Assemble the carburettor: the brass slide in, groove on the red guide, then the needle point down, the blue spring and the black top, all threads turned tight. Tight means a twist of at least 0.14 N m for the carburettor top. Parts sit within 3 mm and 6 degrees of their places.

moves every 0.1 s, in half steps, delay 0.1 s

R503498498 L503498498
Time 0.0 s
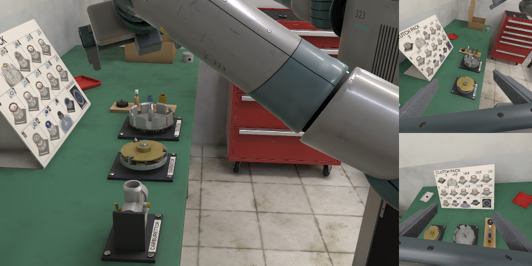C524 R482525549423558475494533594128e554527637 L476543427484552584593478530128e558544342

L507498492
L511498482500498500500
L522496456500494500500
R504496499500500500460 L534494429500490500500
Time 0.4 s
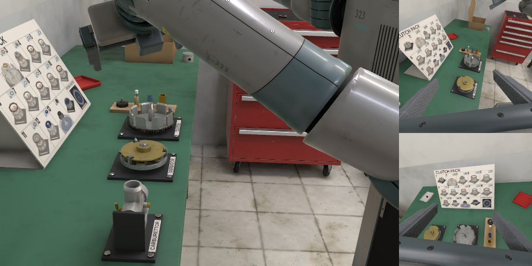C524 R481525549423558475494533594128e554527637 L477543424484552584592478532128e560545341

R498498501501498502460 L545492403500486500500
R486502505503496500481 L553492387500484500500
R464512515506492501500 L558492381500482500500
R439526529507488500500 L561490378500480500500
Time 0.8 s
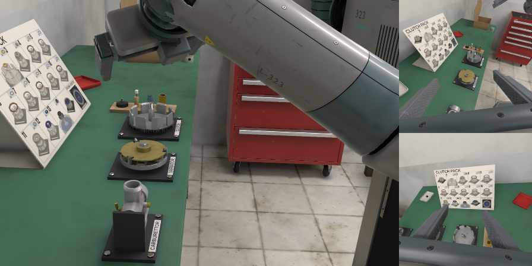C524 R479526550423558474492532594080e556527638 L484542407476552582589478540128e574545331

R430550543513480500500 L561492378500478500500
R438578560516474501500 L562490380500478500500
R471602567520468503500 L563490382500478500500e611492458
R511618567520466503500e632474518 L566490382500478500500e611488464
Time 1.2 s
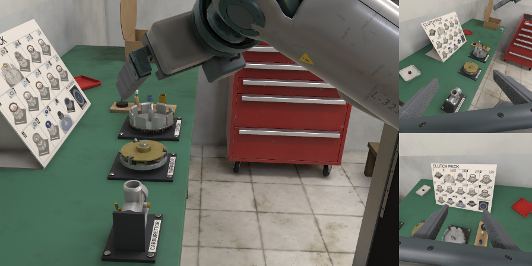C524 R469535557427561469481525595080e565525640 L493541388466552579584478550128e588545324

R548624557521464504500e632480512 L568490381500478500500
R571626544519464505500e624488504 L571492381500478500500
R580628532520464507500e609488498 L569492382500478500500
R579630525520464507500e593496497 L570494384500478500500
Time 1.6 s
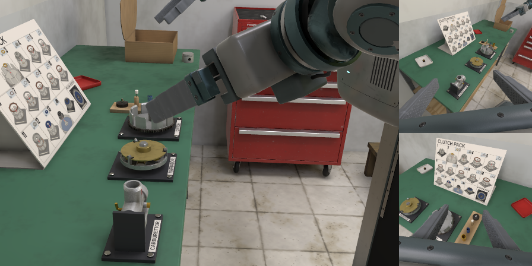C524 R478559567433563461458512590080e592521642 L505539366455551573575478562128e612543317

R569626518518468507500 L569492390499480498500
R554618509515472506500 L568492398499484498500
R535598503511480504500 L557494416499488498500
R517572500508486501500 L540496440500492500500
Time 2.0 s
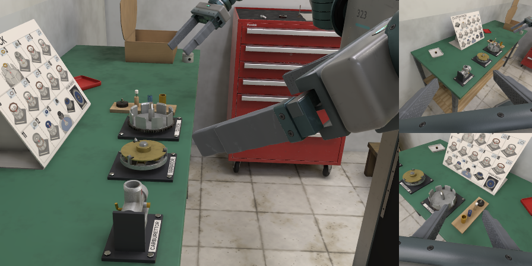C524 R487580569438564455443502582080e601521642 L516538348447552568568478570128e627540316

R506542498 L523496465
R502520499
L506498495
R502500503500500500500
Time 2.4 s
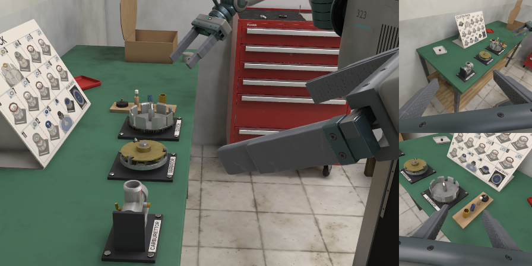C524 R488585568439565455440500580080e600521642 L519538343446551567567478571128e630540316

hold
hold
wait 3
L502496503
L504496505
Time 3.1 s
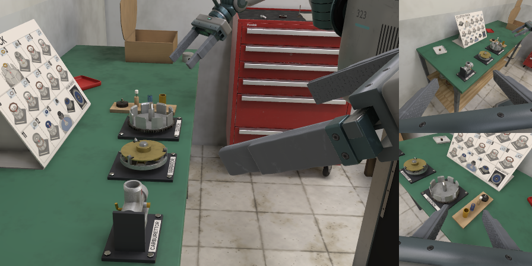C524 R488585568439565455440500580080e600521642 L519538343446551567567478571128e630540316

hold
hold
L503498500
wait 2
R498500497504502495460
R491504494509504488500
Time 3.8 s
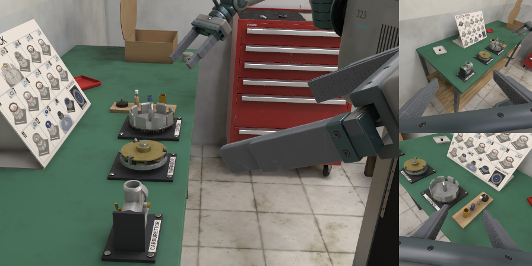C524 R488585568439565455440500580080e599521642 L520538343446551567567478571128e630540316

R479512489517508477500
R469518486526512465500
R462524483532518453500
R464528485535522446500
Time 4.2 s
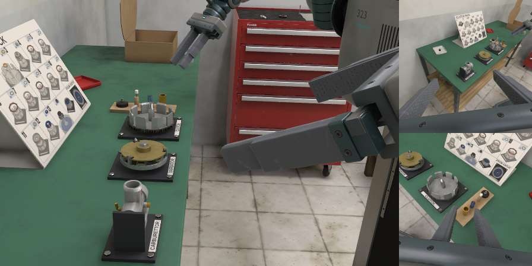C524 R484588566448578465444500583040e581522642 L520538343446551567567478571128e630540316

R468534484534522442500
R474538485534522439500
R479540486531520441500
R485540486527518447500
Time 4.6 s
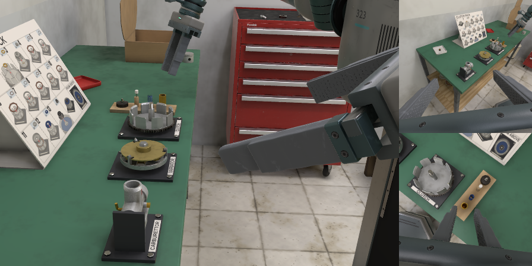C524 R478594564475596487456501590040e547533635 L519538343446552567567478571128e631539316

R490534490521514459500
R495524494515510471500
R499514498
hold
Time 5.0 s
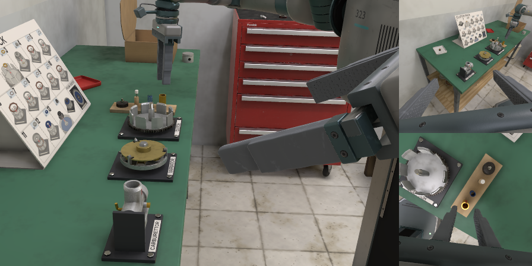C524 R476599562499600499463500593040e531540627 L519538343446551567567478571128e631539316

hold
R503498500500500500500
hold
hold
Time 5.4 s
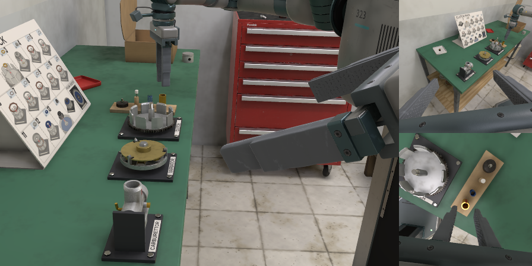C524 R476600562500600500464500593040e531540627 L520538343446551567567478571128e631539316

R500506500500500500492
R500516500
R499534498
R499546498
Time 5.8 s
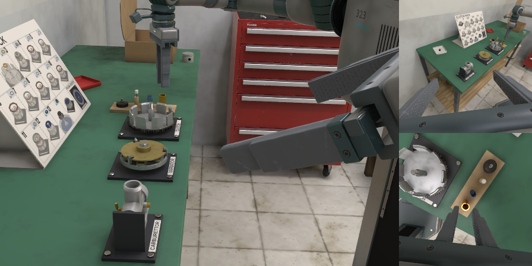C524 R476602562500600500464500593032e531541626 L520538343446551567567478571128e631539316

R499550498
R500546500
R503532500
R503520500
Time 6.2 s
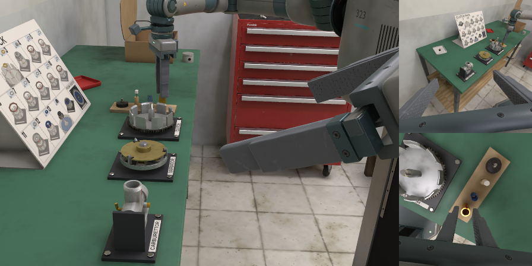C524 R475610561500600500464500593032e531543626 L519538343446551567567478571128e631539316

R501510502
hold
hold
R503498500500500500483
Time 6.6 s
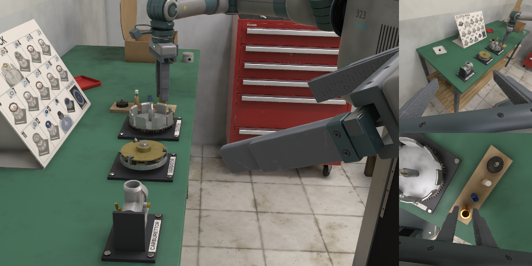C524 R475612562500600500464500593032e531543626 L520538343446551567567478571128e631539316

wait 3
R501498502500500500492
hold
hold
R502488499
R502474499
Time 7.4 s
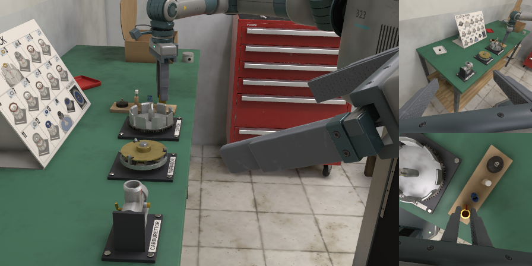C524 R475612562500600500464500593021e531543626 L520538343446551567567478571128e631539316

R500446497500498500500
R498420491500492500500e483482490
R489402463502474499500e453490468
R478398429502454496500
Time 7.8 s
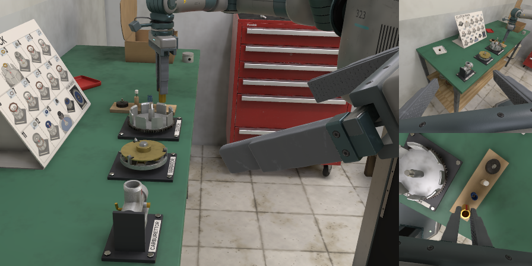C524 R475603561500600500461500592021e528541625 L520538343446551567567478571128e631540316

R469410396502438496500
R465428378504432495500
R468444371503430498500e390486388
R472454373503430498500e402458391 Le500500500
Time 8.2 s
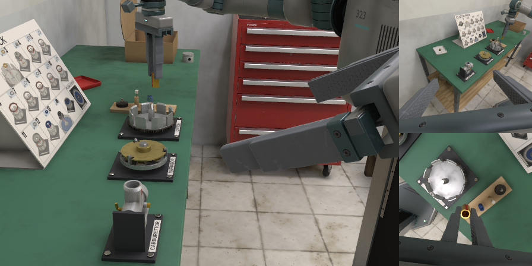C524 R469588543503600502432500573021e510542609 L519538343446552567567478571128e631539316

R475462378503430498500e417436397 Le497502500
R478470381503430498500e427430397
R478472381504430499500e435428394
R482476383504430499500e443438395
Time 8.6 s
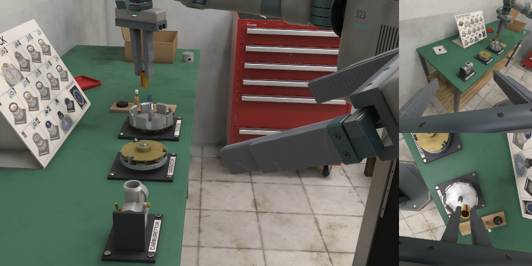C524 R465582522503600506408501539021e496531592 L520538343446551567567478571128e631539316

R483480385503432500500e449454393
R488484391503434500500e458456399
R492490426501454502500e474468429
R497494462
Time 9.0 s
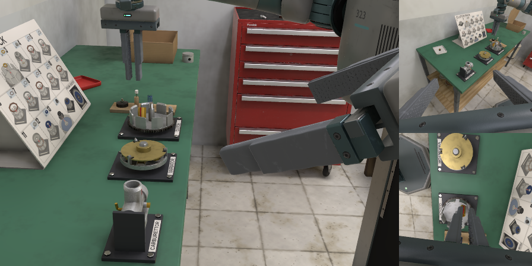C524 R461579503501600509400501500013e489522575 L520538343446551567567478571128e631539316

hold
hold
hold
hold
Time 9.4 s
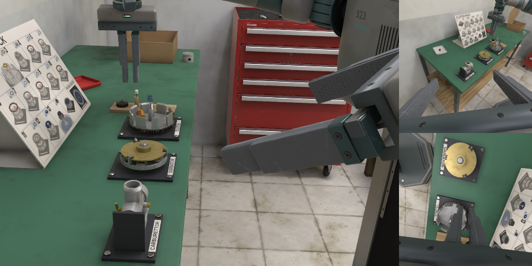C524 R461579500499600509400500494013e489522574 L520538343446551567567478571128e631539316

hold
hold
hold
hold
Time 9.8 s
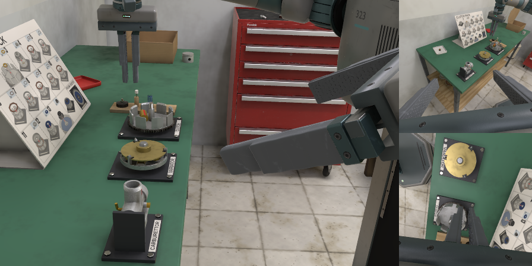C524 R461579500499600509400500494013e489522574 L520538343446551567567478571128e631539316

R504498509497504500536
R506498515494512499500
R511500527487524500500
R513504538481536502500
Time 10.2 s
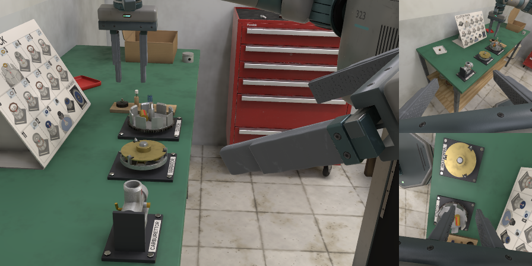C524 R462579501500600507400500498049e490522577 L520538343446551567567478571128e631539316

R515508546475548504500
R515510549471556505500
R513514548470560507500
R512516546472560509500
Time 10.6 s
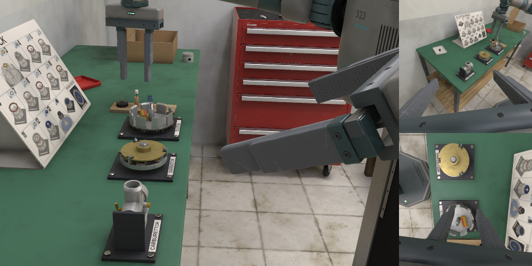C524 R464580508498600493403499526049e498526593 L520538343446551567567478571128e631539316

R510518543471560512500
R507520542472560513500
R506522541473560518500
R504524542476562521500
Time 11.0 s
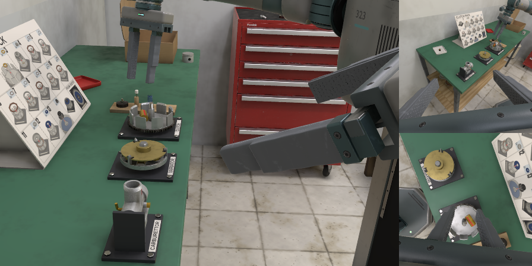C524 R465584515485597480419500559049e509531608 L520538343446551567567478571128e631539316

R503530540479562521500
R503532540480562523500e553518550
R502538539484560525500e540514540
R502540536485560526500
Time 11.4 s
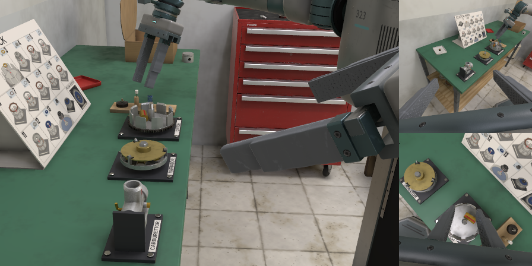C524 R465589522465591478445500584049e519534618 L520538343446551567567478571128e631539316

R501544532488556527500
R501544527491548524500
R499540518493534518500
R500534510496520511500
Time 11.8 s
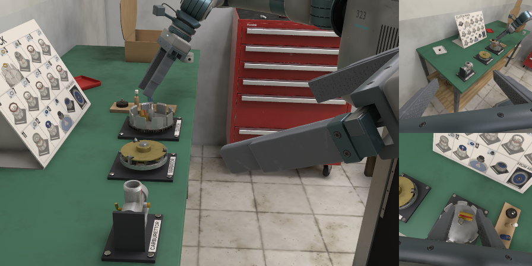C524 R465597527446583486474499597049e521538619 L520538343446551567567478571128e631539316

hold
R502510503
hold
hold
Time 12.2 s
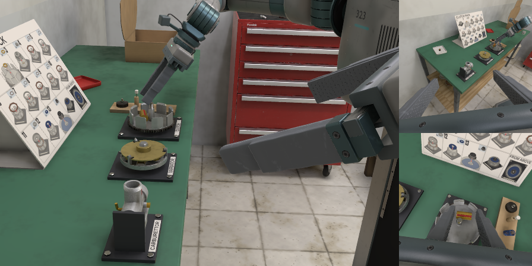C524 R465600528442581488480500598049e520540619 L519538343446551567567478571128e631539316

hold
R501506502
R504514502
R506528501
R506540501
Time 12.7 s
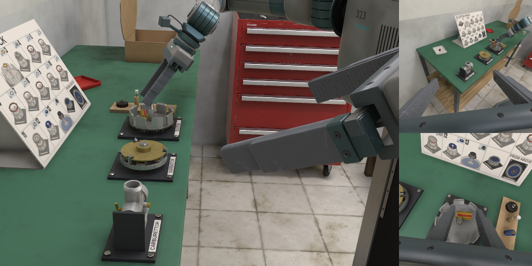C524 R465601528442581488480500598049e520540619 L520538343446551567567478571128e631539316

R503546500500498500500
R500544500
R497536500
R497526500
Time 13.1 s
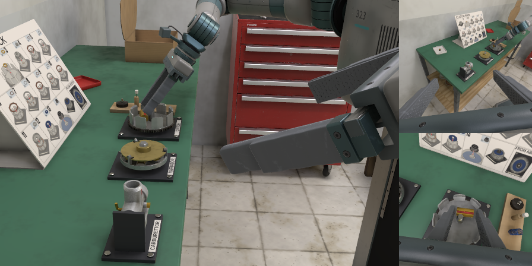C524 R466609528442581488479500598049e520543619 L520538343446551567567478571128e631539316

R497516500
R497512500
hold
hold
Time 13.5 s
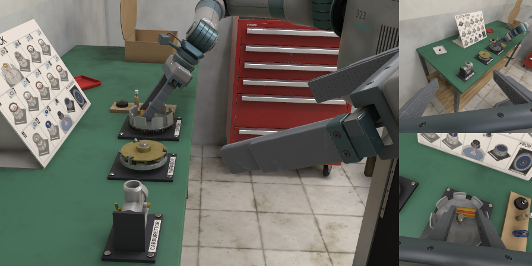C524 R465613528442581488479500598049e520545618 L520538343446551567567478571128e631539316

hold
R503498500500500500485
hold
hold
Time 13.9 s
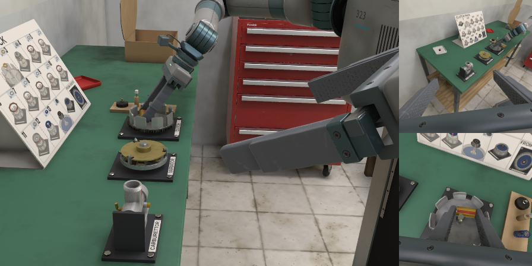C524 R465613527443581488479500598041e520545618 L520538343446551567567478571128e631539316

hold
hold
R501498502500500500490
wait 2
R501486502
R500472500
R500454500
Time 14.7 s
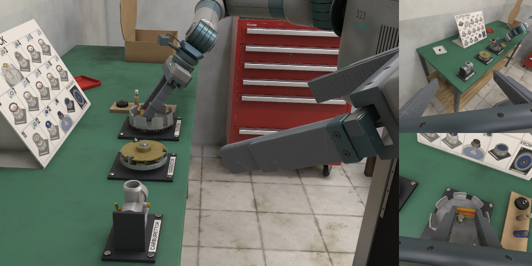C524 R465612527443581488479500598042e520544618 L519538343446551567567478571128e631539316

R499440496
R495422474500500497500e471470479
R488412444501502492500e438466444
R480418405502504486500e400464398
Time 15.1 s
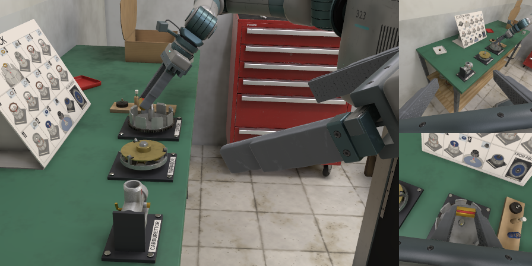C524 R464600524444582488479500598042e516540615 L520538343446551567567478571128e631539316

R475436378504508482500e381470367
R474458359506508478500e378474342
R473472352505508476500e389480331
R474486349503508475500e404484327
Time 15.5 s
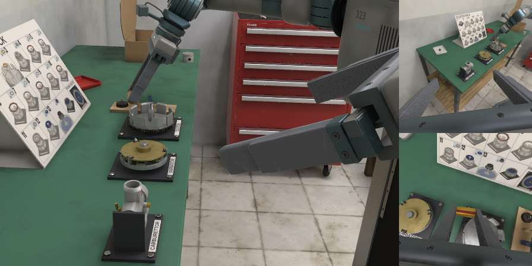C524 R458592501455589493484500599042e496535591 L519538343446551567567478571128e631539316

R474498349503510475500e422490328 Le497496500
R474510349503510475500e435500326
R475522351502510473500e451508329
R474538354501508474500e465518331
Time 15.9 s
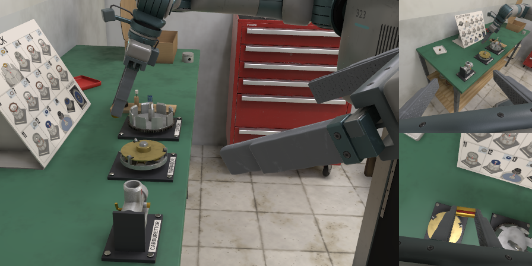C524 R454593475469595498490499599042e484534562 L520538343446551567567478571128e631539316

R475552358500508477500
R478574371500508477500
R481590389500508480500
R486600422500508483500
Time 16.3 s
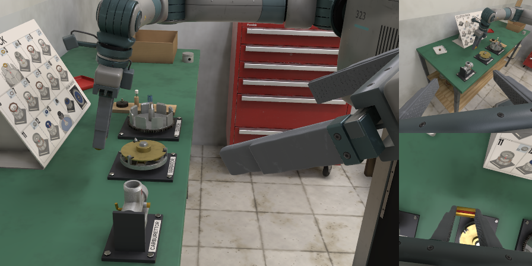C524 R449604452484599500495499600042e481540535 L520538343446551567567478571128e631539316

R491596452499506488500
R494576479
R498552494
hold
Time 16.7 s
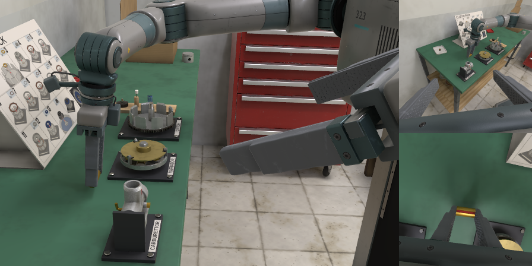C524 R448618445490599500497500600042e482548527 L520538343446551567567478571128e631539316

R501510504
hold
hold
hold
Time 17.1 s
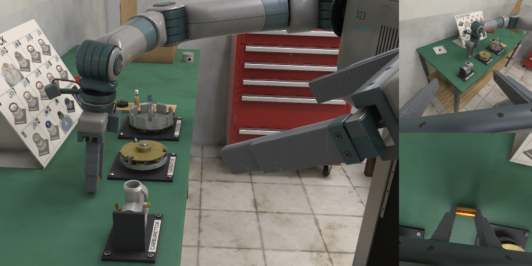C524 R448619445489599500497500600042e482548527 L520538343446551567567478571128e631539316

hold
R501496502
hold
R501494502
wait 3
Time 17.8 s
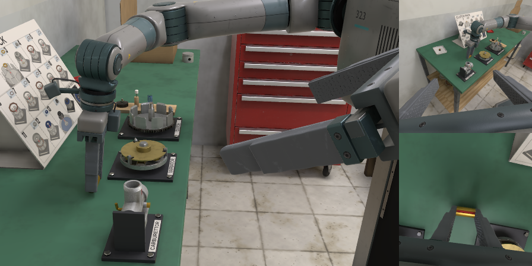C524 R448619445489599500497500600042e482548527 L520538343446551567567478571128e631539316

hold
R502500503
R502502503
R501504502
R500504503
hold
R501502502
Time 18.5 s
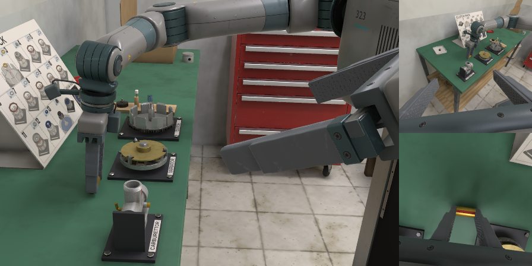C524 R448620446489599500497500600042e482549527 L520538343446551567567478571128e631539316

R502502503
R502502503
R501498502
hold
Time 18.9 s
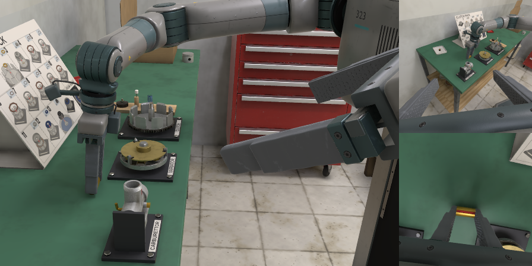C524 R448620446489599500497500600042e482549527 L520538343446551567567478571128e631539316

hold
hold
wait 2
R502498503500500500510
R502498503500500500504
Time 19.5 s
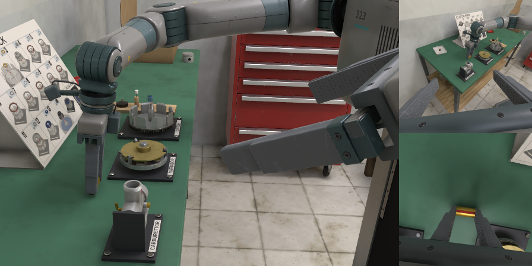C524 R448620445489599500497500600042e482549527 L520538343446551567567478571128e631539316

R502498503500500500510
hold
hold
hold
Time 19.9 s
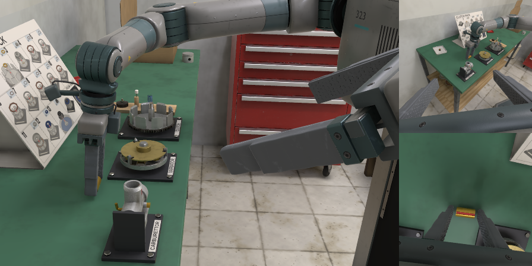C524 R448620445489599500497500600056e482549527 L520538343446551567567478571128e631539316

hold
hold
hold
R501500504
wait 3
R501484502
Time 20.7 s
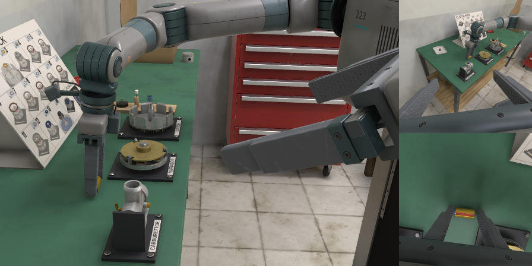C524 R448620446489599500497500600056e482549527 L520538343446551567567478571128e631539316

R501472502499502498500
R504464502500514493500
R506466505498528484500
R509472508497544477500
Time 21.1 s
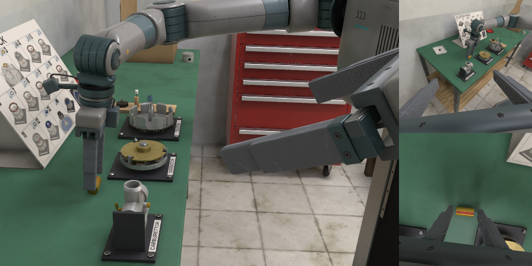C524 R448616446493600500504500600056e482547526 L520538343446551567567478571128e631539316

R508478511495554471484
R510482513494558469500
R510486513491560469500
R510488513487560470500
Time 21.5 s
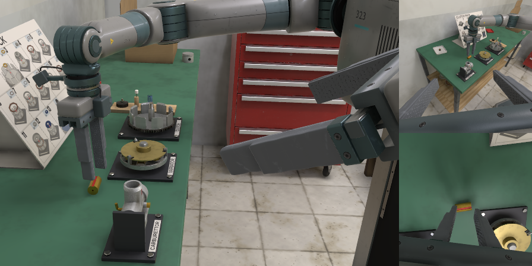C524 R449613447508600497532500595040e482547526 L520538343446551567567478571128e631539316

R507488512484560472500
R505490514481560472500
R506492511479560473500
R504494512476560475500
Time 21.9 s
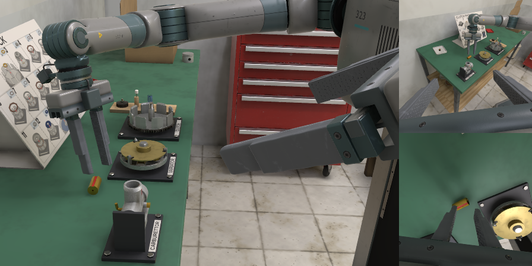C524 R450611449522596480566500575040e482552534 L520538343446551567567478571128e631539316

R502496509474560479500
R500498510473560481500
R499500508472560483500
R496504508471560485500
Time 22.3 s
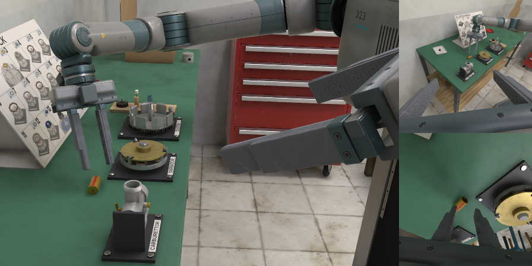C524 R450611450522588458588500547040e484558549 L520538343446551567567478571128e631539316

R494506505469560489500
R492510503470556490500
R494510502472550493500
R496510501479536496500
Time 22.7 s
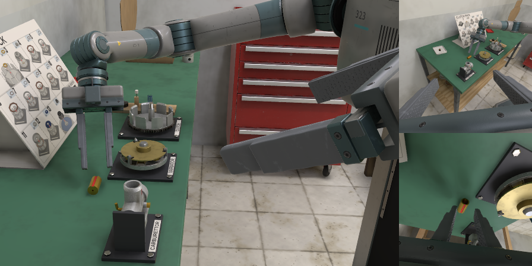C524 R449613451511580440598500518040e488565560 L520538343446551567567478571128e631539316

R498508501486524498500
R500504500493512500500
hold
R501500502
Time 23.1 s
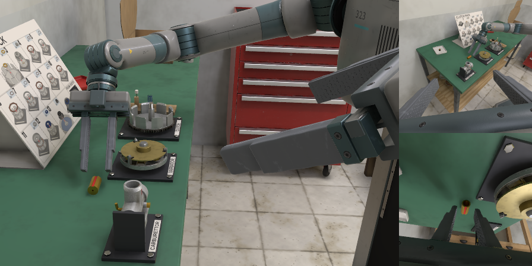C524 R448614450502574433600500504040e491569568 L520538343446551567567478571128e631539316

hold
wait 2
R502504499500500500492
R502512496
R503522490
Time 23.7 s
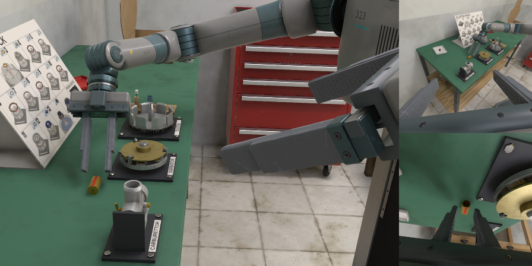C524 R448614450502574433600500504032e492569568 L520538343446551567567478571128e631539316

R502528489
R501524492
R500518497
hold
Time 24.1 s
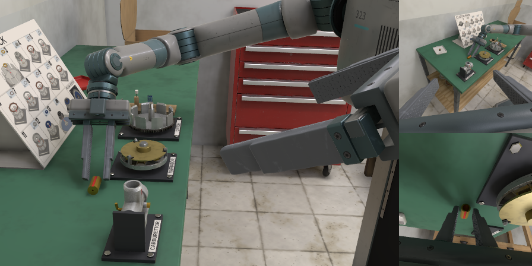C524 R449619448503575433600500504032e492572566 L520538343446551567567478571128e631539316

hold
hold
R501500502499500498481
hold
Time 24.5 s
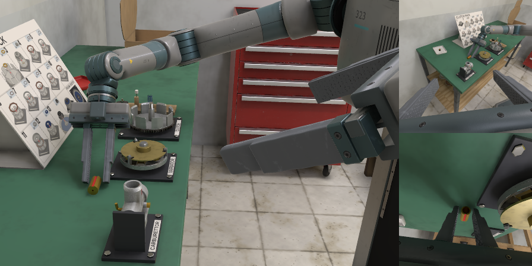C524 R448620448503574433600500504032e492572566 L520538343446551567567478571128e631539316

hold
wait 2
R501498502498500501491
hold
hold
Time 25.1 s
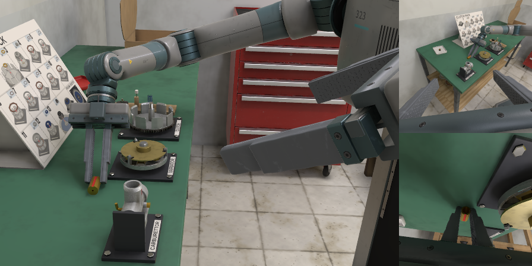C524 R448620448503574433600500504021e492573566 L520538343446551567567478571128e631539316

hold
R502488503
R502476503
R502454503504496499500
R505436504510490500500
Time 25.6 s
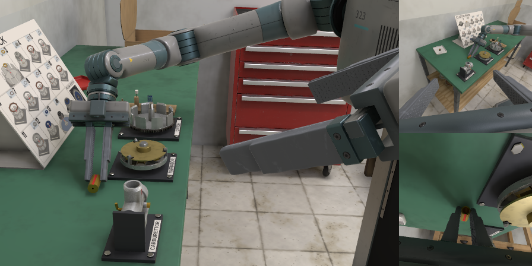C524 R449617448503574433600500504021e492571566 L520538343446551567567478571128e631539316

R510426503522476503500
R516426505532464506500
R522430506540454510500
R523436507544450512500
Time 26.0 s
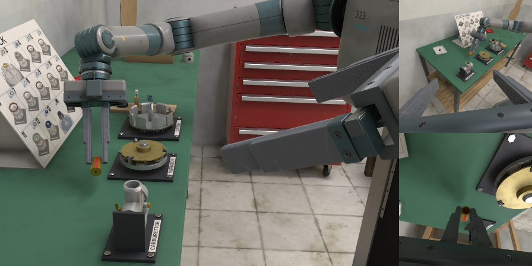C524 R451605449512584447598500522021e486559557 L520538343446551567567478571128e631539316

R525440506545448516500
R526444505542448519500
R527448502540450523500
R526452501539450525500
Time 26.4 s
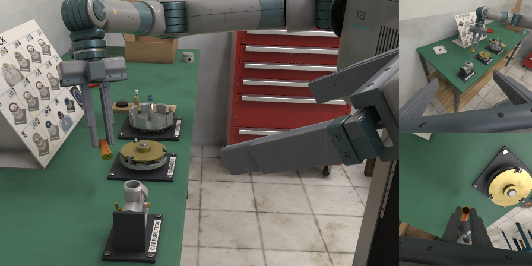C524 R455596449515595474586500550021e481545543 L520538343446551567567478571128e631539316

R526454498539450528500
R525454493536450531500
R527458489533450533500
R528460487528450534500
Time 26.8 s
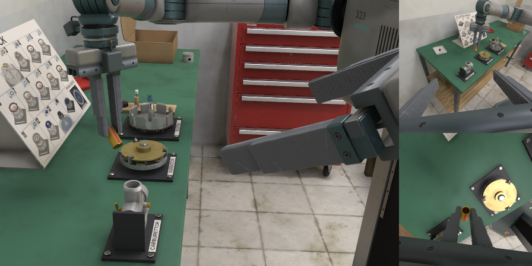C524 R459589448501600498568500574021e481534530 L520538343446551567567478571128e631539316

R528462481525448536500e508440444
R527464477523450537500e511426449
R528468471520450540500e513430448
R529470463519450541500e514444449
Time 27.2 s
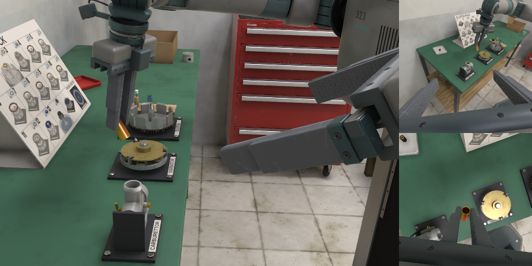C524 R463584444481598509546500589021e482526524 L520538343446551567567478571128e631539316

R531476454514450542500e514462449
R529482448510450543500e516468448
R525490443507454540500
R519496445504460535500
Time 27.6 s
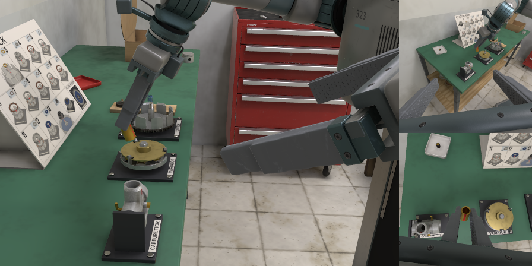C524 R468580435452587507515500599021e485516514 L520538343446551567567478571128e631539316

R515500454503474523500
R512504466500484513500
R507502482
hold
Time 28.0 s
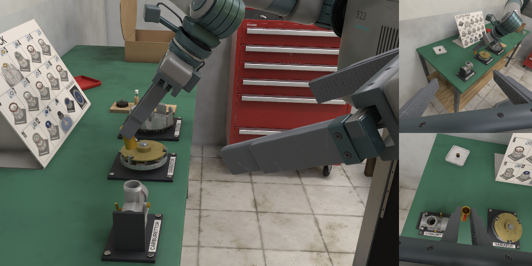C524 R470581428442582501502500600021e486516508 L520538343446551567567478571128e631539316

hold
R501498502
hold
hold
R504498489
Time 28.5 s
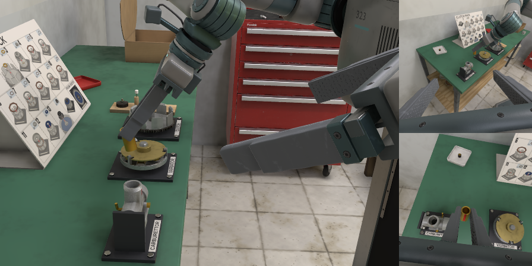C524 R470581427442582501502500600021e486516508 L520538343446551567567478571128e631539316

R508498474
R515500446500502503500
R519502423
R521508409
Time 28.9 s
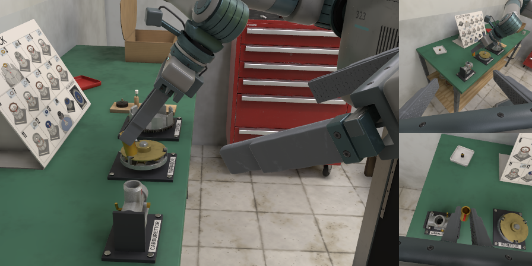C524 R471581419442581502503500600021e489517500 L520538343446551567567478571128e631539316

R519512413500500503500
R514518436
R509518466
R503514488
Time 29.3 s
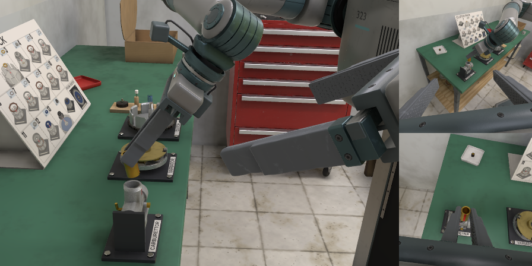C524 R474584407441581502503499600021e493519488 L520538343446551567567478571128e631539316

R502506499
hold
hold
hold
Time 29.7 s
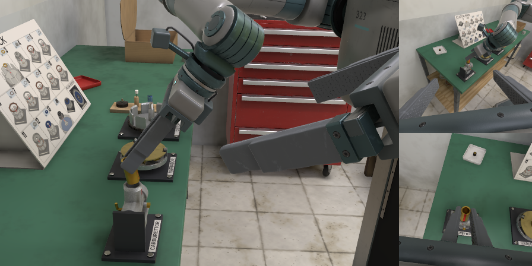C524 R474585406441581502503500600021e493520488 L520538343446551567567478571128e631539316

hold
hold
R501502504
R502506503502500499500
R501508502
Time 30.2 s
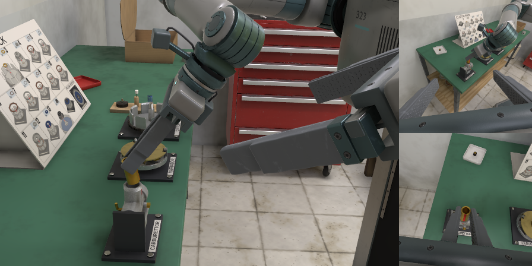C524 R474586406441581502503500600021e493520488 L520538343446551567567478571128e631539316

R501506502
R500502503
R498500504
R498500504
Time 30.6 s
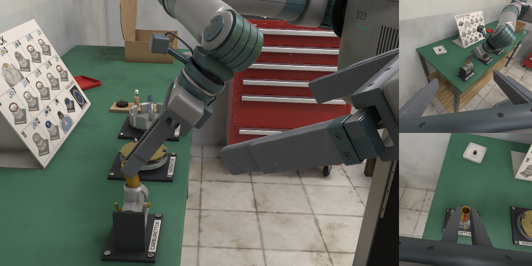C524 R473587406441581502503499600021e493521487 L520538343446551567567478571128e631539316

R500502503500500503500
R502502503500500510500
R505502504500500517500
R507502502501500522500
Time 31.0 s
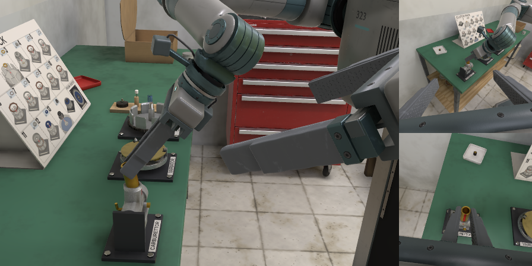C524 R473588406438578502503499600021e494521486 L520538343446551567567478571128e631539316

R507502502500500523500
R507504502500500520500
R507504502500500520500
R507506502499500516500
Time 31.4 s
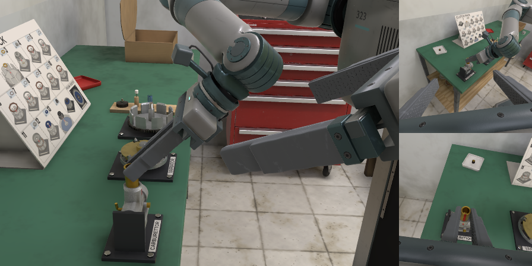C524 R474589406429570503503499600021e496522483 L520538343446551567567478571128e631539316

R505508504
R502510503
R501512504
R501510504
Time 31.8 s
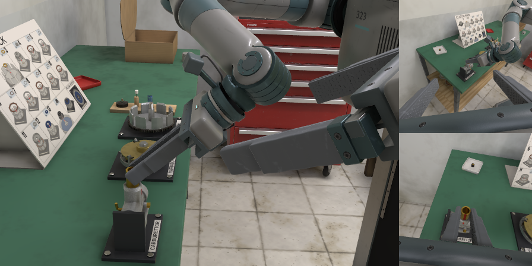C524 R475591406426567502503500600021e496523482 L520538343446551567567478571128e631539316

R502506503
hold
hold
hold
hold
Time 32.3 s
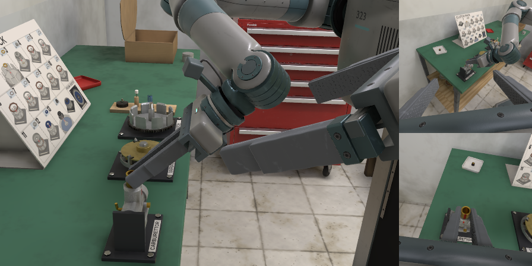C524 R475592406426567502503500600021e496524482 L520538343446551567567478571128e631539316

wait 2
R500498503500502500510
R500498503500502500503
R501498502500500500503
hold
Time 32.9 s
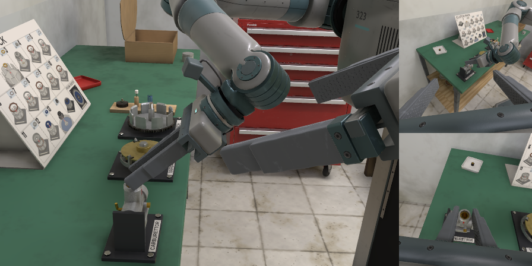C524 R475592406426567503503500600028e496524482 L520538343446551567567478571128e631539316

hold
hold
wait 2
R501484504500500500494
R496470508
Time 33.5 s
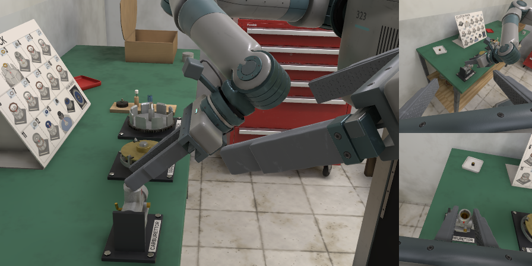C524 R475591406426567503503499600028e496524482 L520538343446551567567478571128e631539316

R479456531500498500500e487466530
R455454559500496500500
R434462595500492500500
R425476622498490501500
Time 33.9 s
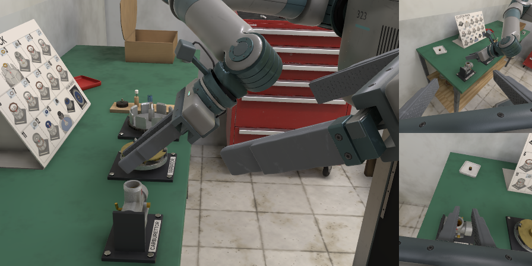C524 R469584414426567501501499600028e492518491 L520538343446551567567478571128e631539316

R426488637498488501500
R433494644500490503500e457486658
R444498648501488502500e469486661
R452496649501488502500e480486669
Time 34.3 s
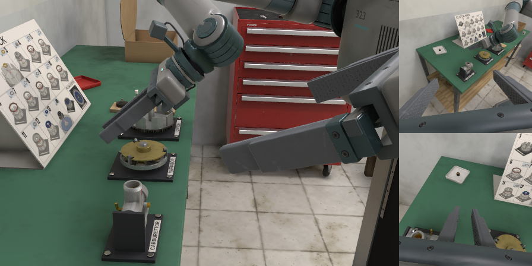C524 R457583437425566495494500600028e484515519 L519538343446551567567478571128e631539316

R459498654501488502500e490492676
R466500657500488500500e503498679
R472500659500488503500e515504685
R480500659500486503500e529512687
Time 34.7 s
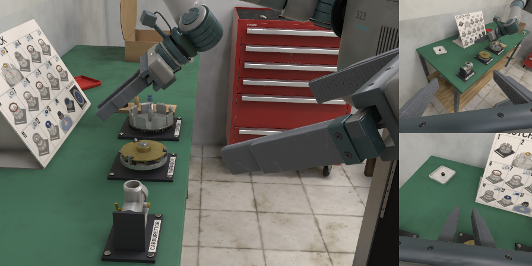C524 R450583463425565489486500599028e484513550 L520538343446551567567478571128e631539316

R487500658500486503500e544514690
R494500658500486500500e561518690
R500500658500486500500e579522691
R505502659500486500500e598528689
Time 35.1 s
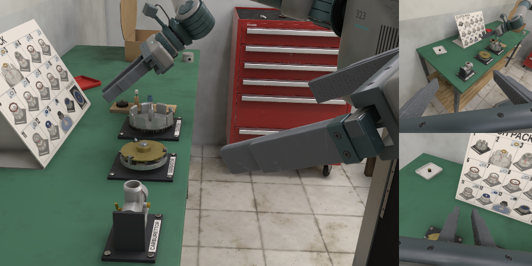C524 R449583490426564483477500597028e494516583 L520538343446551567567478571128e631539316

R510502658500486503500e616540686
R515502659500486503500e637548680
R520504658500488503500e651556666
R522504659498488501500e670568655
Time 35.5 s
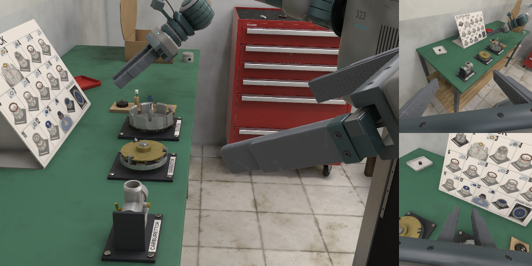C524 R451584517426563476469500595028e516524615 L520538343446551567567478571128e631539316

R528508657498488501500
R531510657498488501500
R534518655500488503500e693588589
R535524649500490503500e685588565
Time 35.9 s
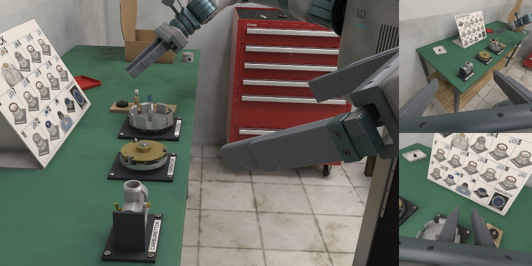C524 R455586540428563471463500593028e540534632 L520538343446551567567478571128e631539316

R532536634500490503500e660572542
R525548612498492501500e628550526
R512550576500494500500e574526512
R503542540
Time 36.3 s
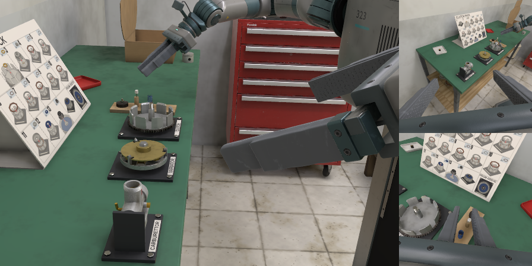C524 R460593563429562466458501591028e573548641 L520538343446551567567478571128e631539316

R498528514
hold
hold
hold
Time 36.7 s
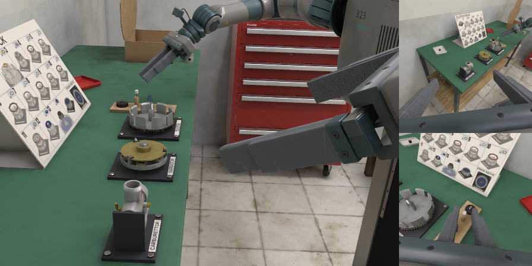C524 R460597565429562466457500590028e573548641 L519538343446551567567478571128e631539316

hold
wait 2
R502498499
hold
hold
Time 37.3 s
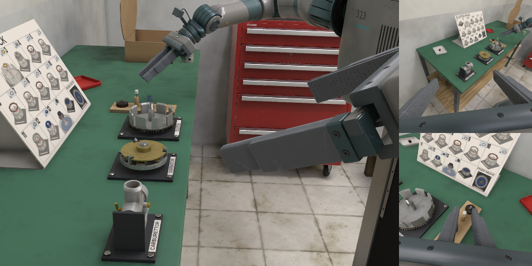C524 R460597565429562466457500590028e573548641 L520538343446551567567478571128e631539316

hold
R497504500500500500496
R492512496
R484524492
R477532490
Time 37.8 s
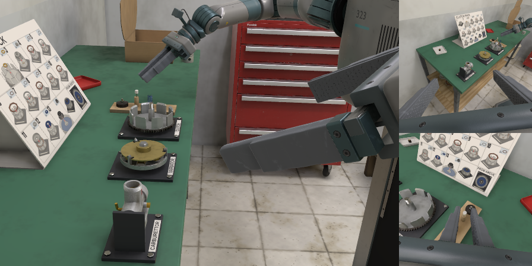C524 R459598564429562466457500590024e571547641 L520538343446551567567478571128e631539316

R476534488
R478532491
R484522492501500502500e469486496
R490516497e478486497
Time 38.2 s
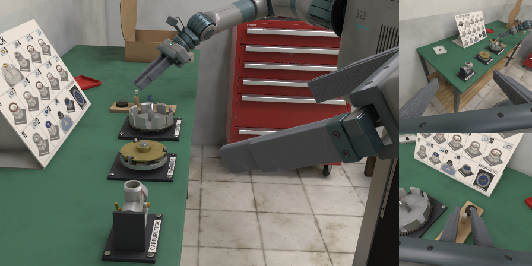C524 R455604563429562466457500590024e565546640 L519538343446551567567478571128e631539316

Re486488498
R500502500
hold
R502498499498500501483
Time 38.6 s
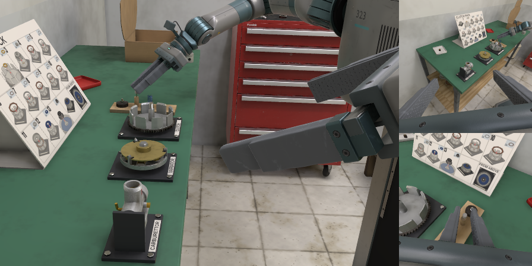C524 R454606562429562467457500590024e563544640 L520538343446551567567478571128e631539316

hold
hold
hold
hold
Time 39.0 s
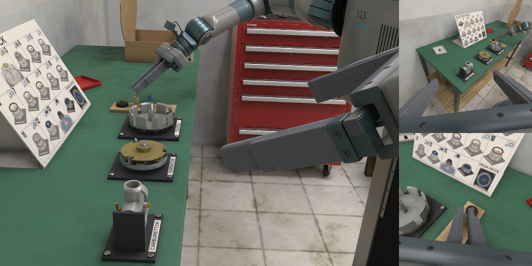C524 R454606562429561466457500590010e563544640 L520538343446551567567478571128e631539316

hold
R501484502500500500497
R501470502
R503448500
R502432499
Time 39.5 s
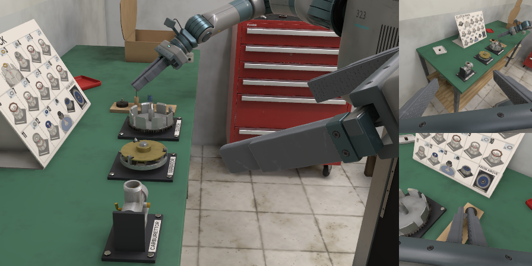C524 R454602562429562466457500590010e564544640 L519538343446551567567478571128e631539316

R496412485500498500500
R491400464500494500500
R480404425500488500500
R474420389502482499500
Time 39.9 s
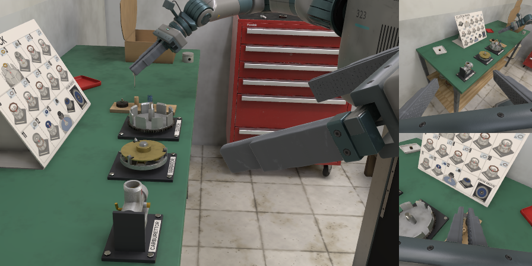C524 R453588559429562465456500590010e563543640 L520538343446551567567478571128e631539316

R469438360502478499500
R472452348500476500500
R479460343500476500500
R485466341498474501500e376446429
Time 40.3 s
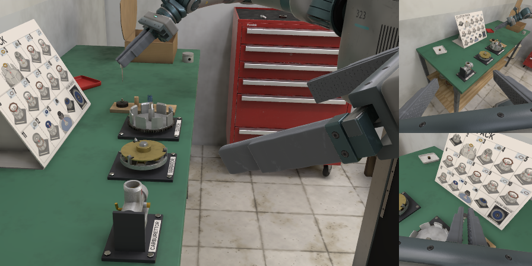C524 R446578532436563456443500582010e539533631 L519538343446552567567478571128e631539316

R489470340500474500500e377442417
R494474339500472500500e385446414
R501478339500472500500e390450405
R505480338500470500500e398456402
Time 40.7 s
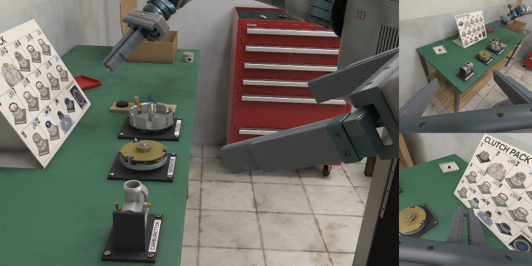C524 R445573505444563446431500572010e519524617 L519538343446551567567478571128e631539316

R511484339498470501500e403458393
R516486340500470500500e410462388
R524488339500470500500e416466383
R528488338500472500500e421470376
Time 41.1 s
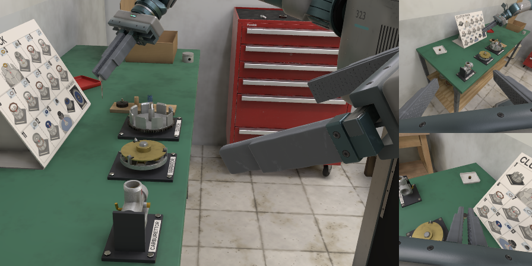C524 R446571477454563438419500559010e503517599 L520538343446551567567478571128e631539316

R535490341498472501500e430476378
R540492341498472501500e437478374
R547496347500472500500e445484374
R552498347500472500500e451486369
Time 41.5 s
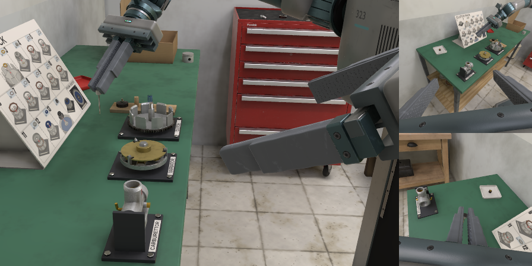C524 R452570449465563431411500545010e492512578 L520538343446551567567478571128e631539316

R559502350500474500500e458492369
R566506352499474498500e465496371
R574510359499476498500e471504369
R577516366498478501500e477508374
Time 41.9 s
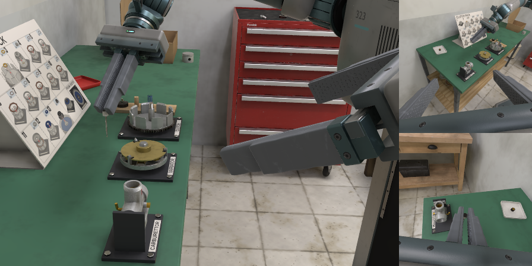C524 R461571426475564427405500532010e487511561 L520538343446551567567478571128e631539316

R576528385498480501500e483518388
R568536408498484501500
R548536441
R530532470500494500500
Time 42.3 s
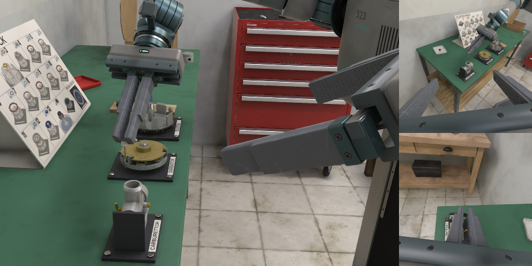C524 R472576407483564425402500522010e483513542 L520538343446551567567478571128e631539316

R513518490
hold
hold
hold
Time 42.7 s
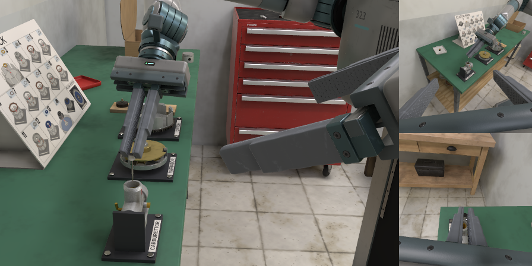C524 R475579404485564425402500520010e482516538 L520538343446551567567478571128e631539316

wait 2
R501500504
R500498507
hold
R501498504
hold
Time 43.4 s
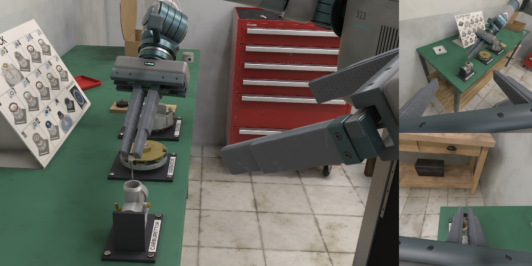C524 R475580404485564425402500520010e482517538 L520538343446551567567478571128e631539316

hold
R502500503
R502506503
R502510503
R501512502
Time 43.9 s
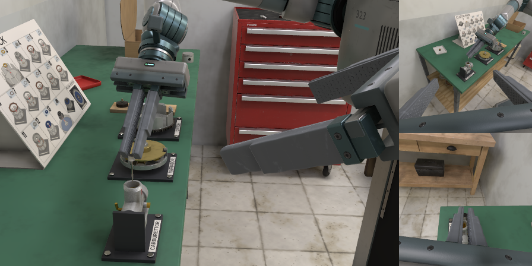C524 R475581404485564425402500520010e482517538 L520538343446551567567478571128e631539316

R501512502
R501512502
R502512503
R502512503
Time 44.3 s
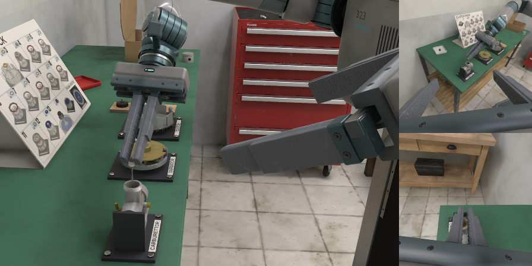C524 R475583404485564425402500520010e482519538 L520538343446551567567478571128e631539316

R502512503
R502512503497500500500e499510496
R501514502e499510496
R502514503e499510496
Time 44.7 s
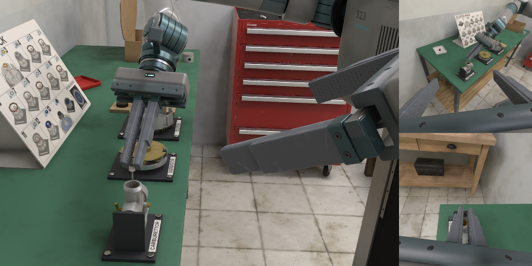C524 R475585404485563424402500520010e482521538 L520538343446551567567478571128e631539316

R501512502e498514494
R501512502
R501512502
R502512503
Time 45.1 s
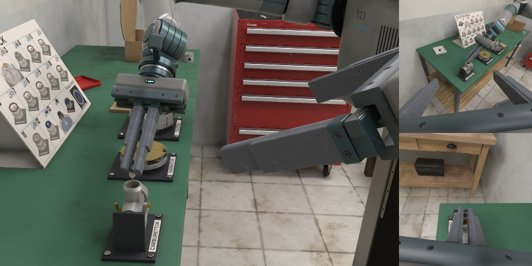C524 R475588404485563424402500520010e481524538 L520538343446551567567478571128e631539316

R502512503
R501508504
R501506504
R500504503
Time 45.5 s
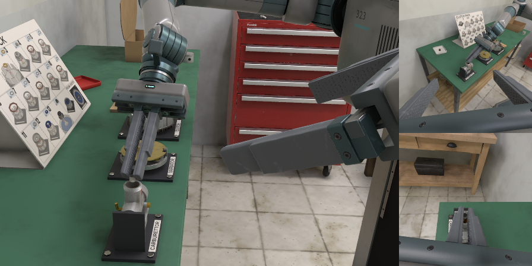C524 R475590404485563424402500520010e481525538 L520538343446551567567478571128e631539316

R501506502
R501508502
hold
R502504503
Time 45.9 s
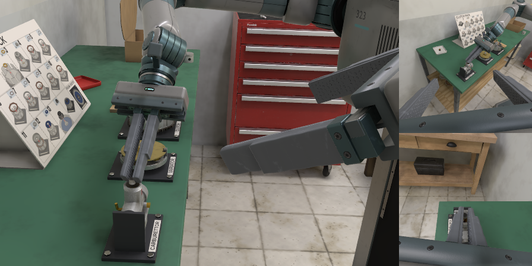C524 R475591404485563424402500520010e481527538 L520538343446551567567478571128e631539316

R502500503500500500522
hold
hold
hold
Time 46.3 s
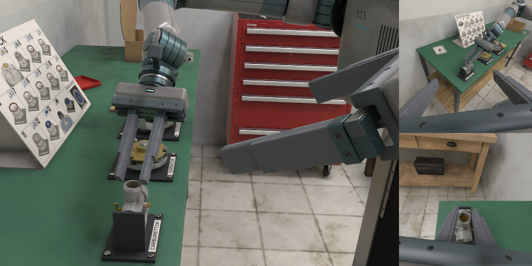C524 R475592404485563424402500520032e481527538 L520538343446551567567478571128e631539316

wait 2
R502484503
R499468508500502500500
R483454538500506500500e504466532
R466452574500512500500e508460567
R451462615500518500500e512472602
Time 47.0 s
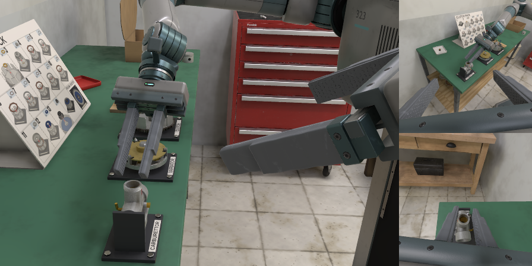C524 R474588405484563424402500521032e481524539 L520538343446551567567478571128e631539316

R448474643500520500500e518486627
R451486657500522500500e526496641
R456494664500524500500e535504642
R464498665502526499500e542512639
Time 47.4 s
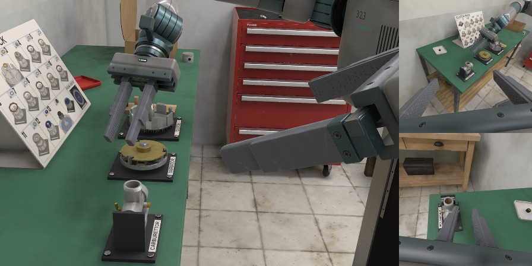C524 R464583430474563427406500533032e486521566 L520538343446551567567478571128e631539316

R473500666502528499500e551514637
R480502669502528499500e561514637
R485502669502530499500e570514635
R489504671502530499500e579518631
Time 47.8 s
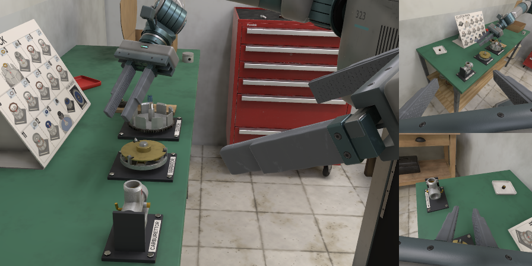C524 R460583459463564432412500548032e496524590 L520538343446551567567478571128e631539316

R495504672502530499500e588522626
R499506671503530500500e596524620
R505506669502530499500e605526616
R511508670502530499500e616528610
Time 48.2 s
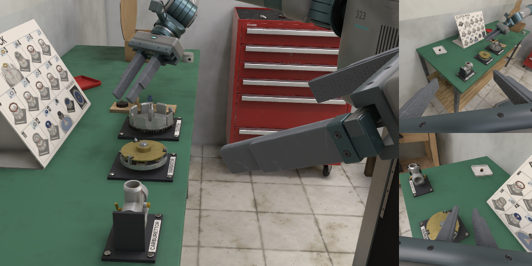C524 R459584488452564440422500563032e513528612 L520538343446551567567478571128e631539316

R515508669502530499500
R520510668502530499500
R523510669502528499500
R527514668502528499500
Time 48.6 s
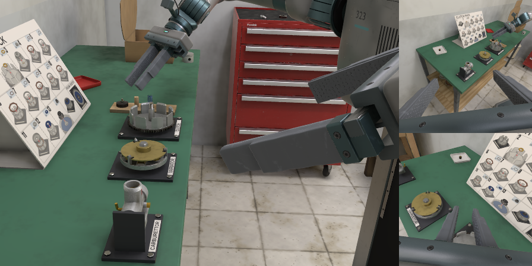C524 R461585513444565449433500574032e530532626 L520538343446551567567478571128e631539316

R530518665502526499500
R533524663502526499500
R534532660502524499500e657540542
R529548644502522499500
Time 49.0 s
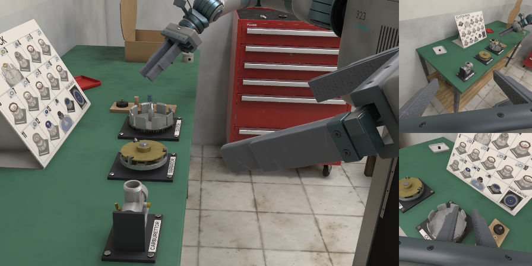C524 R466588541437565458445500584032e557539639 L520538343446551567567478571128e631539316

R522558621502518499500
R510560580502512499500
R501550542
R496532515
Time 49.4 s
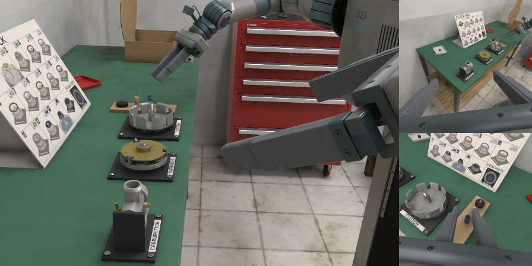C524 R470598563433566466455500589032e578544642 L520538343446551567567478571128e631539316

R498514504500502500500
hold
hold
hold
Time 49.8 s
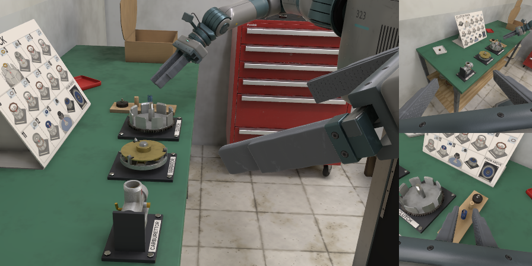C524 R469601564433566467456500590032e578544642 L519538343446551567567478571128e631539316

hold
hold
R502498499
R500498497
hold
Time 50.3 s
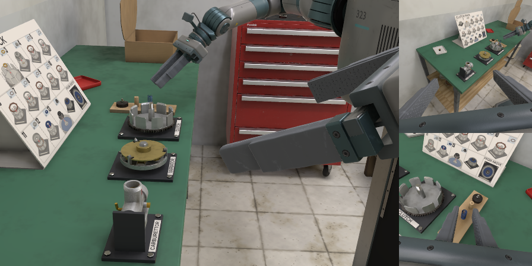C524 R469601564432566467456500590032e578544642 L519538343446551567567478571128e631539316

R502498499
hold
hold
R499504498500500500494
R493512498
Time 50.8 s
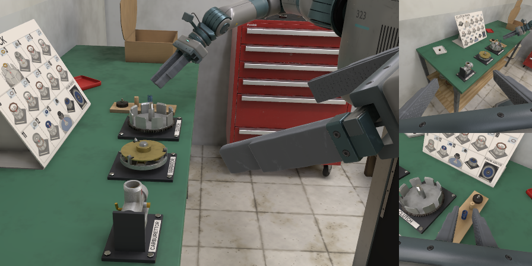C524 R469601564432566467456500590032e577544642 L520538343446551567567478571128e631539316

R485524494
R480534490
R477536490
R480532490
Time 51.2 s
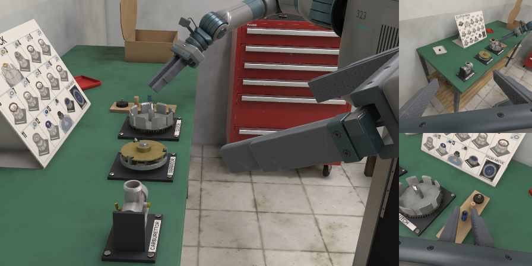C524 R466606562433566467456500590026e572544642 L519538343446551567567478571128e631539316

R485524494
R492516496
hold
hold
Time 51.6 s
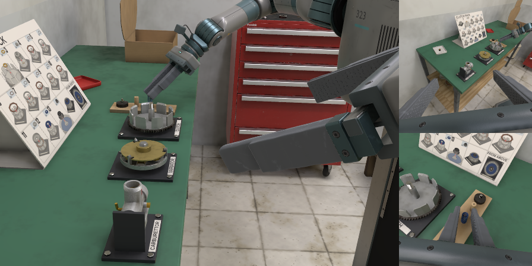C524 R464610561433566467456500590026e568543641 L519538343446551567567478571128e631539316

hold
R503498500501500502482
hold
hold
hold
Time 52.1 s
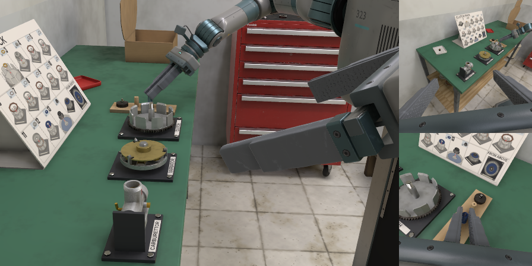C524 R464610561432566467456499590014e568543641 L520538343446551567567478571128e631539316

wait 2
R501486502
R501470502
R502446499
R500428490499496498500
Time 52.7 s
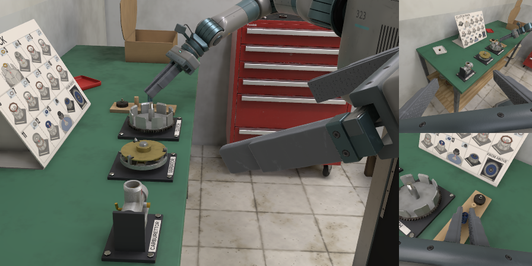C524 R464607561432566468456499590014e569543641 L519538343446551567567478571128e631539316

R493412458500490497500e467488493
R482404420502484496500e424480482
R476410383504478495500e384472470
R475424358505476494500
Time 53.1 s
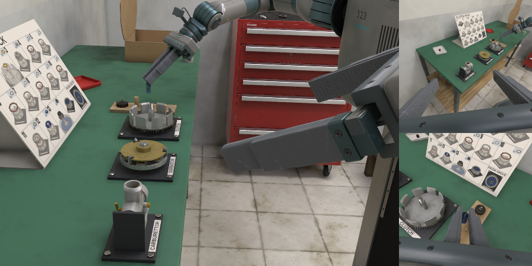C524 R462593553435567464451500587014e560540639 L520538343446551567567478571128e631539316

R477438344504474492500
R481450339504472492500
R486458335505470494500
R490464334505468494500e354440400
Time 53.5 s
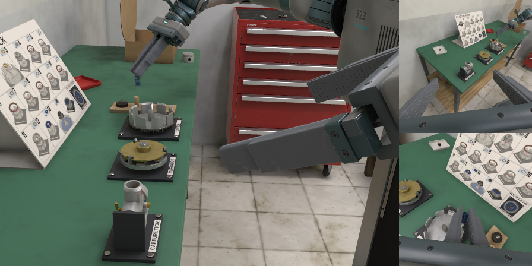C524 R457583527445571457438500579014e534531628 L519538343446551567567478571128e631539316

R494470334507468492500e361438390
R496472332508468494500e371438382
R502476333508466494500e380442368
R506478332508466494500e390448362
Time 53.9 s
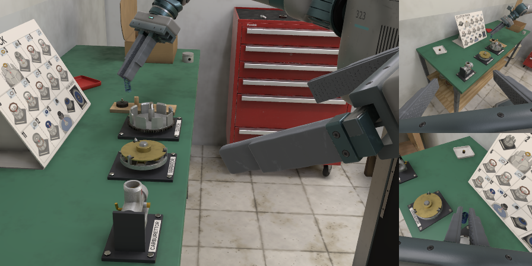C524 R456578498457576451425500566014e511521609 L519538343446552567567478571128e631539316

R512482333508466494500e401454357
R514484334508466494500e411460349
R519488333509468496500e420466342
R523490335508468497500e433472342
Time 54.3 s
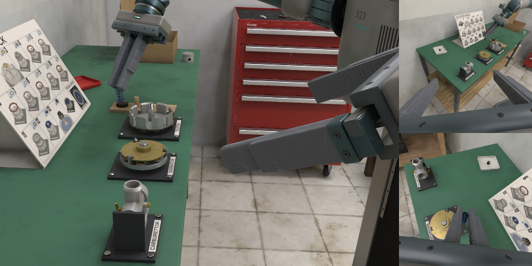C524 R457575470471580448413500549014e495513584 L520538343446551567567478571128e631539316

R528494335508468497500e443480335
R532498337508468497500e453490335
R538500338508470497500e463494332
R544504339509472498500
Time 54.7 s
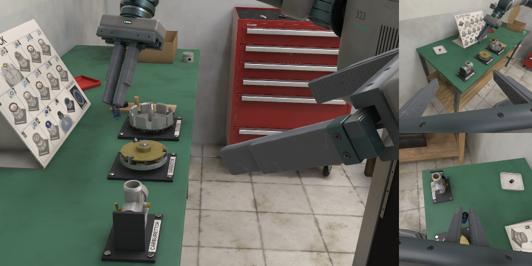C524 R461575441483584448405500532014e486510556 L520538343446551567567478571128e631539316

R550512344507472500500
R555520348507474500500
R554530366504478499500
R551538389504482499500
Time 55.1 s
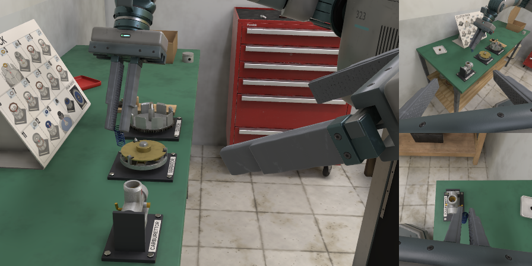C524 R468577417491586450402500518014e483511535 L520538343446551567567478571128e631539316

R537540427503488500500
R524534462
R510522487
hold
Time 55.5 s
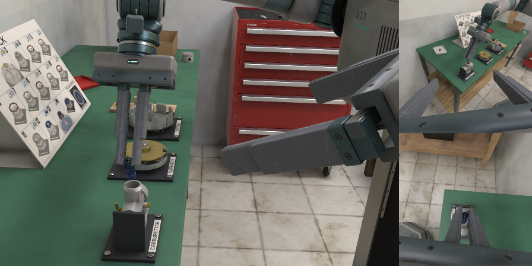C524 R475584401496588452400500509014e484516518 L520538343446551567567478571128e631539316

hold
hold
hold
hold
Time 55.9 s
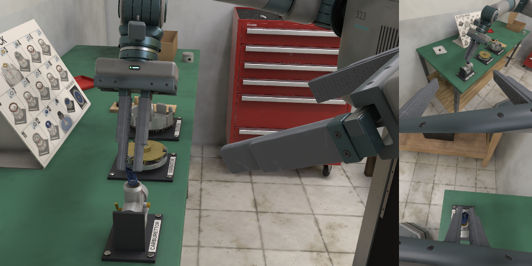C524 R475585401496588452400500509014e484516518 L520538343446551567567478571128e631539316

R501498504
R500496507
Re500498497
hold
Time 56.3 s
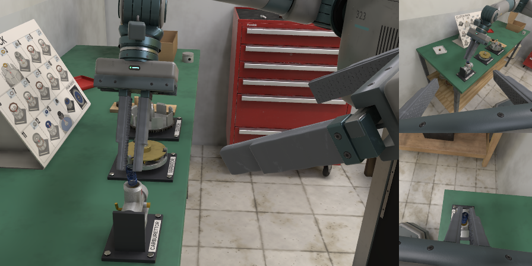C524 R475585401496588452400500509014e484516518 L520538343446551567567478571128e631539316

R502498503
hold
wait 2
R501500504
R501504504
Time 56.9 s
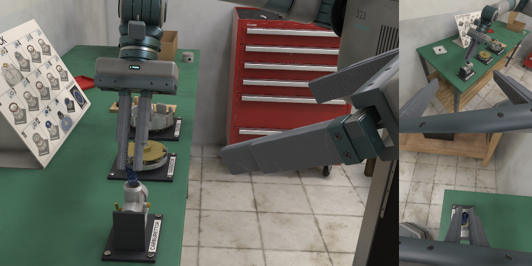C524 R475585401496588452400500509014e484515518 L520538343446551567567478571128e631539316

R501510504
R502512506
R502512506502500499500
R502510506
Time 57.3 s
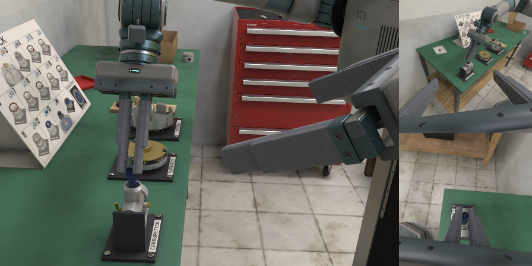C524 R475587401496588452400500509014e484516518 L520538343446551567567478571128e631539316

R501508504
R501508502
R501508502
R501506502494500502500
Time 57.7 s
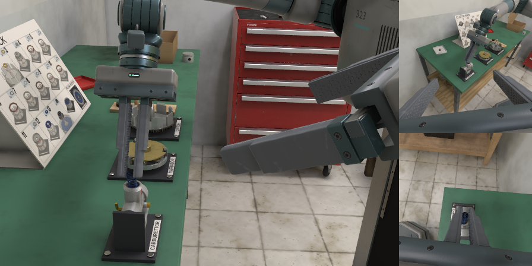C524 R475589402496588453400501509014e484518518 L520538343446551567567478571128e631539316

R501502504487500502500
R502498506478500504500
R502496509471500502500
R502498509468500501500
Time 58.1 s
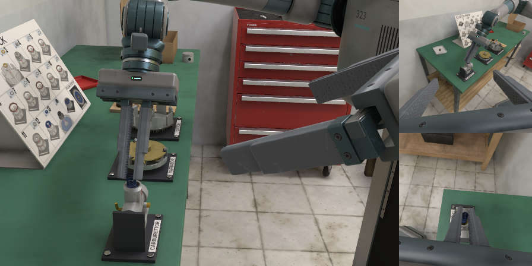C524 R475589402494583444400499509014e482520524 L520538343446551567567478571128e631539316

R502498509471500502500
R502500509474500502500e494532545
R504502509477500503500e496526541
R503502510478500501500e497530535
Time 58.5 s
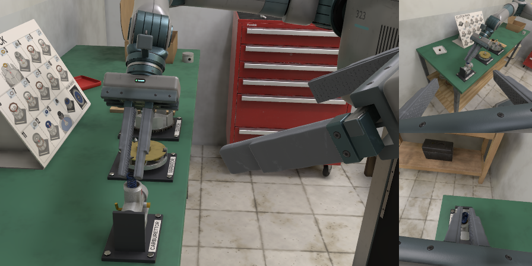C524 R475590403493573432400500509014e481525533 L520538343446551567567478571128e631539316

R503502510481500502500
R503506508487498500500
R502510506
R502508503497500500500
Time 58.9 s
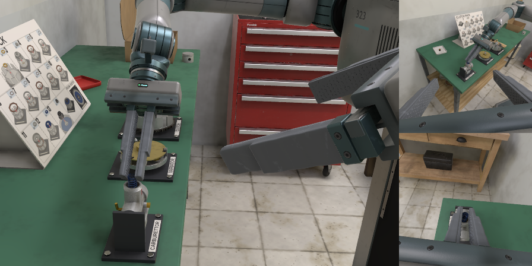C524 R475590404493567426400500509014e481529538 L520538343446551567567478571128e631539316

R502506503500500500520
hold
R501498502
hold
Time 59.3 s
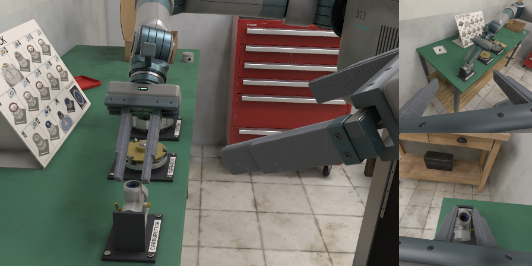C524 R475592404494567426400500509034e481531538 L520538343446551567567478571128e631539316

hold
hold
R502498503
hold
hold
R504498502
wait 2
R502498503
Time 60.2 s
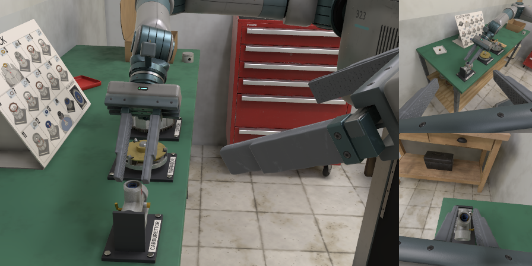C524 R475592404494567426400500509034e481530538 L520538343446551567567478571128e631539316

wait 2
R501484504498500501518
R500470510500498500500
R486456538506492501500
R472456576510484500500
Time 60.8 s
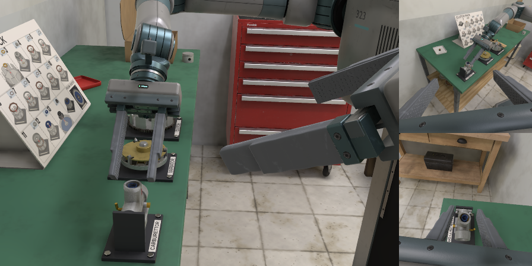C524 R475590404494567426400500508052e481530539 L520538343446551567567478571128e631539316

R457464615516476501500
R452478642517470500500
R450488656521466501500
R452498662523462500500
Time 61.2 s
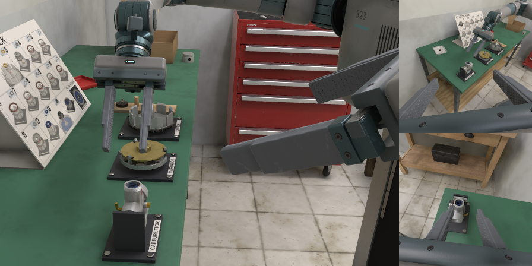C524 R468584424503573432400499495052e483527555 L520538343446551567567478571128e631539316

R456502664525460503500
R460504666526460505500e515500559
R463504669526458508500e515490554
R462506672527458509500e515484546
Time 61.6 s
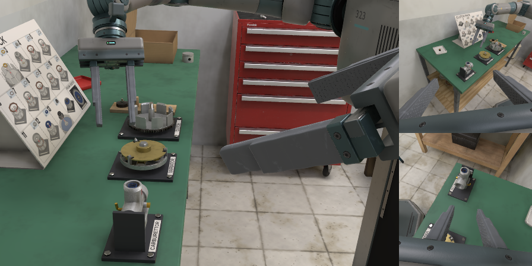C524 R460584451515582445404499472052e486528567 L520538343446551567567478571128e631539316

R463508673526456511500
R466510674527456512500
R467510675526456515500
R469510677526456515500e519486545
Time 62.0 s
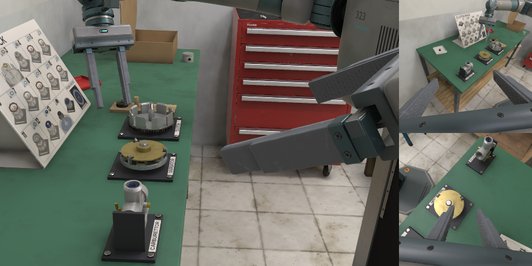C524 R454585480522590462414499449052e489526577 L520538343446551567567478571128e631539316

R471512677525456516500e524486552
R473514676525456519500
R475516675521458521500
R476518674520458523500
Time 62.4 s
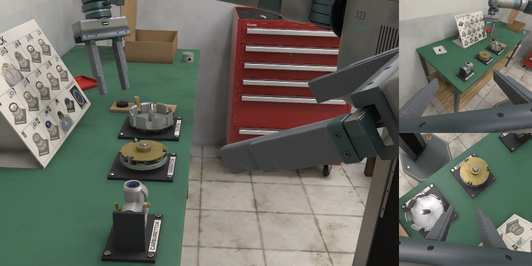C524 R450587509520596480430499428052e495524588 L520538343446551567567478571128e631539316

R479520674519460521500
R482526672517462520500e551508577
R484534668515464519500e558510579
R489544661512466519500
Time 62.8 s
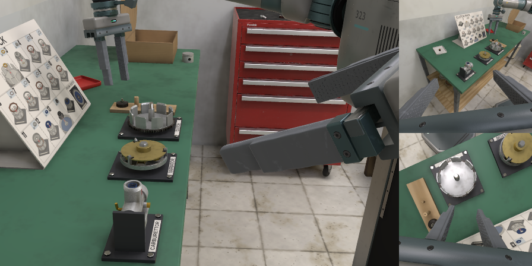C524 R446591538511599493449499414052e504526602 L520538343446551567567478571128e631539316

R494560640509470518500
R496572614508474517500
R500568573506482511500
R502554539
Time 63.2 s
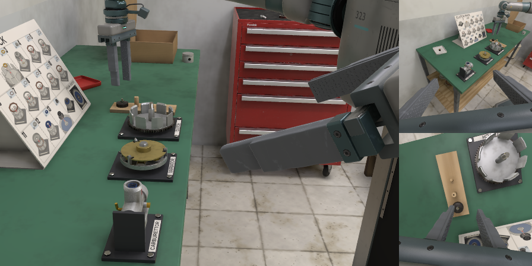C524 R445602561502600499464499407052e513531613 L520538343446551567567478571128e631539316

R501532514
hold
hold
hold
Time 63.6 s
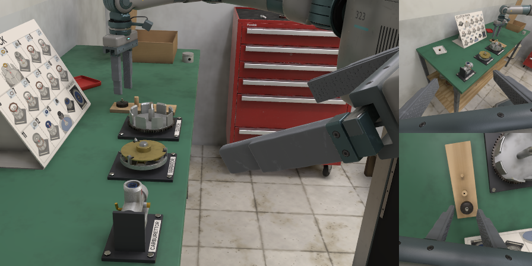C524 R445608564500600500467500406052e514532613 L519538343446551567567478571128e631539316

hold
hold
R502498499
R502498496
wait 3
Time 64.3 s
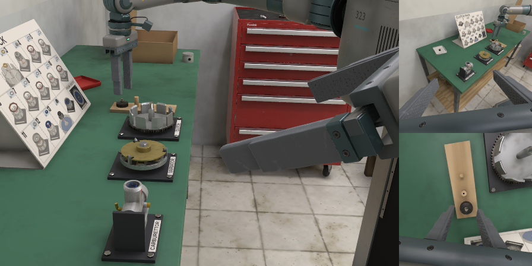C524 R445608563500600500467500406052e514532613 L520538343446551567567478571128e631539316

hold
R500506500500500500496
R498514501
R497530500
R496542501
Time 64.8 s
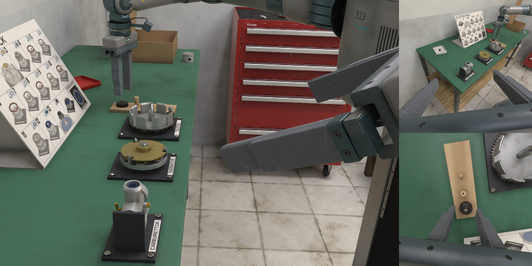C524 R444609563500600500467500406048e513533613 L520538343446551567567478571128e631539316

R497548500
R498544501500500503500
R500532500
R501520502
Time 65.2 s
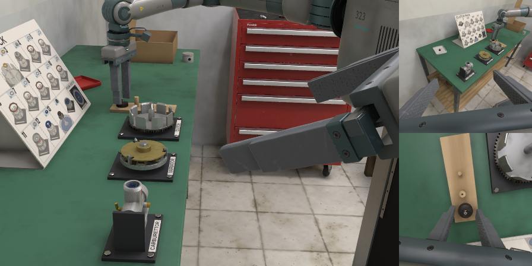C524 R444617563500600500467500406048e512535612 L519538343446551567567478571128e631539316

hold
hold
hold
R501498502500500500480
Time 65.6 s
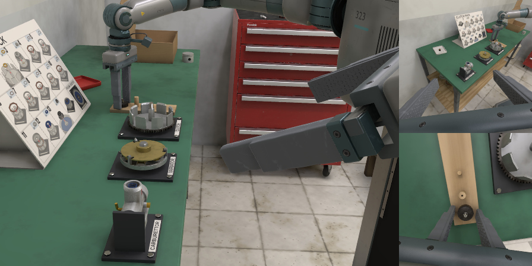C524 R444619563500600500467500406048e512536612 L520538343446551567567478571128e631539316

hold
hold
hold
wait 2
R502488499500500500490
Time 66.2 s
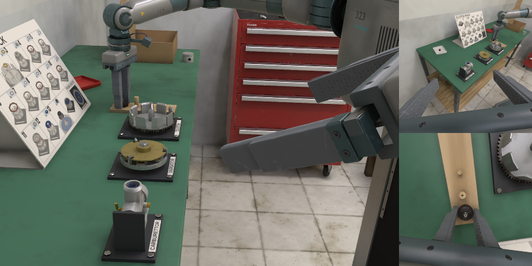C524 R444619563500600500467500406036e512536612 L520538343446551567567478571128e631539316

R502472499
R501442494500496500500e496478495
R504416485500492500500e496468495
R505398451500484500500
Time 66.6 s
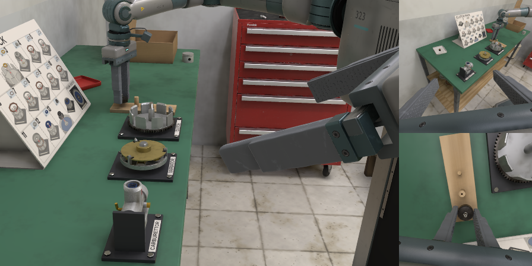C524 R444613563500600500468500405036e513535612 L519538343446551567567478571128e631539316

R509396413500478500500
R513410378502470499500
R514426359502466499500
R517440347500464500500e438464414
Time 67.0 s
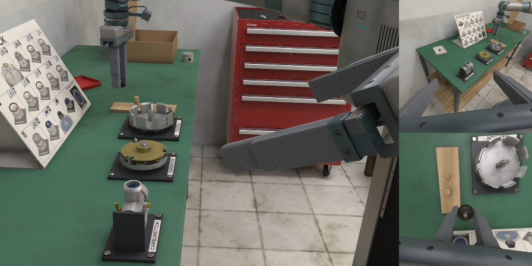C524 R445597548499600500481500402036e508529608 L520538343446551567567478571128e631539316

R522452343499462498500
R523458342500460500500
R528466341499460498500
R528470341498458501500
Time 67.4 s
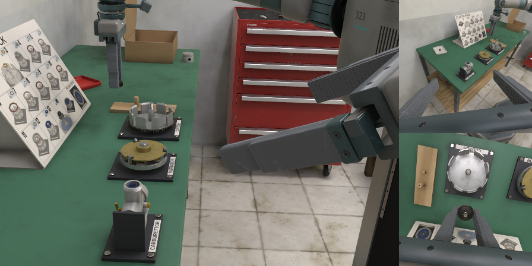C524 R448588518500600501507501400036e495522588 L520538343446551567567478571128e631539316

R529476340497458500500e449480383
R532480340497456500500
R532482340497456500500
R535484341498456501500
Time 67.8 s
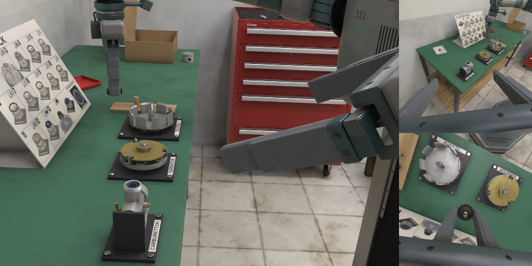C524 R453585490500600500532500405036e487519568 L520538343446551567567478571128e631539316

R535486341500456500500
R539490343500458500500e478492356
R540492341498458501500e486494352
R543494342498458501500e496496355
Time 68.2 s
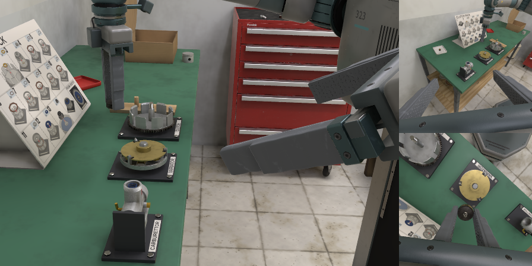C524 R458583462500600501554501416036e483517544 L520538343446551567567478571128e631539316

R544498343498458501500e503502352
R546502345498460501500e511506346
R548506345498462501500e521510349
R548512345498464501500e531512349
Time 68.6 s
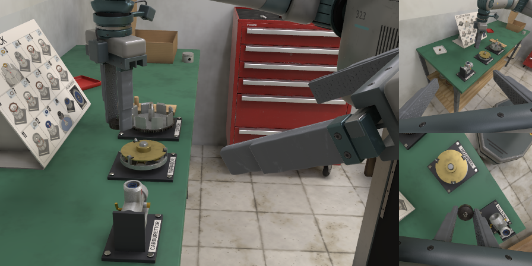C524 R465583435500600501573500432036e484517518 L520538343446551567567478571128e631539316

R552520350498466501500
R547530367498472501500
R542538390498476501500
R528540428
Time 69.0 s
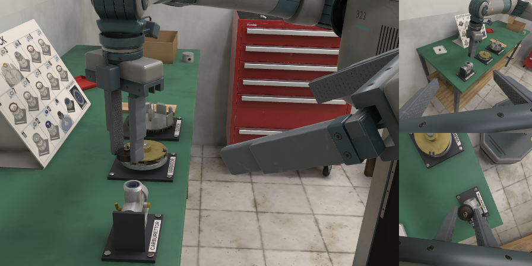C524 R472587413500600501583500445036e488519499 L520538343446551567567478571128e631539316

R517534462498492501500
R508522487
hold
hold
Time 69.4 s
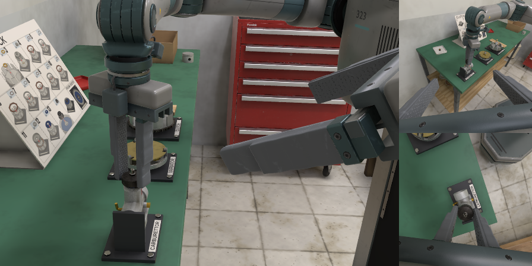C524 R475593406500600500586500449036e492524490 L520538343446551567567478571128e631539316

hold
hold
hold
R501498504
R500498507
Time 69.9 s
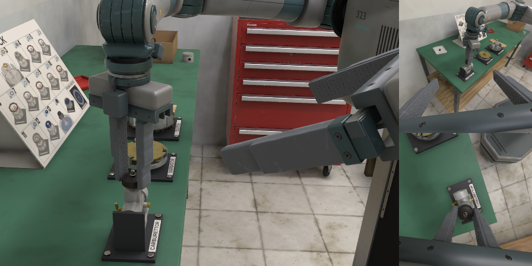C524 R475593406500600500586500449036e492524490 L520538343446551567567478571128e631539316

hold
hold
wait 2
R502500503
R502504503497500500500
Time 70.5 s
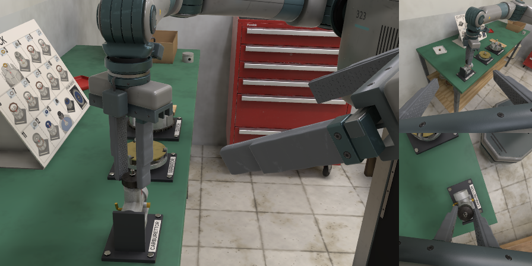C524 R475593406500600500586500449036e492524490 L520538343446551567567478571128e631539316

R502506503
R500504503499502498500
R500502503500514500500
R500500503500530500500
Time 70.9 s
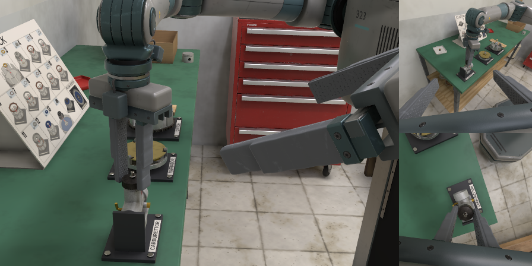C524 R475594406500600499586500448036e491525491 L520538343446551567567478571128e631539316

R501500502500542500500
R501498502500546500500
R504498502500546500500
R504498502498548501500
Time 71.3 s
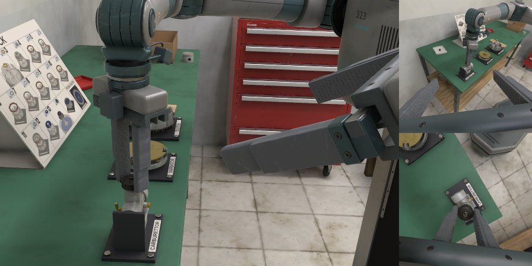C524 R475594406500600500569500427036e491524490 L520538343446551567567478571128e631539316

R504498505498548501500
R504498505500548500500
R502498506500546500500
R501498504500546500500
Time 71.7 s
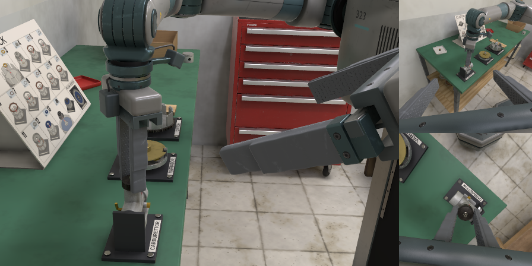C524 R475594406499600500546500411036e491524491 L520538343446551567567478571128e631539316

R501498504500546500500
R500498503499546498500
R500498503500546500500
R500498503500548500500
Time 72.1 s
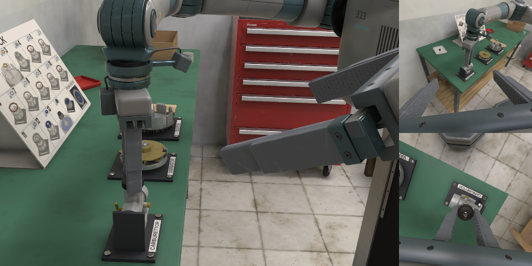C524 R475595406500600500520500402036e491524491 L520538343446551567567478571128e631539316

R501500502500548500500
R502500503500546500500
R501500504500532500500
hold
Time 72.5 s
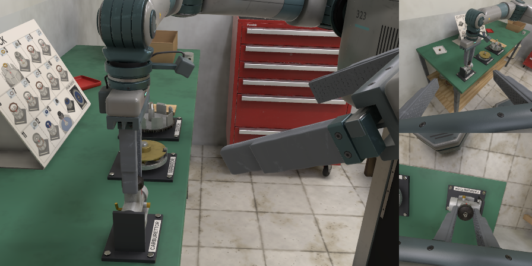C524 R475595406500600500494500400036e492523490 L520538343446551567567478571128e631539316

hold
hold
hold
R502500503500544500505
R502498503500590500500
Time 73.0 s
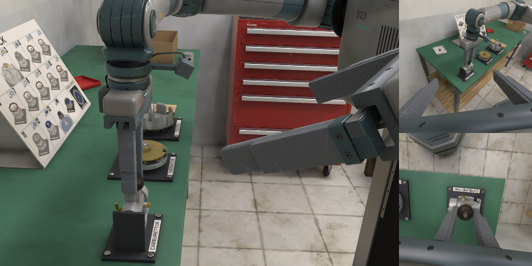C524 R475595406500600500491500400036e491523490 L520538343446551567567478571128e631539316

R502498503500626500500
R502498503500636500500
R502498503500638500500e507486490
R502498503500638500500
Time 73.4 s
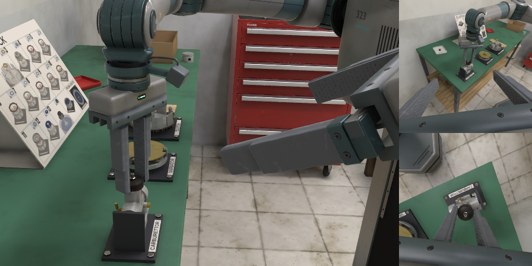C524 R475595406500600500429500430036e492522490 L520538343446551567567478571128e631539316

R502498503500640500500
R502498503500640500500
R502498503500640500500
R502498503500640500500
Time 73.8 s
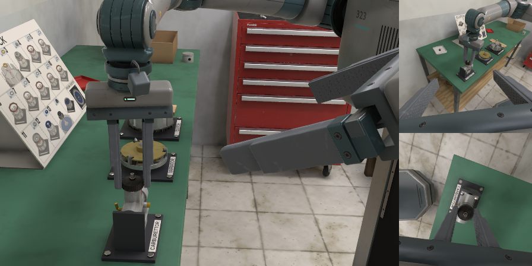C524 R475595406500600500400500504036e492519490 L520538343446551567567478571128e631539316

R502498503500640500500
R502498503500638500500
R502498503500638500500
R502498503500638500500
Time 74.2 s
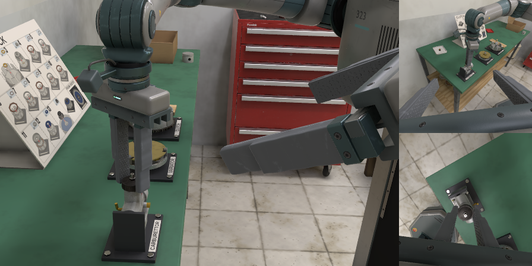C524 R475595406500600500427500569036e493518489 L520538343446551567567478571128e631539316

R502498503500640500500
R502498503500640500500e509484486
R502498503502640499500
R502498503502640499500
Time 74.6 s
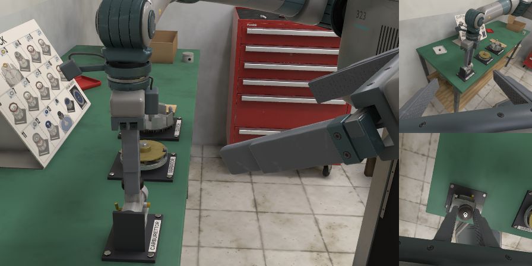C524 R475595406501600500510500599036e494514489 L520538343446551567567478571128e631539316

R502498503500640500500
R501498504500640500500
R501498504500640500500
R501498504500624500500
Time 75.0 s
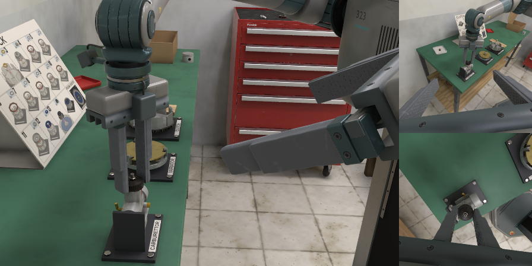C524 R475595406501600499580500560036e495510488 L520538343446551567567478571128e631539316

R502498503500544500500
R502498503500454500510
R502498503500386500500
R501498504500360500500
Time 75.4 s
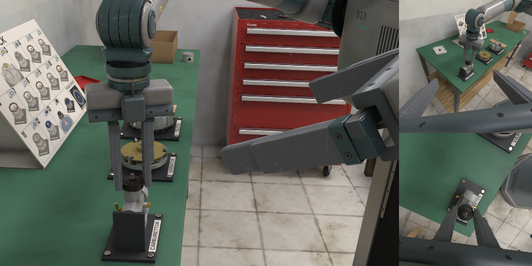C524 R475595406500600500589500545046e495511488 L520538343446551567567478571128e631539316

R500498503500352500500
R501498504500350500500
R501498502500352500500
R501498504500354500500
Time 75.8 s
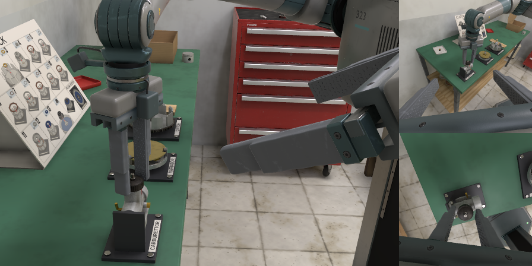C524 R475595406501600500534500594046e494514489 L520538343446551567567478571128e631539316

R501498502500356500500
R501498504500358500500
R502498503500358500500e501514494
R502498503500358500500
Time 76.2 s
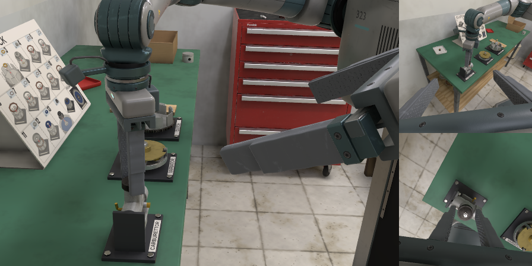C524 R475595406500600501443499582046e493518489 L520538343446551567567478571128e631539316

R501498502498356501500
R501498502499356498500
R500498503499358498500
R500498503500358500500
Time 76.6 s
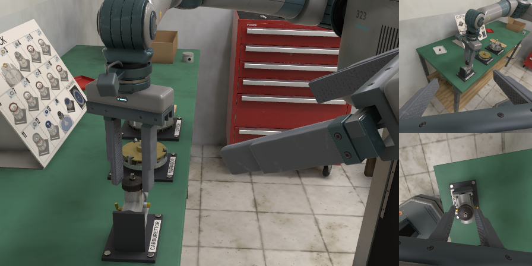C524 R475595406500600501403499523046e493519489 L520538343446551567567478571128e631539316

R502498503500358500500
R502498503500356500500
R502498503500358500500
R502498503500358500500
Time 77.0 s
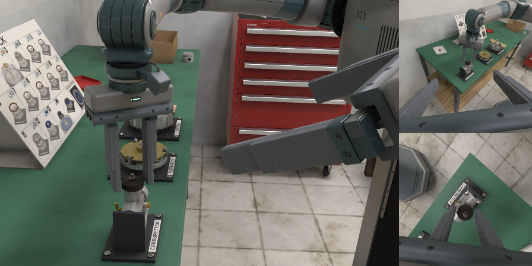C524 R475595406499600501425500434046e492522490 L520538343446551567567478571128e631539316

R501498502500358500500
R502498503500356500500
R501498502500356500500
R502498503500358500500
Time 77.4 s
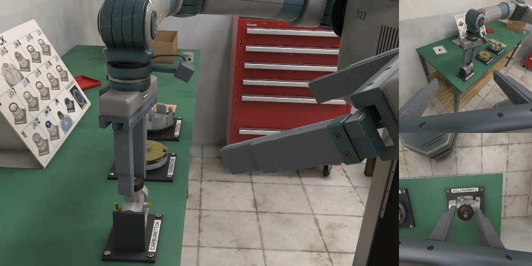C524 R475595406499600500498500400046e491524491 L520538343446551567567478571128e631539316

R502498503500358500500
R502498503500358500500
R501498504500364500500
R501498504500404500500
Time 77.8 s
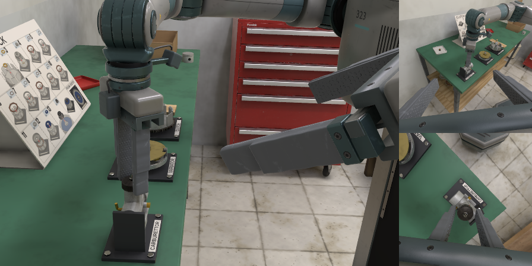C524 R475595406500600499573500432046e491526491 L520538343446551567567478571128e631539316

R500498503500448500500
R501498502
hold
hold
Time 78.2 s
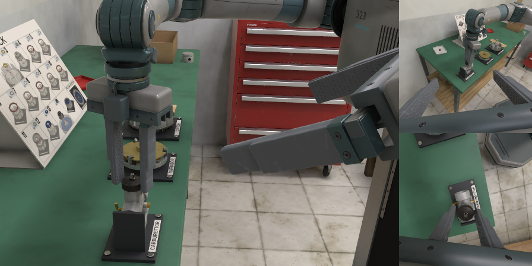C524 R475595406500600500591500459046e491526491 L520538343446551567567478571128e631539316

hold
R502498503500548500486e505492496
R502498503500596500500
R502496503500632500500
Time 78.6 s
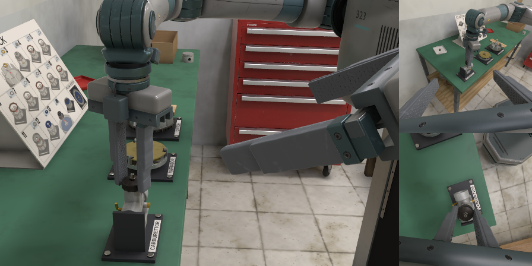C524 R475595406500600499585500447036e491526491 L520538343446551567567478571128e631539316

R502496503500642500500
R502496503500644500495
R501496504500644500500
R501496504500646500500
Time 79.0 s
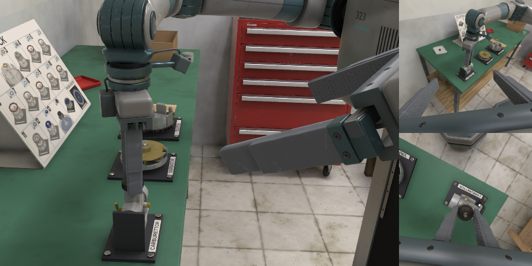C524 R475595406500600500509500400036e491524491 L520538343446551567567478571128e631539316

R501496504500646500500
R501496504500646500500
R502496503500646500500
R502496503500646500500
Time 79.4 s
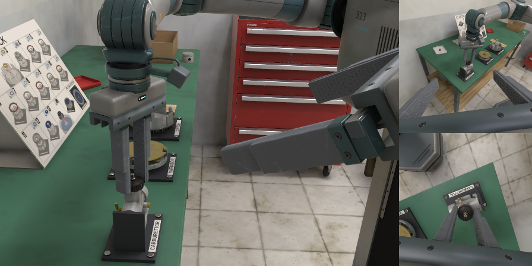C524 R475595406500600500430500428036e492522490 L520538343446551567567478571128e631539316

R502496503500646500500
R502496503500644500500
R502496503500644500500e508486487
R502496503500644500500
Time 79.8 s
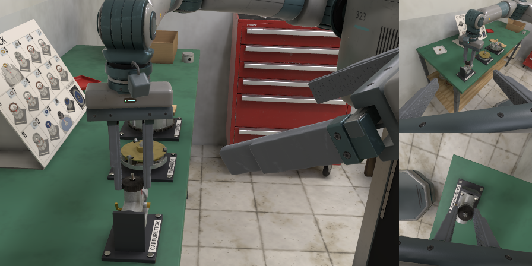C524 R475595406500600500400500505036e492520490 L520538343446551567567478571128e631539316

R502496503500646500500
R502496503500646500500
R502496503500646500500
R502496503500646500500
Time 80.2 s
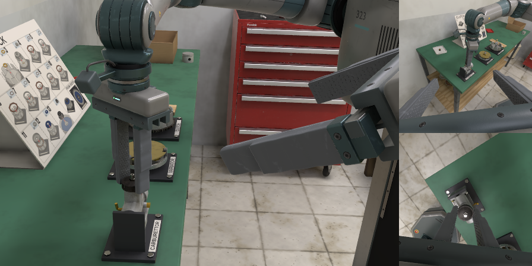C524 R475595406500600500438500579036e493518489 L520538343446551567567478571128e631539316

R502496503500646500500
R502496503500644500500
R502496503500644500500e509484488
R502496503500644500500
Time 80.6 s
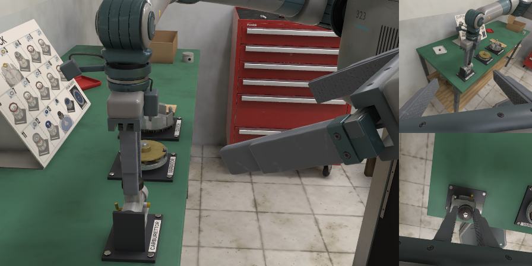C524 R475595406501600500518500598036e494515489 L520538343446551567567478571128e631539316

R502496503500646500500
R502496503502640499500
R502496503502570499500
R502496503500476500510
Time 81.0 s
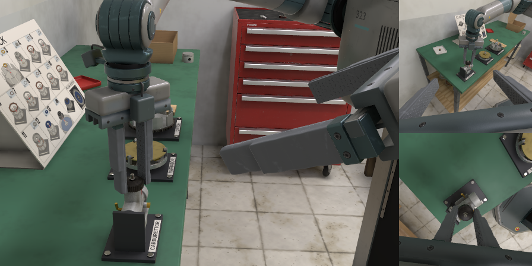C524 R475595406500600500579500562036e494512489 L520538343446551567567478571128e631539316

R502496503500400500500
R501496504500366500500
R501500504502358499500
R501500504500356500500
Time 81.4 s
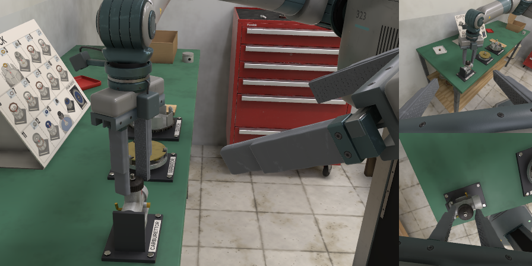C524 R475595406500600500528500596046e494514489 L520538343446551567567478571128e631539316

R501500502500356500500
R500498503500356500500
R501498504500354500500
R502498503500354500500e501514494
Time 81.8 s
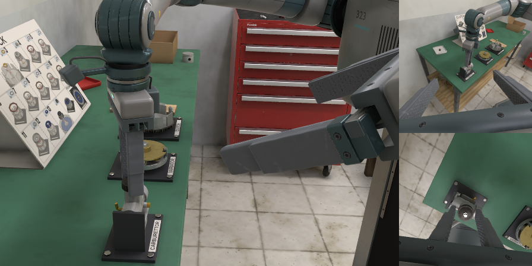C524 R475595406500600501447499585046e493518489 L520538343446551567567478571128e631539316

R501498504500354500500
R501498502500356500500
R501498502500356500500
R501498502499356498500
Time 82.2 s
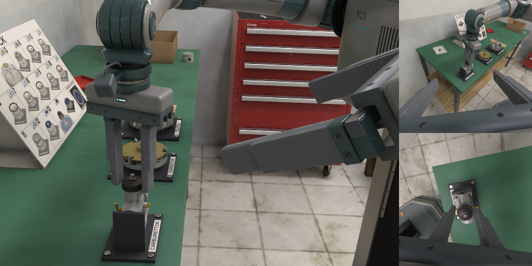C524 R475595406500600501401499515046e493520489 L520538343446551567567478571128e631539316

R501498504500354500500
R502498503500354500500
R502496503500354500500
R502498503500356500500
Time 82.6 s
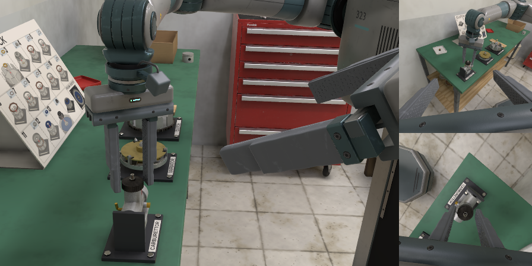C524 R475595406499600501417500444046e492522490 L520538343446551567567478571128e631539316

R501498502500356500500
R502498503500356500500
R502498503500354500500
R500498503500354500500
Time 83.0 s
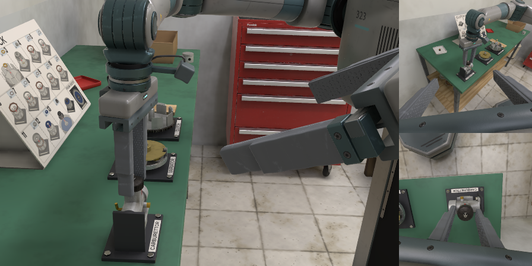C524 R475595406499600500498500400046e491524491 L520538343446551567567478571128e631539316

R500498503500354500500
R501498502500356500500
R502498503500356500500
R502498503500386500500
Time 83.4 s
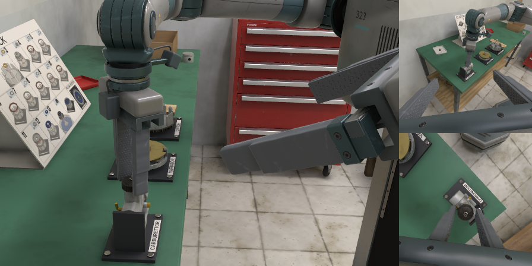C524 R475595406500600499566500425046e491526491 L520538343446551567567478571128e631539316

R502498503500430500500
hold
hold
hold
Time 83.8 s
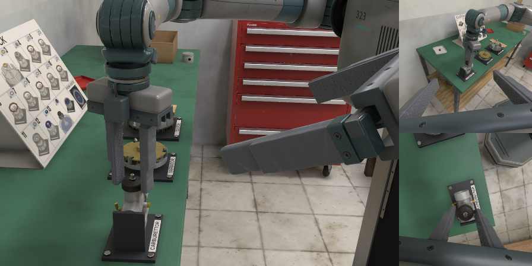C524 R475595406500600499591499458046e491527491 L520538343446551567567478571128e631539316

hold
R501498504500548500486e504492492
R501498504500596500500
R501498504500632500500
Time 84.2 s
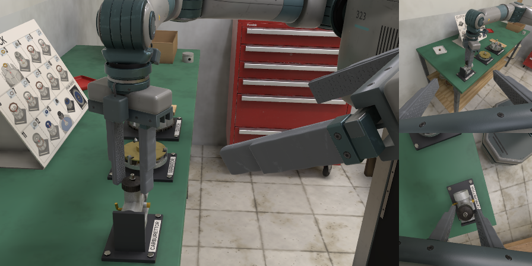C524 R475595406500600499585499447046e491526491 L520538343446551567567478571128e631539316

R502498503500642500500
R501498502500644500500
R500498503500644500500
R500498503500644500500
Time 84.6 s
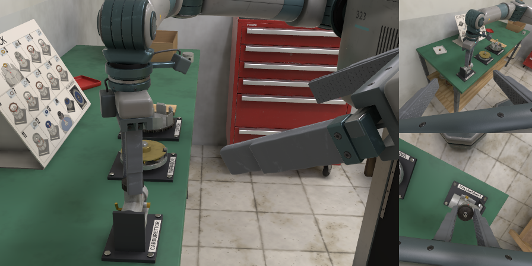C524 R475595406500600500508500400036e491524490 L520538343446551567567478571128e631539316

R500498503500646500494
R500498503500646500500
R501498504500646500500
R501498504501646502500
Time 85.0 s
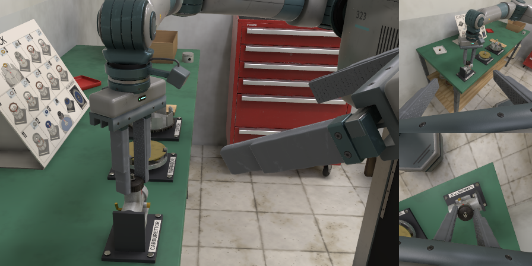C524 R475595406500600500430500428036e492523490 L520538343446551567567478571128e631539316

R501498504501646502500
R501498504500646500500
R501498504500644500500e507486490
R501498504500644500500
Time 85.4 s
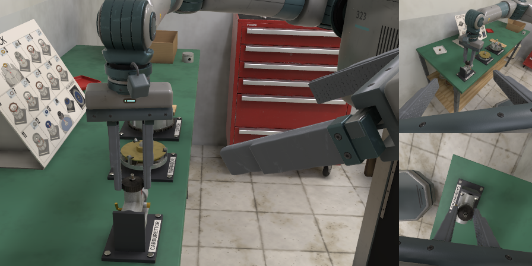C524 R475595406500600501400500495036e492521490 L520538343446551567567478571128e631539316

R502498503500644500500
R502498503500646500500
R502498503500646500500
R502498503500646500500
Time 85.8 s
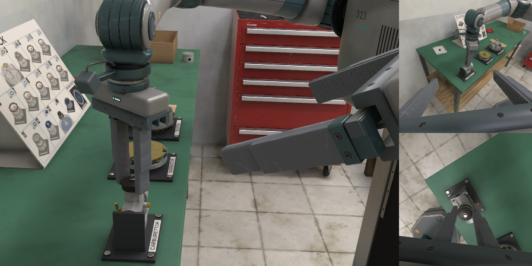C524 R475595406500600500430500572036e493518489 L520538343446551567567478571128e631539316

R502498503500646500500
R502498503500646500500
R502498503500644500500
R502498503500644500500
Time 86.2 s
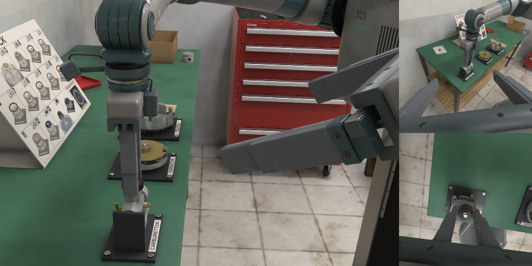C524 R475595406501600500509500600036e493516489 L520538343446551567567478571128e631539316

R502498503500644500500
R502498503500640500500e510480487
R502498503500570500500
R502498503500478500510
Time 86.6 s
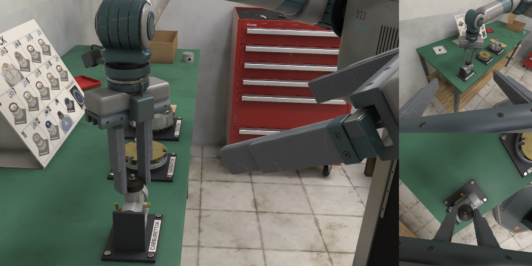C524 R475595406501600500581500558036e495512488 L520538343446551567567478571128e631539316

R502498503500400500500
R501498504500366500500
R500498503500356500500
R500498503500356500500
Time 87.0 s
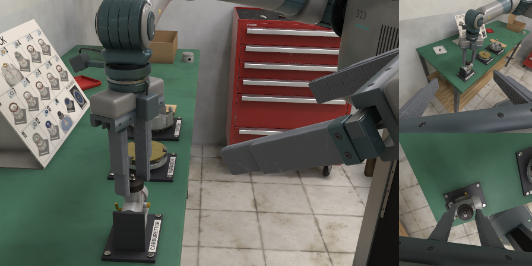C524 R475595406501600500529499596046e494515489 L520538343446551567567478571128e631539316

R500498503500354500500
R501496504500354500500
R502498503500354500500
R502498503500356500500
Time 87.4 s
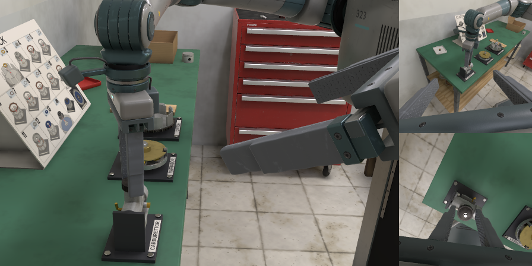C524 R475595406500600501446499584046e493518489 L520538343446551567567478571128e631539316

R502498503499356498500
R502498503499356498500
R501498502499354498500
R500498503498354501500
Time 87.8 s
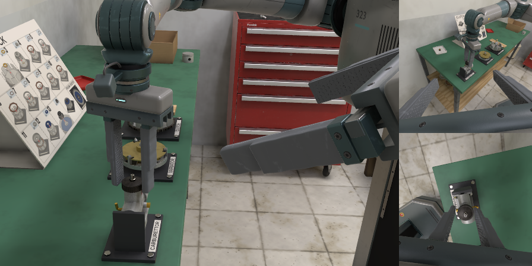C524 R475595406500600501401500516046e492521489 L520538343446551567567478571128e631539316

R501498502498354501500
R502498503500354500500
R502498503500354500500
R501498502500356500500
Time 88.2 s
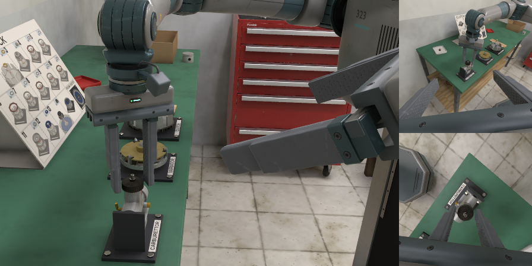C524 R475595406499600500424500435046e492523490 L520538343446551567567478571128e631539316

R501498504500356500500
R502498503500356500500
R502498503500354500500
R501498502500354500500e504504495
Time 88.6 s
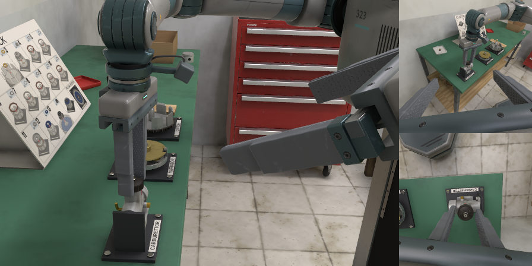C524 R475595406499600500498500400046e491525491 L520538343446551567567478571128e631539316

R501498502500354500500
R501498502500354500500
R502498503500356500500
R502498503500384500500
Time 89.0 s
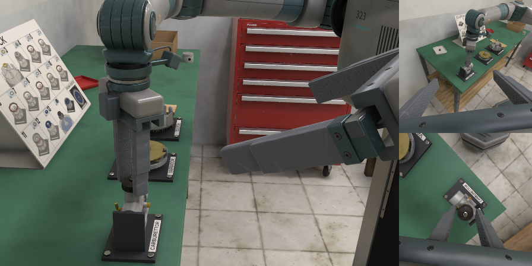C524 R475595406500600499574500433046e491525491 L520538343446551567567478571128e631539316

R501498504500430500500
hold
hold
hold
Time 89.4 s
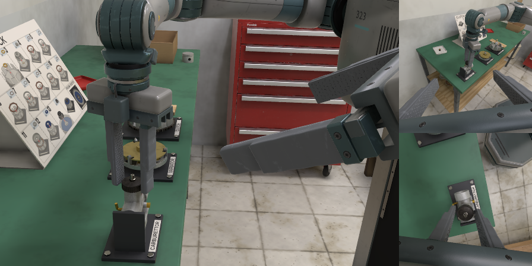C524 R475595406500600499591499459046e491526491 L520538343446551567567478571128e631539316

hold
R502498503500548500485
R502498503500596500500
R501498502500632500500
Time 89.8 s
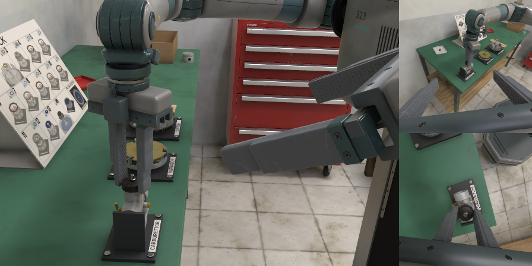C524 R475595406500600500580500440036e491526491 L520538343446551567567478571128e631539316

R501498502500642500500
R501498502500644500495
R501498504500646500500
R501498504500646500500
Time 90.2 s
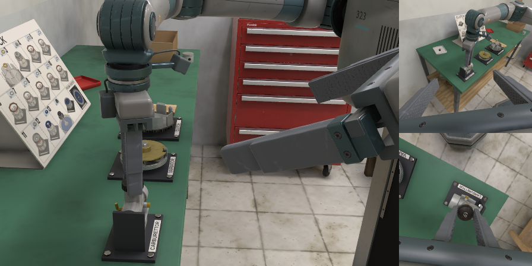C524 R475596406500600500519500402036e491525490 L520538343446551567567478571128e631539316

R501498504500646500500
R501498504501644502500
R501498504501644502500
R502498503500646500500e508484487
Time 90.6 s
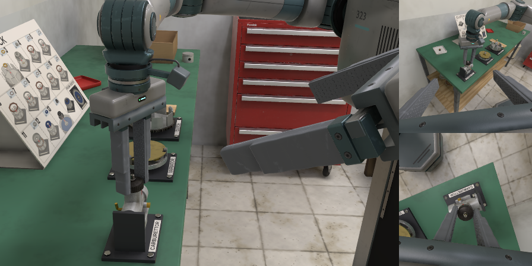C524 R475596406499600500439500421036e492524490 L520538343446551567567478571128e631539316

R502498503500646500500
R502498503500646500500
R502498503500646500500
R502498503500646500500
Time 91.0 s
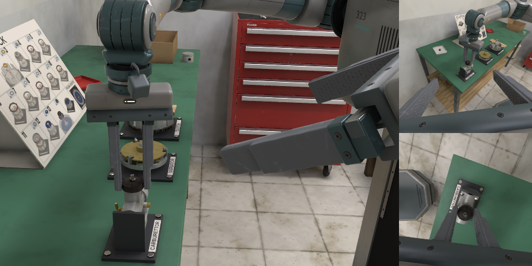C524 R475596406500600501400500495036e492521490 L520538343446551567567478571128e631539316

R502498503500644500500
R502498503500644500500
R502498503500644500500
R502498503500646500500
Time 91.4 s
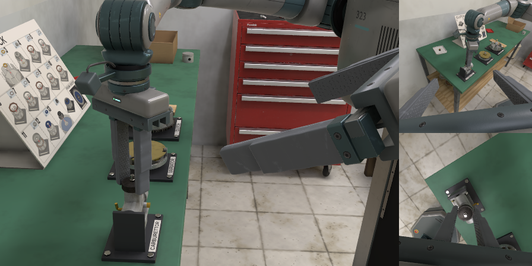C524 R475596406500600501438500578036e493518489 L520538343446551567567478571128e631539316

R502498503500646500500
R502498503500646500500
R502498503500646500500
R502498503500646500500
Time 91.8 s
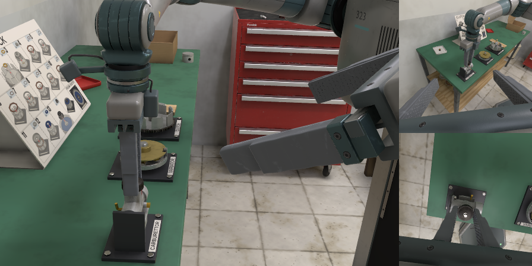C524 R475596406501600500519500598036e494516489 L520538343446551567567478571128e631539316

R502498503500644500500
R502498503500638500500
R502498503500568500500
R502498503500478500510
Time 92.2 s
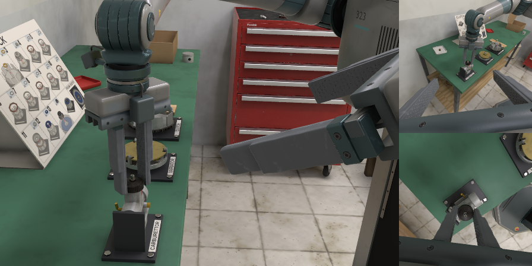C524 R475596406501600500581500559036e494513488 L520538343446551567567478571128e631539316

R502498503500402500500
R500496503500366500500
R500498503500356500500
R501498504500356500500e499518496
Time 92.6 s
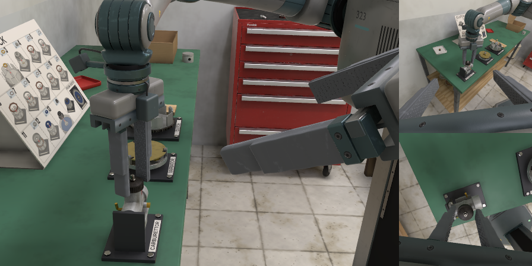C524 R475596406501600500528499596046e494516488 L520538343446551567567478571128e631539316

R501498504498356501500
R501498504500356500500
R501498502500354500500
R501498502500354500500
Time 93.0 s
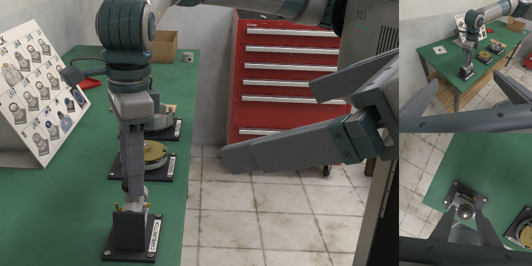C524 R475596406500600501447499585046e493518489 L520538343446551567567478571128e631539316

R501498502500354500500
R501498504500356500500
R502498503499356498500
R502498503499356498500
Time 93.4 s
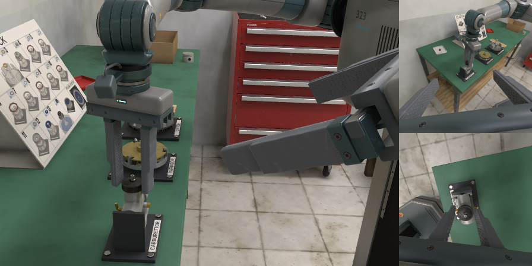C524 R475596406500600501401499516046e492521489 L520538343446551567567478571128e631539316

R501498502500354500500
R500498503500354500500
R502498503500354500500
R502498503500356500500
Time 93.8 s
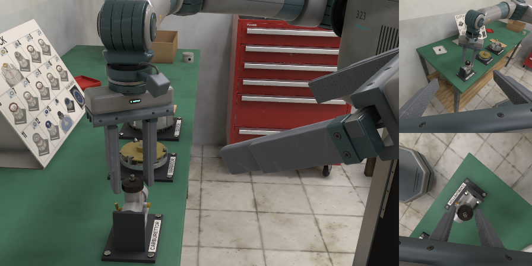C524 R475596406499600500424500436046e492523490 L520538343446551567567478571128e631539316

R502498503500356500500
R501498502500356500500
R501498502500354500500
R502498503500354500500
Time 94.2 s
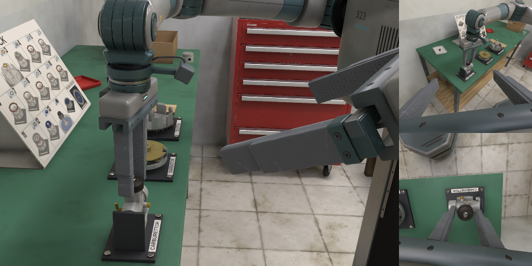C524 R475596406499600500498500400046e491525490 L520538343446551567567478571128e631539316

R501498504500354500500e501508494
R501498504500356500500
R501498504500356500500
R502498503500384500500
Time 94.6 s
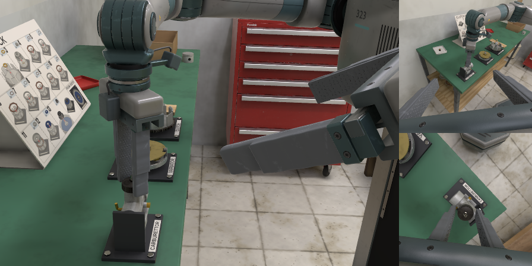C524 R475596406500600499574500433046e491526491 L520538343446551567567478571128e631539316

R501498502500430500500
hold
hold
hold
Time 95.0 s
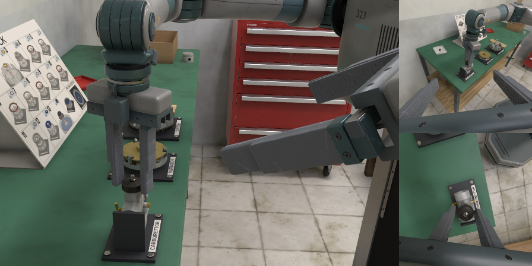C524 R475596406500600500591500458046e491527491 L520538343446551567567478571128e631539316

hold
R502498503500546500482
R502498503500594500500
R502498503500628500500
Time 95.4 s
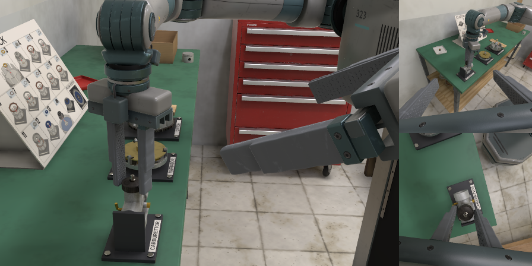C524 R475596406500600500580500440036e491526491 L520538343446551567567478571128e631539316

R502498503500640500500
R502498503500642500500
R502498503500642500500e506490491
R502498503500642500490
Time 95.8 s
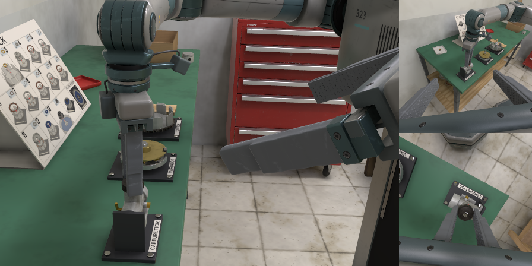C524 R475596406500600500520500402036e491526490 L520538343446551567567478571128e631539316

R502498503500642500500
R502498503500642500500
R502498503500642500500
R502498503500642500500
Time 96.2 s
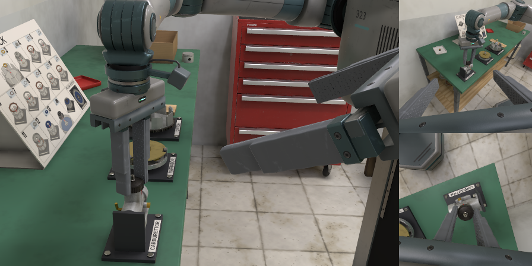C524 R475596406500600500433500426036e492523490 L520538343446551567567478571128e631539316

R502498503500642500500
R502498503500642500500
R502498503500642500500
R501498502500642500500e509484488
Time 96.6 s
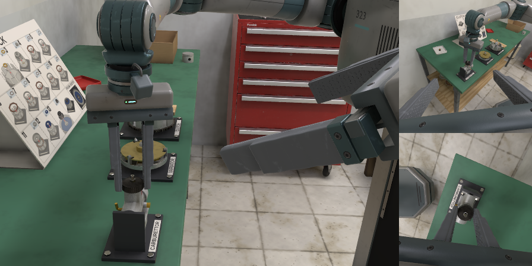C524 R475596406500600500401500489036e492522490 L520538343446551567567478571128e631539316

R501498502500644500500
R501498502500644500500
R501498502500646500500
R501498502500646500500
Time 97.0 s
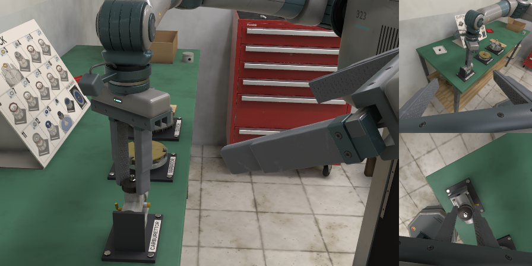C524 R475596406500600500433500575036e493518489 L520538343446551567567478571128e631539316

R501498502500648500500
R501498502500650500500
R500498503500650500500
R501498504500650500500
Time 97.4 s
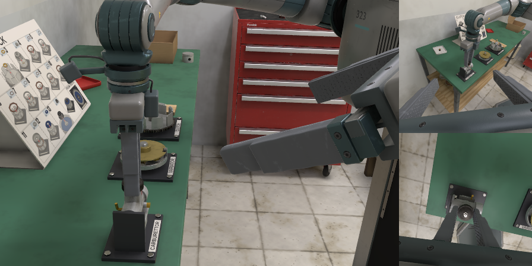C524 R475596406501600500514500599036e493516489 L520538343446551567567478571128e631539316

R501498504500650500500
R501498504500644500500
R501498504500626500500
R501498504500602500500
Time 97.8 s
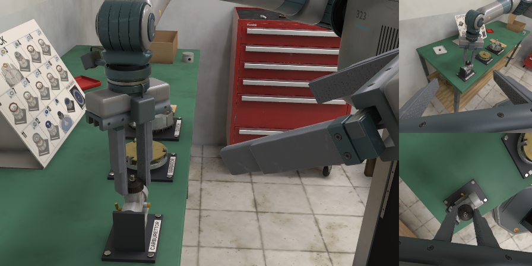C524 R475596406500600499583500555036e494513489 L520538343446551567567478571128e631539316

R501498504500572500500
R502498503500548500500
R502498503500526500500
hold
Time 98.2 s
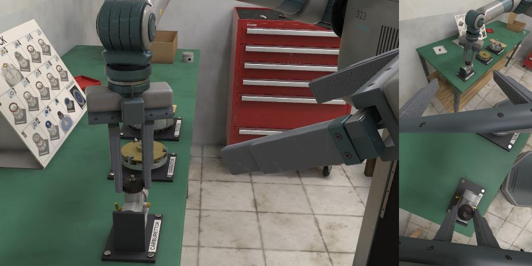C524 R475596406500600499597500524036e495511488 L520538343446551567567478571128e631539316

hold
hold
R501496504502502499524
hold
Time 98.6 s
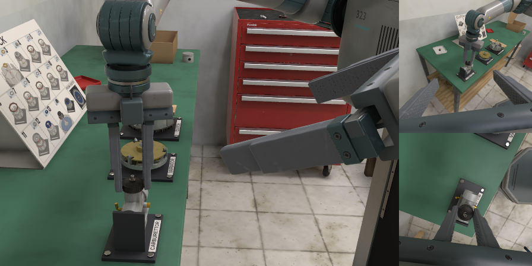C524 R475596406500600499597500523036e495511488 L520538343446551567567478571128e631539316

hold
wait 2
R502490503
R502476503498500501500
R501454504496494508500
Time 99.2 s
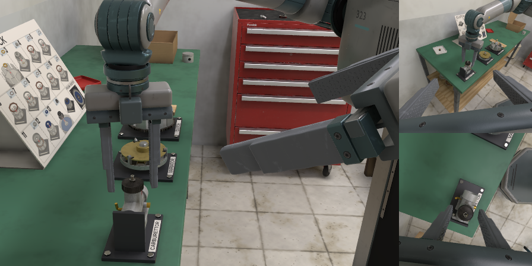C524 R475595406501600500597499522060e495510488 L520538343446551567567478571128e631539316

R499436506493484520500
R499424508489472531500
R503420510483464540500
R505420514479460546500
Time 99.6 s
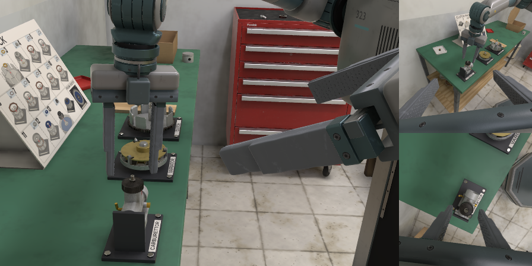C524 R475585407489599495594512532060e496499495 L520538343446551567567478571128e631539316

R509422516475458547500
R513424518473458543500
R519426518471456542500
R524430522471458537500e504446592
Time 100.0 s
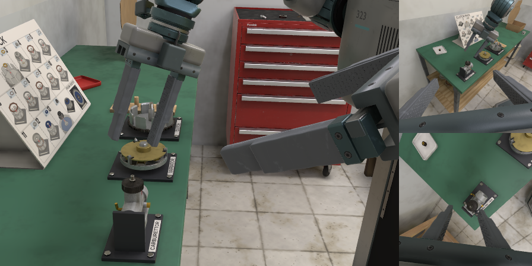C524 R476572409466591476576542549060e497485509 L520538343446551567567478571128e631539316

R528436524470462533500
R527448522475470524500e492486579
R522462519482480516500e482512562
R514476512490488510500e482520539
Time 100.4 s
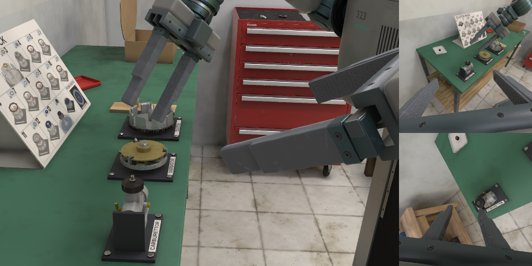C524 R480562412457577454555563555060e497480524 L520538343446551567567478571128e631539316

R506488508
hold
hold
hold
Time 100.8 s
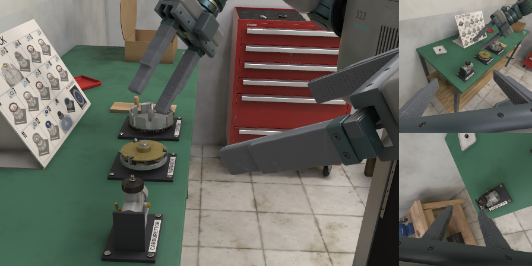C524 R481560413456575450551567555060e495482526 L519538343446551567567478571128e631539316

hold
hold
hold
hold
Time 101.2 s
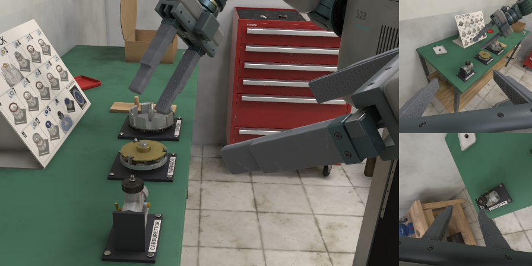C524 R481560413456575450551566555060e495482526 L520538343446551567567478571128e631539316

hold
hold
hold
hold
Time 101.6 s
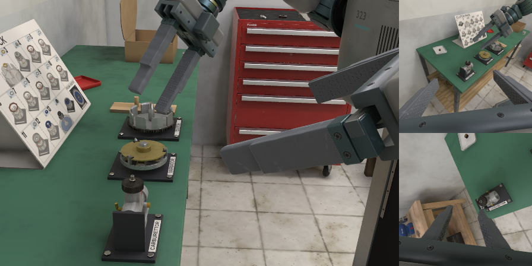C524 R481560413456575450551566555060e495482526 L520538343446551567567478571128e631539316

done
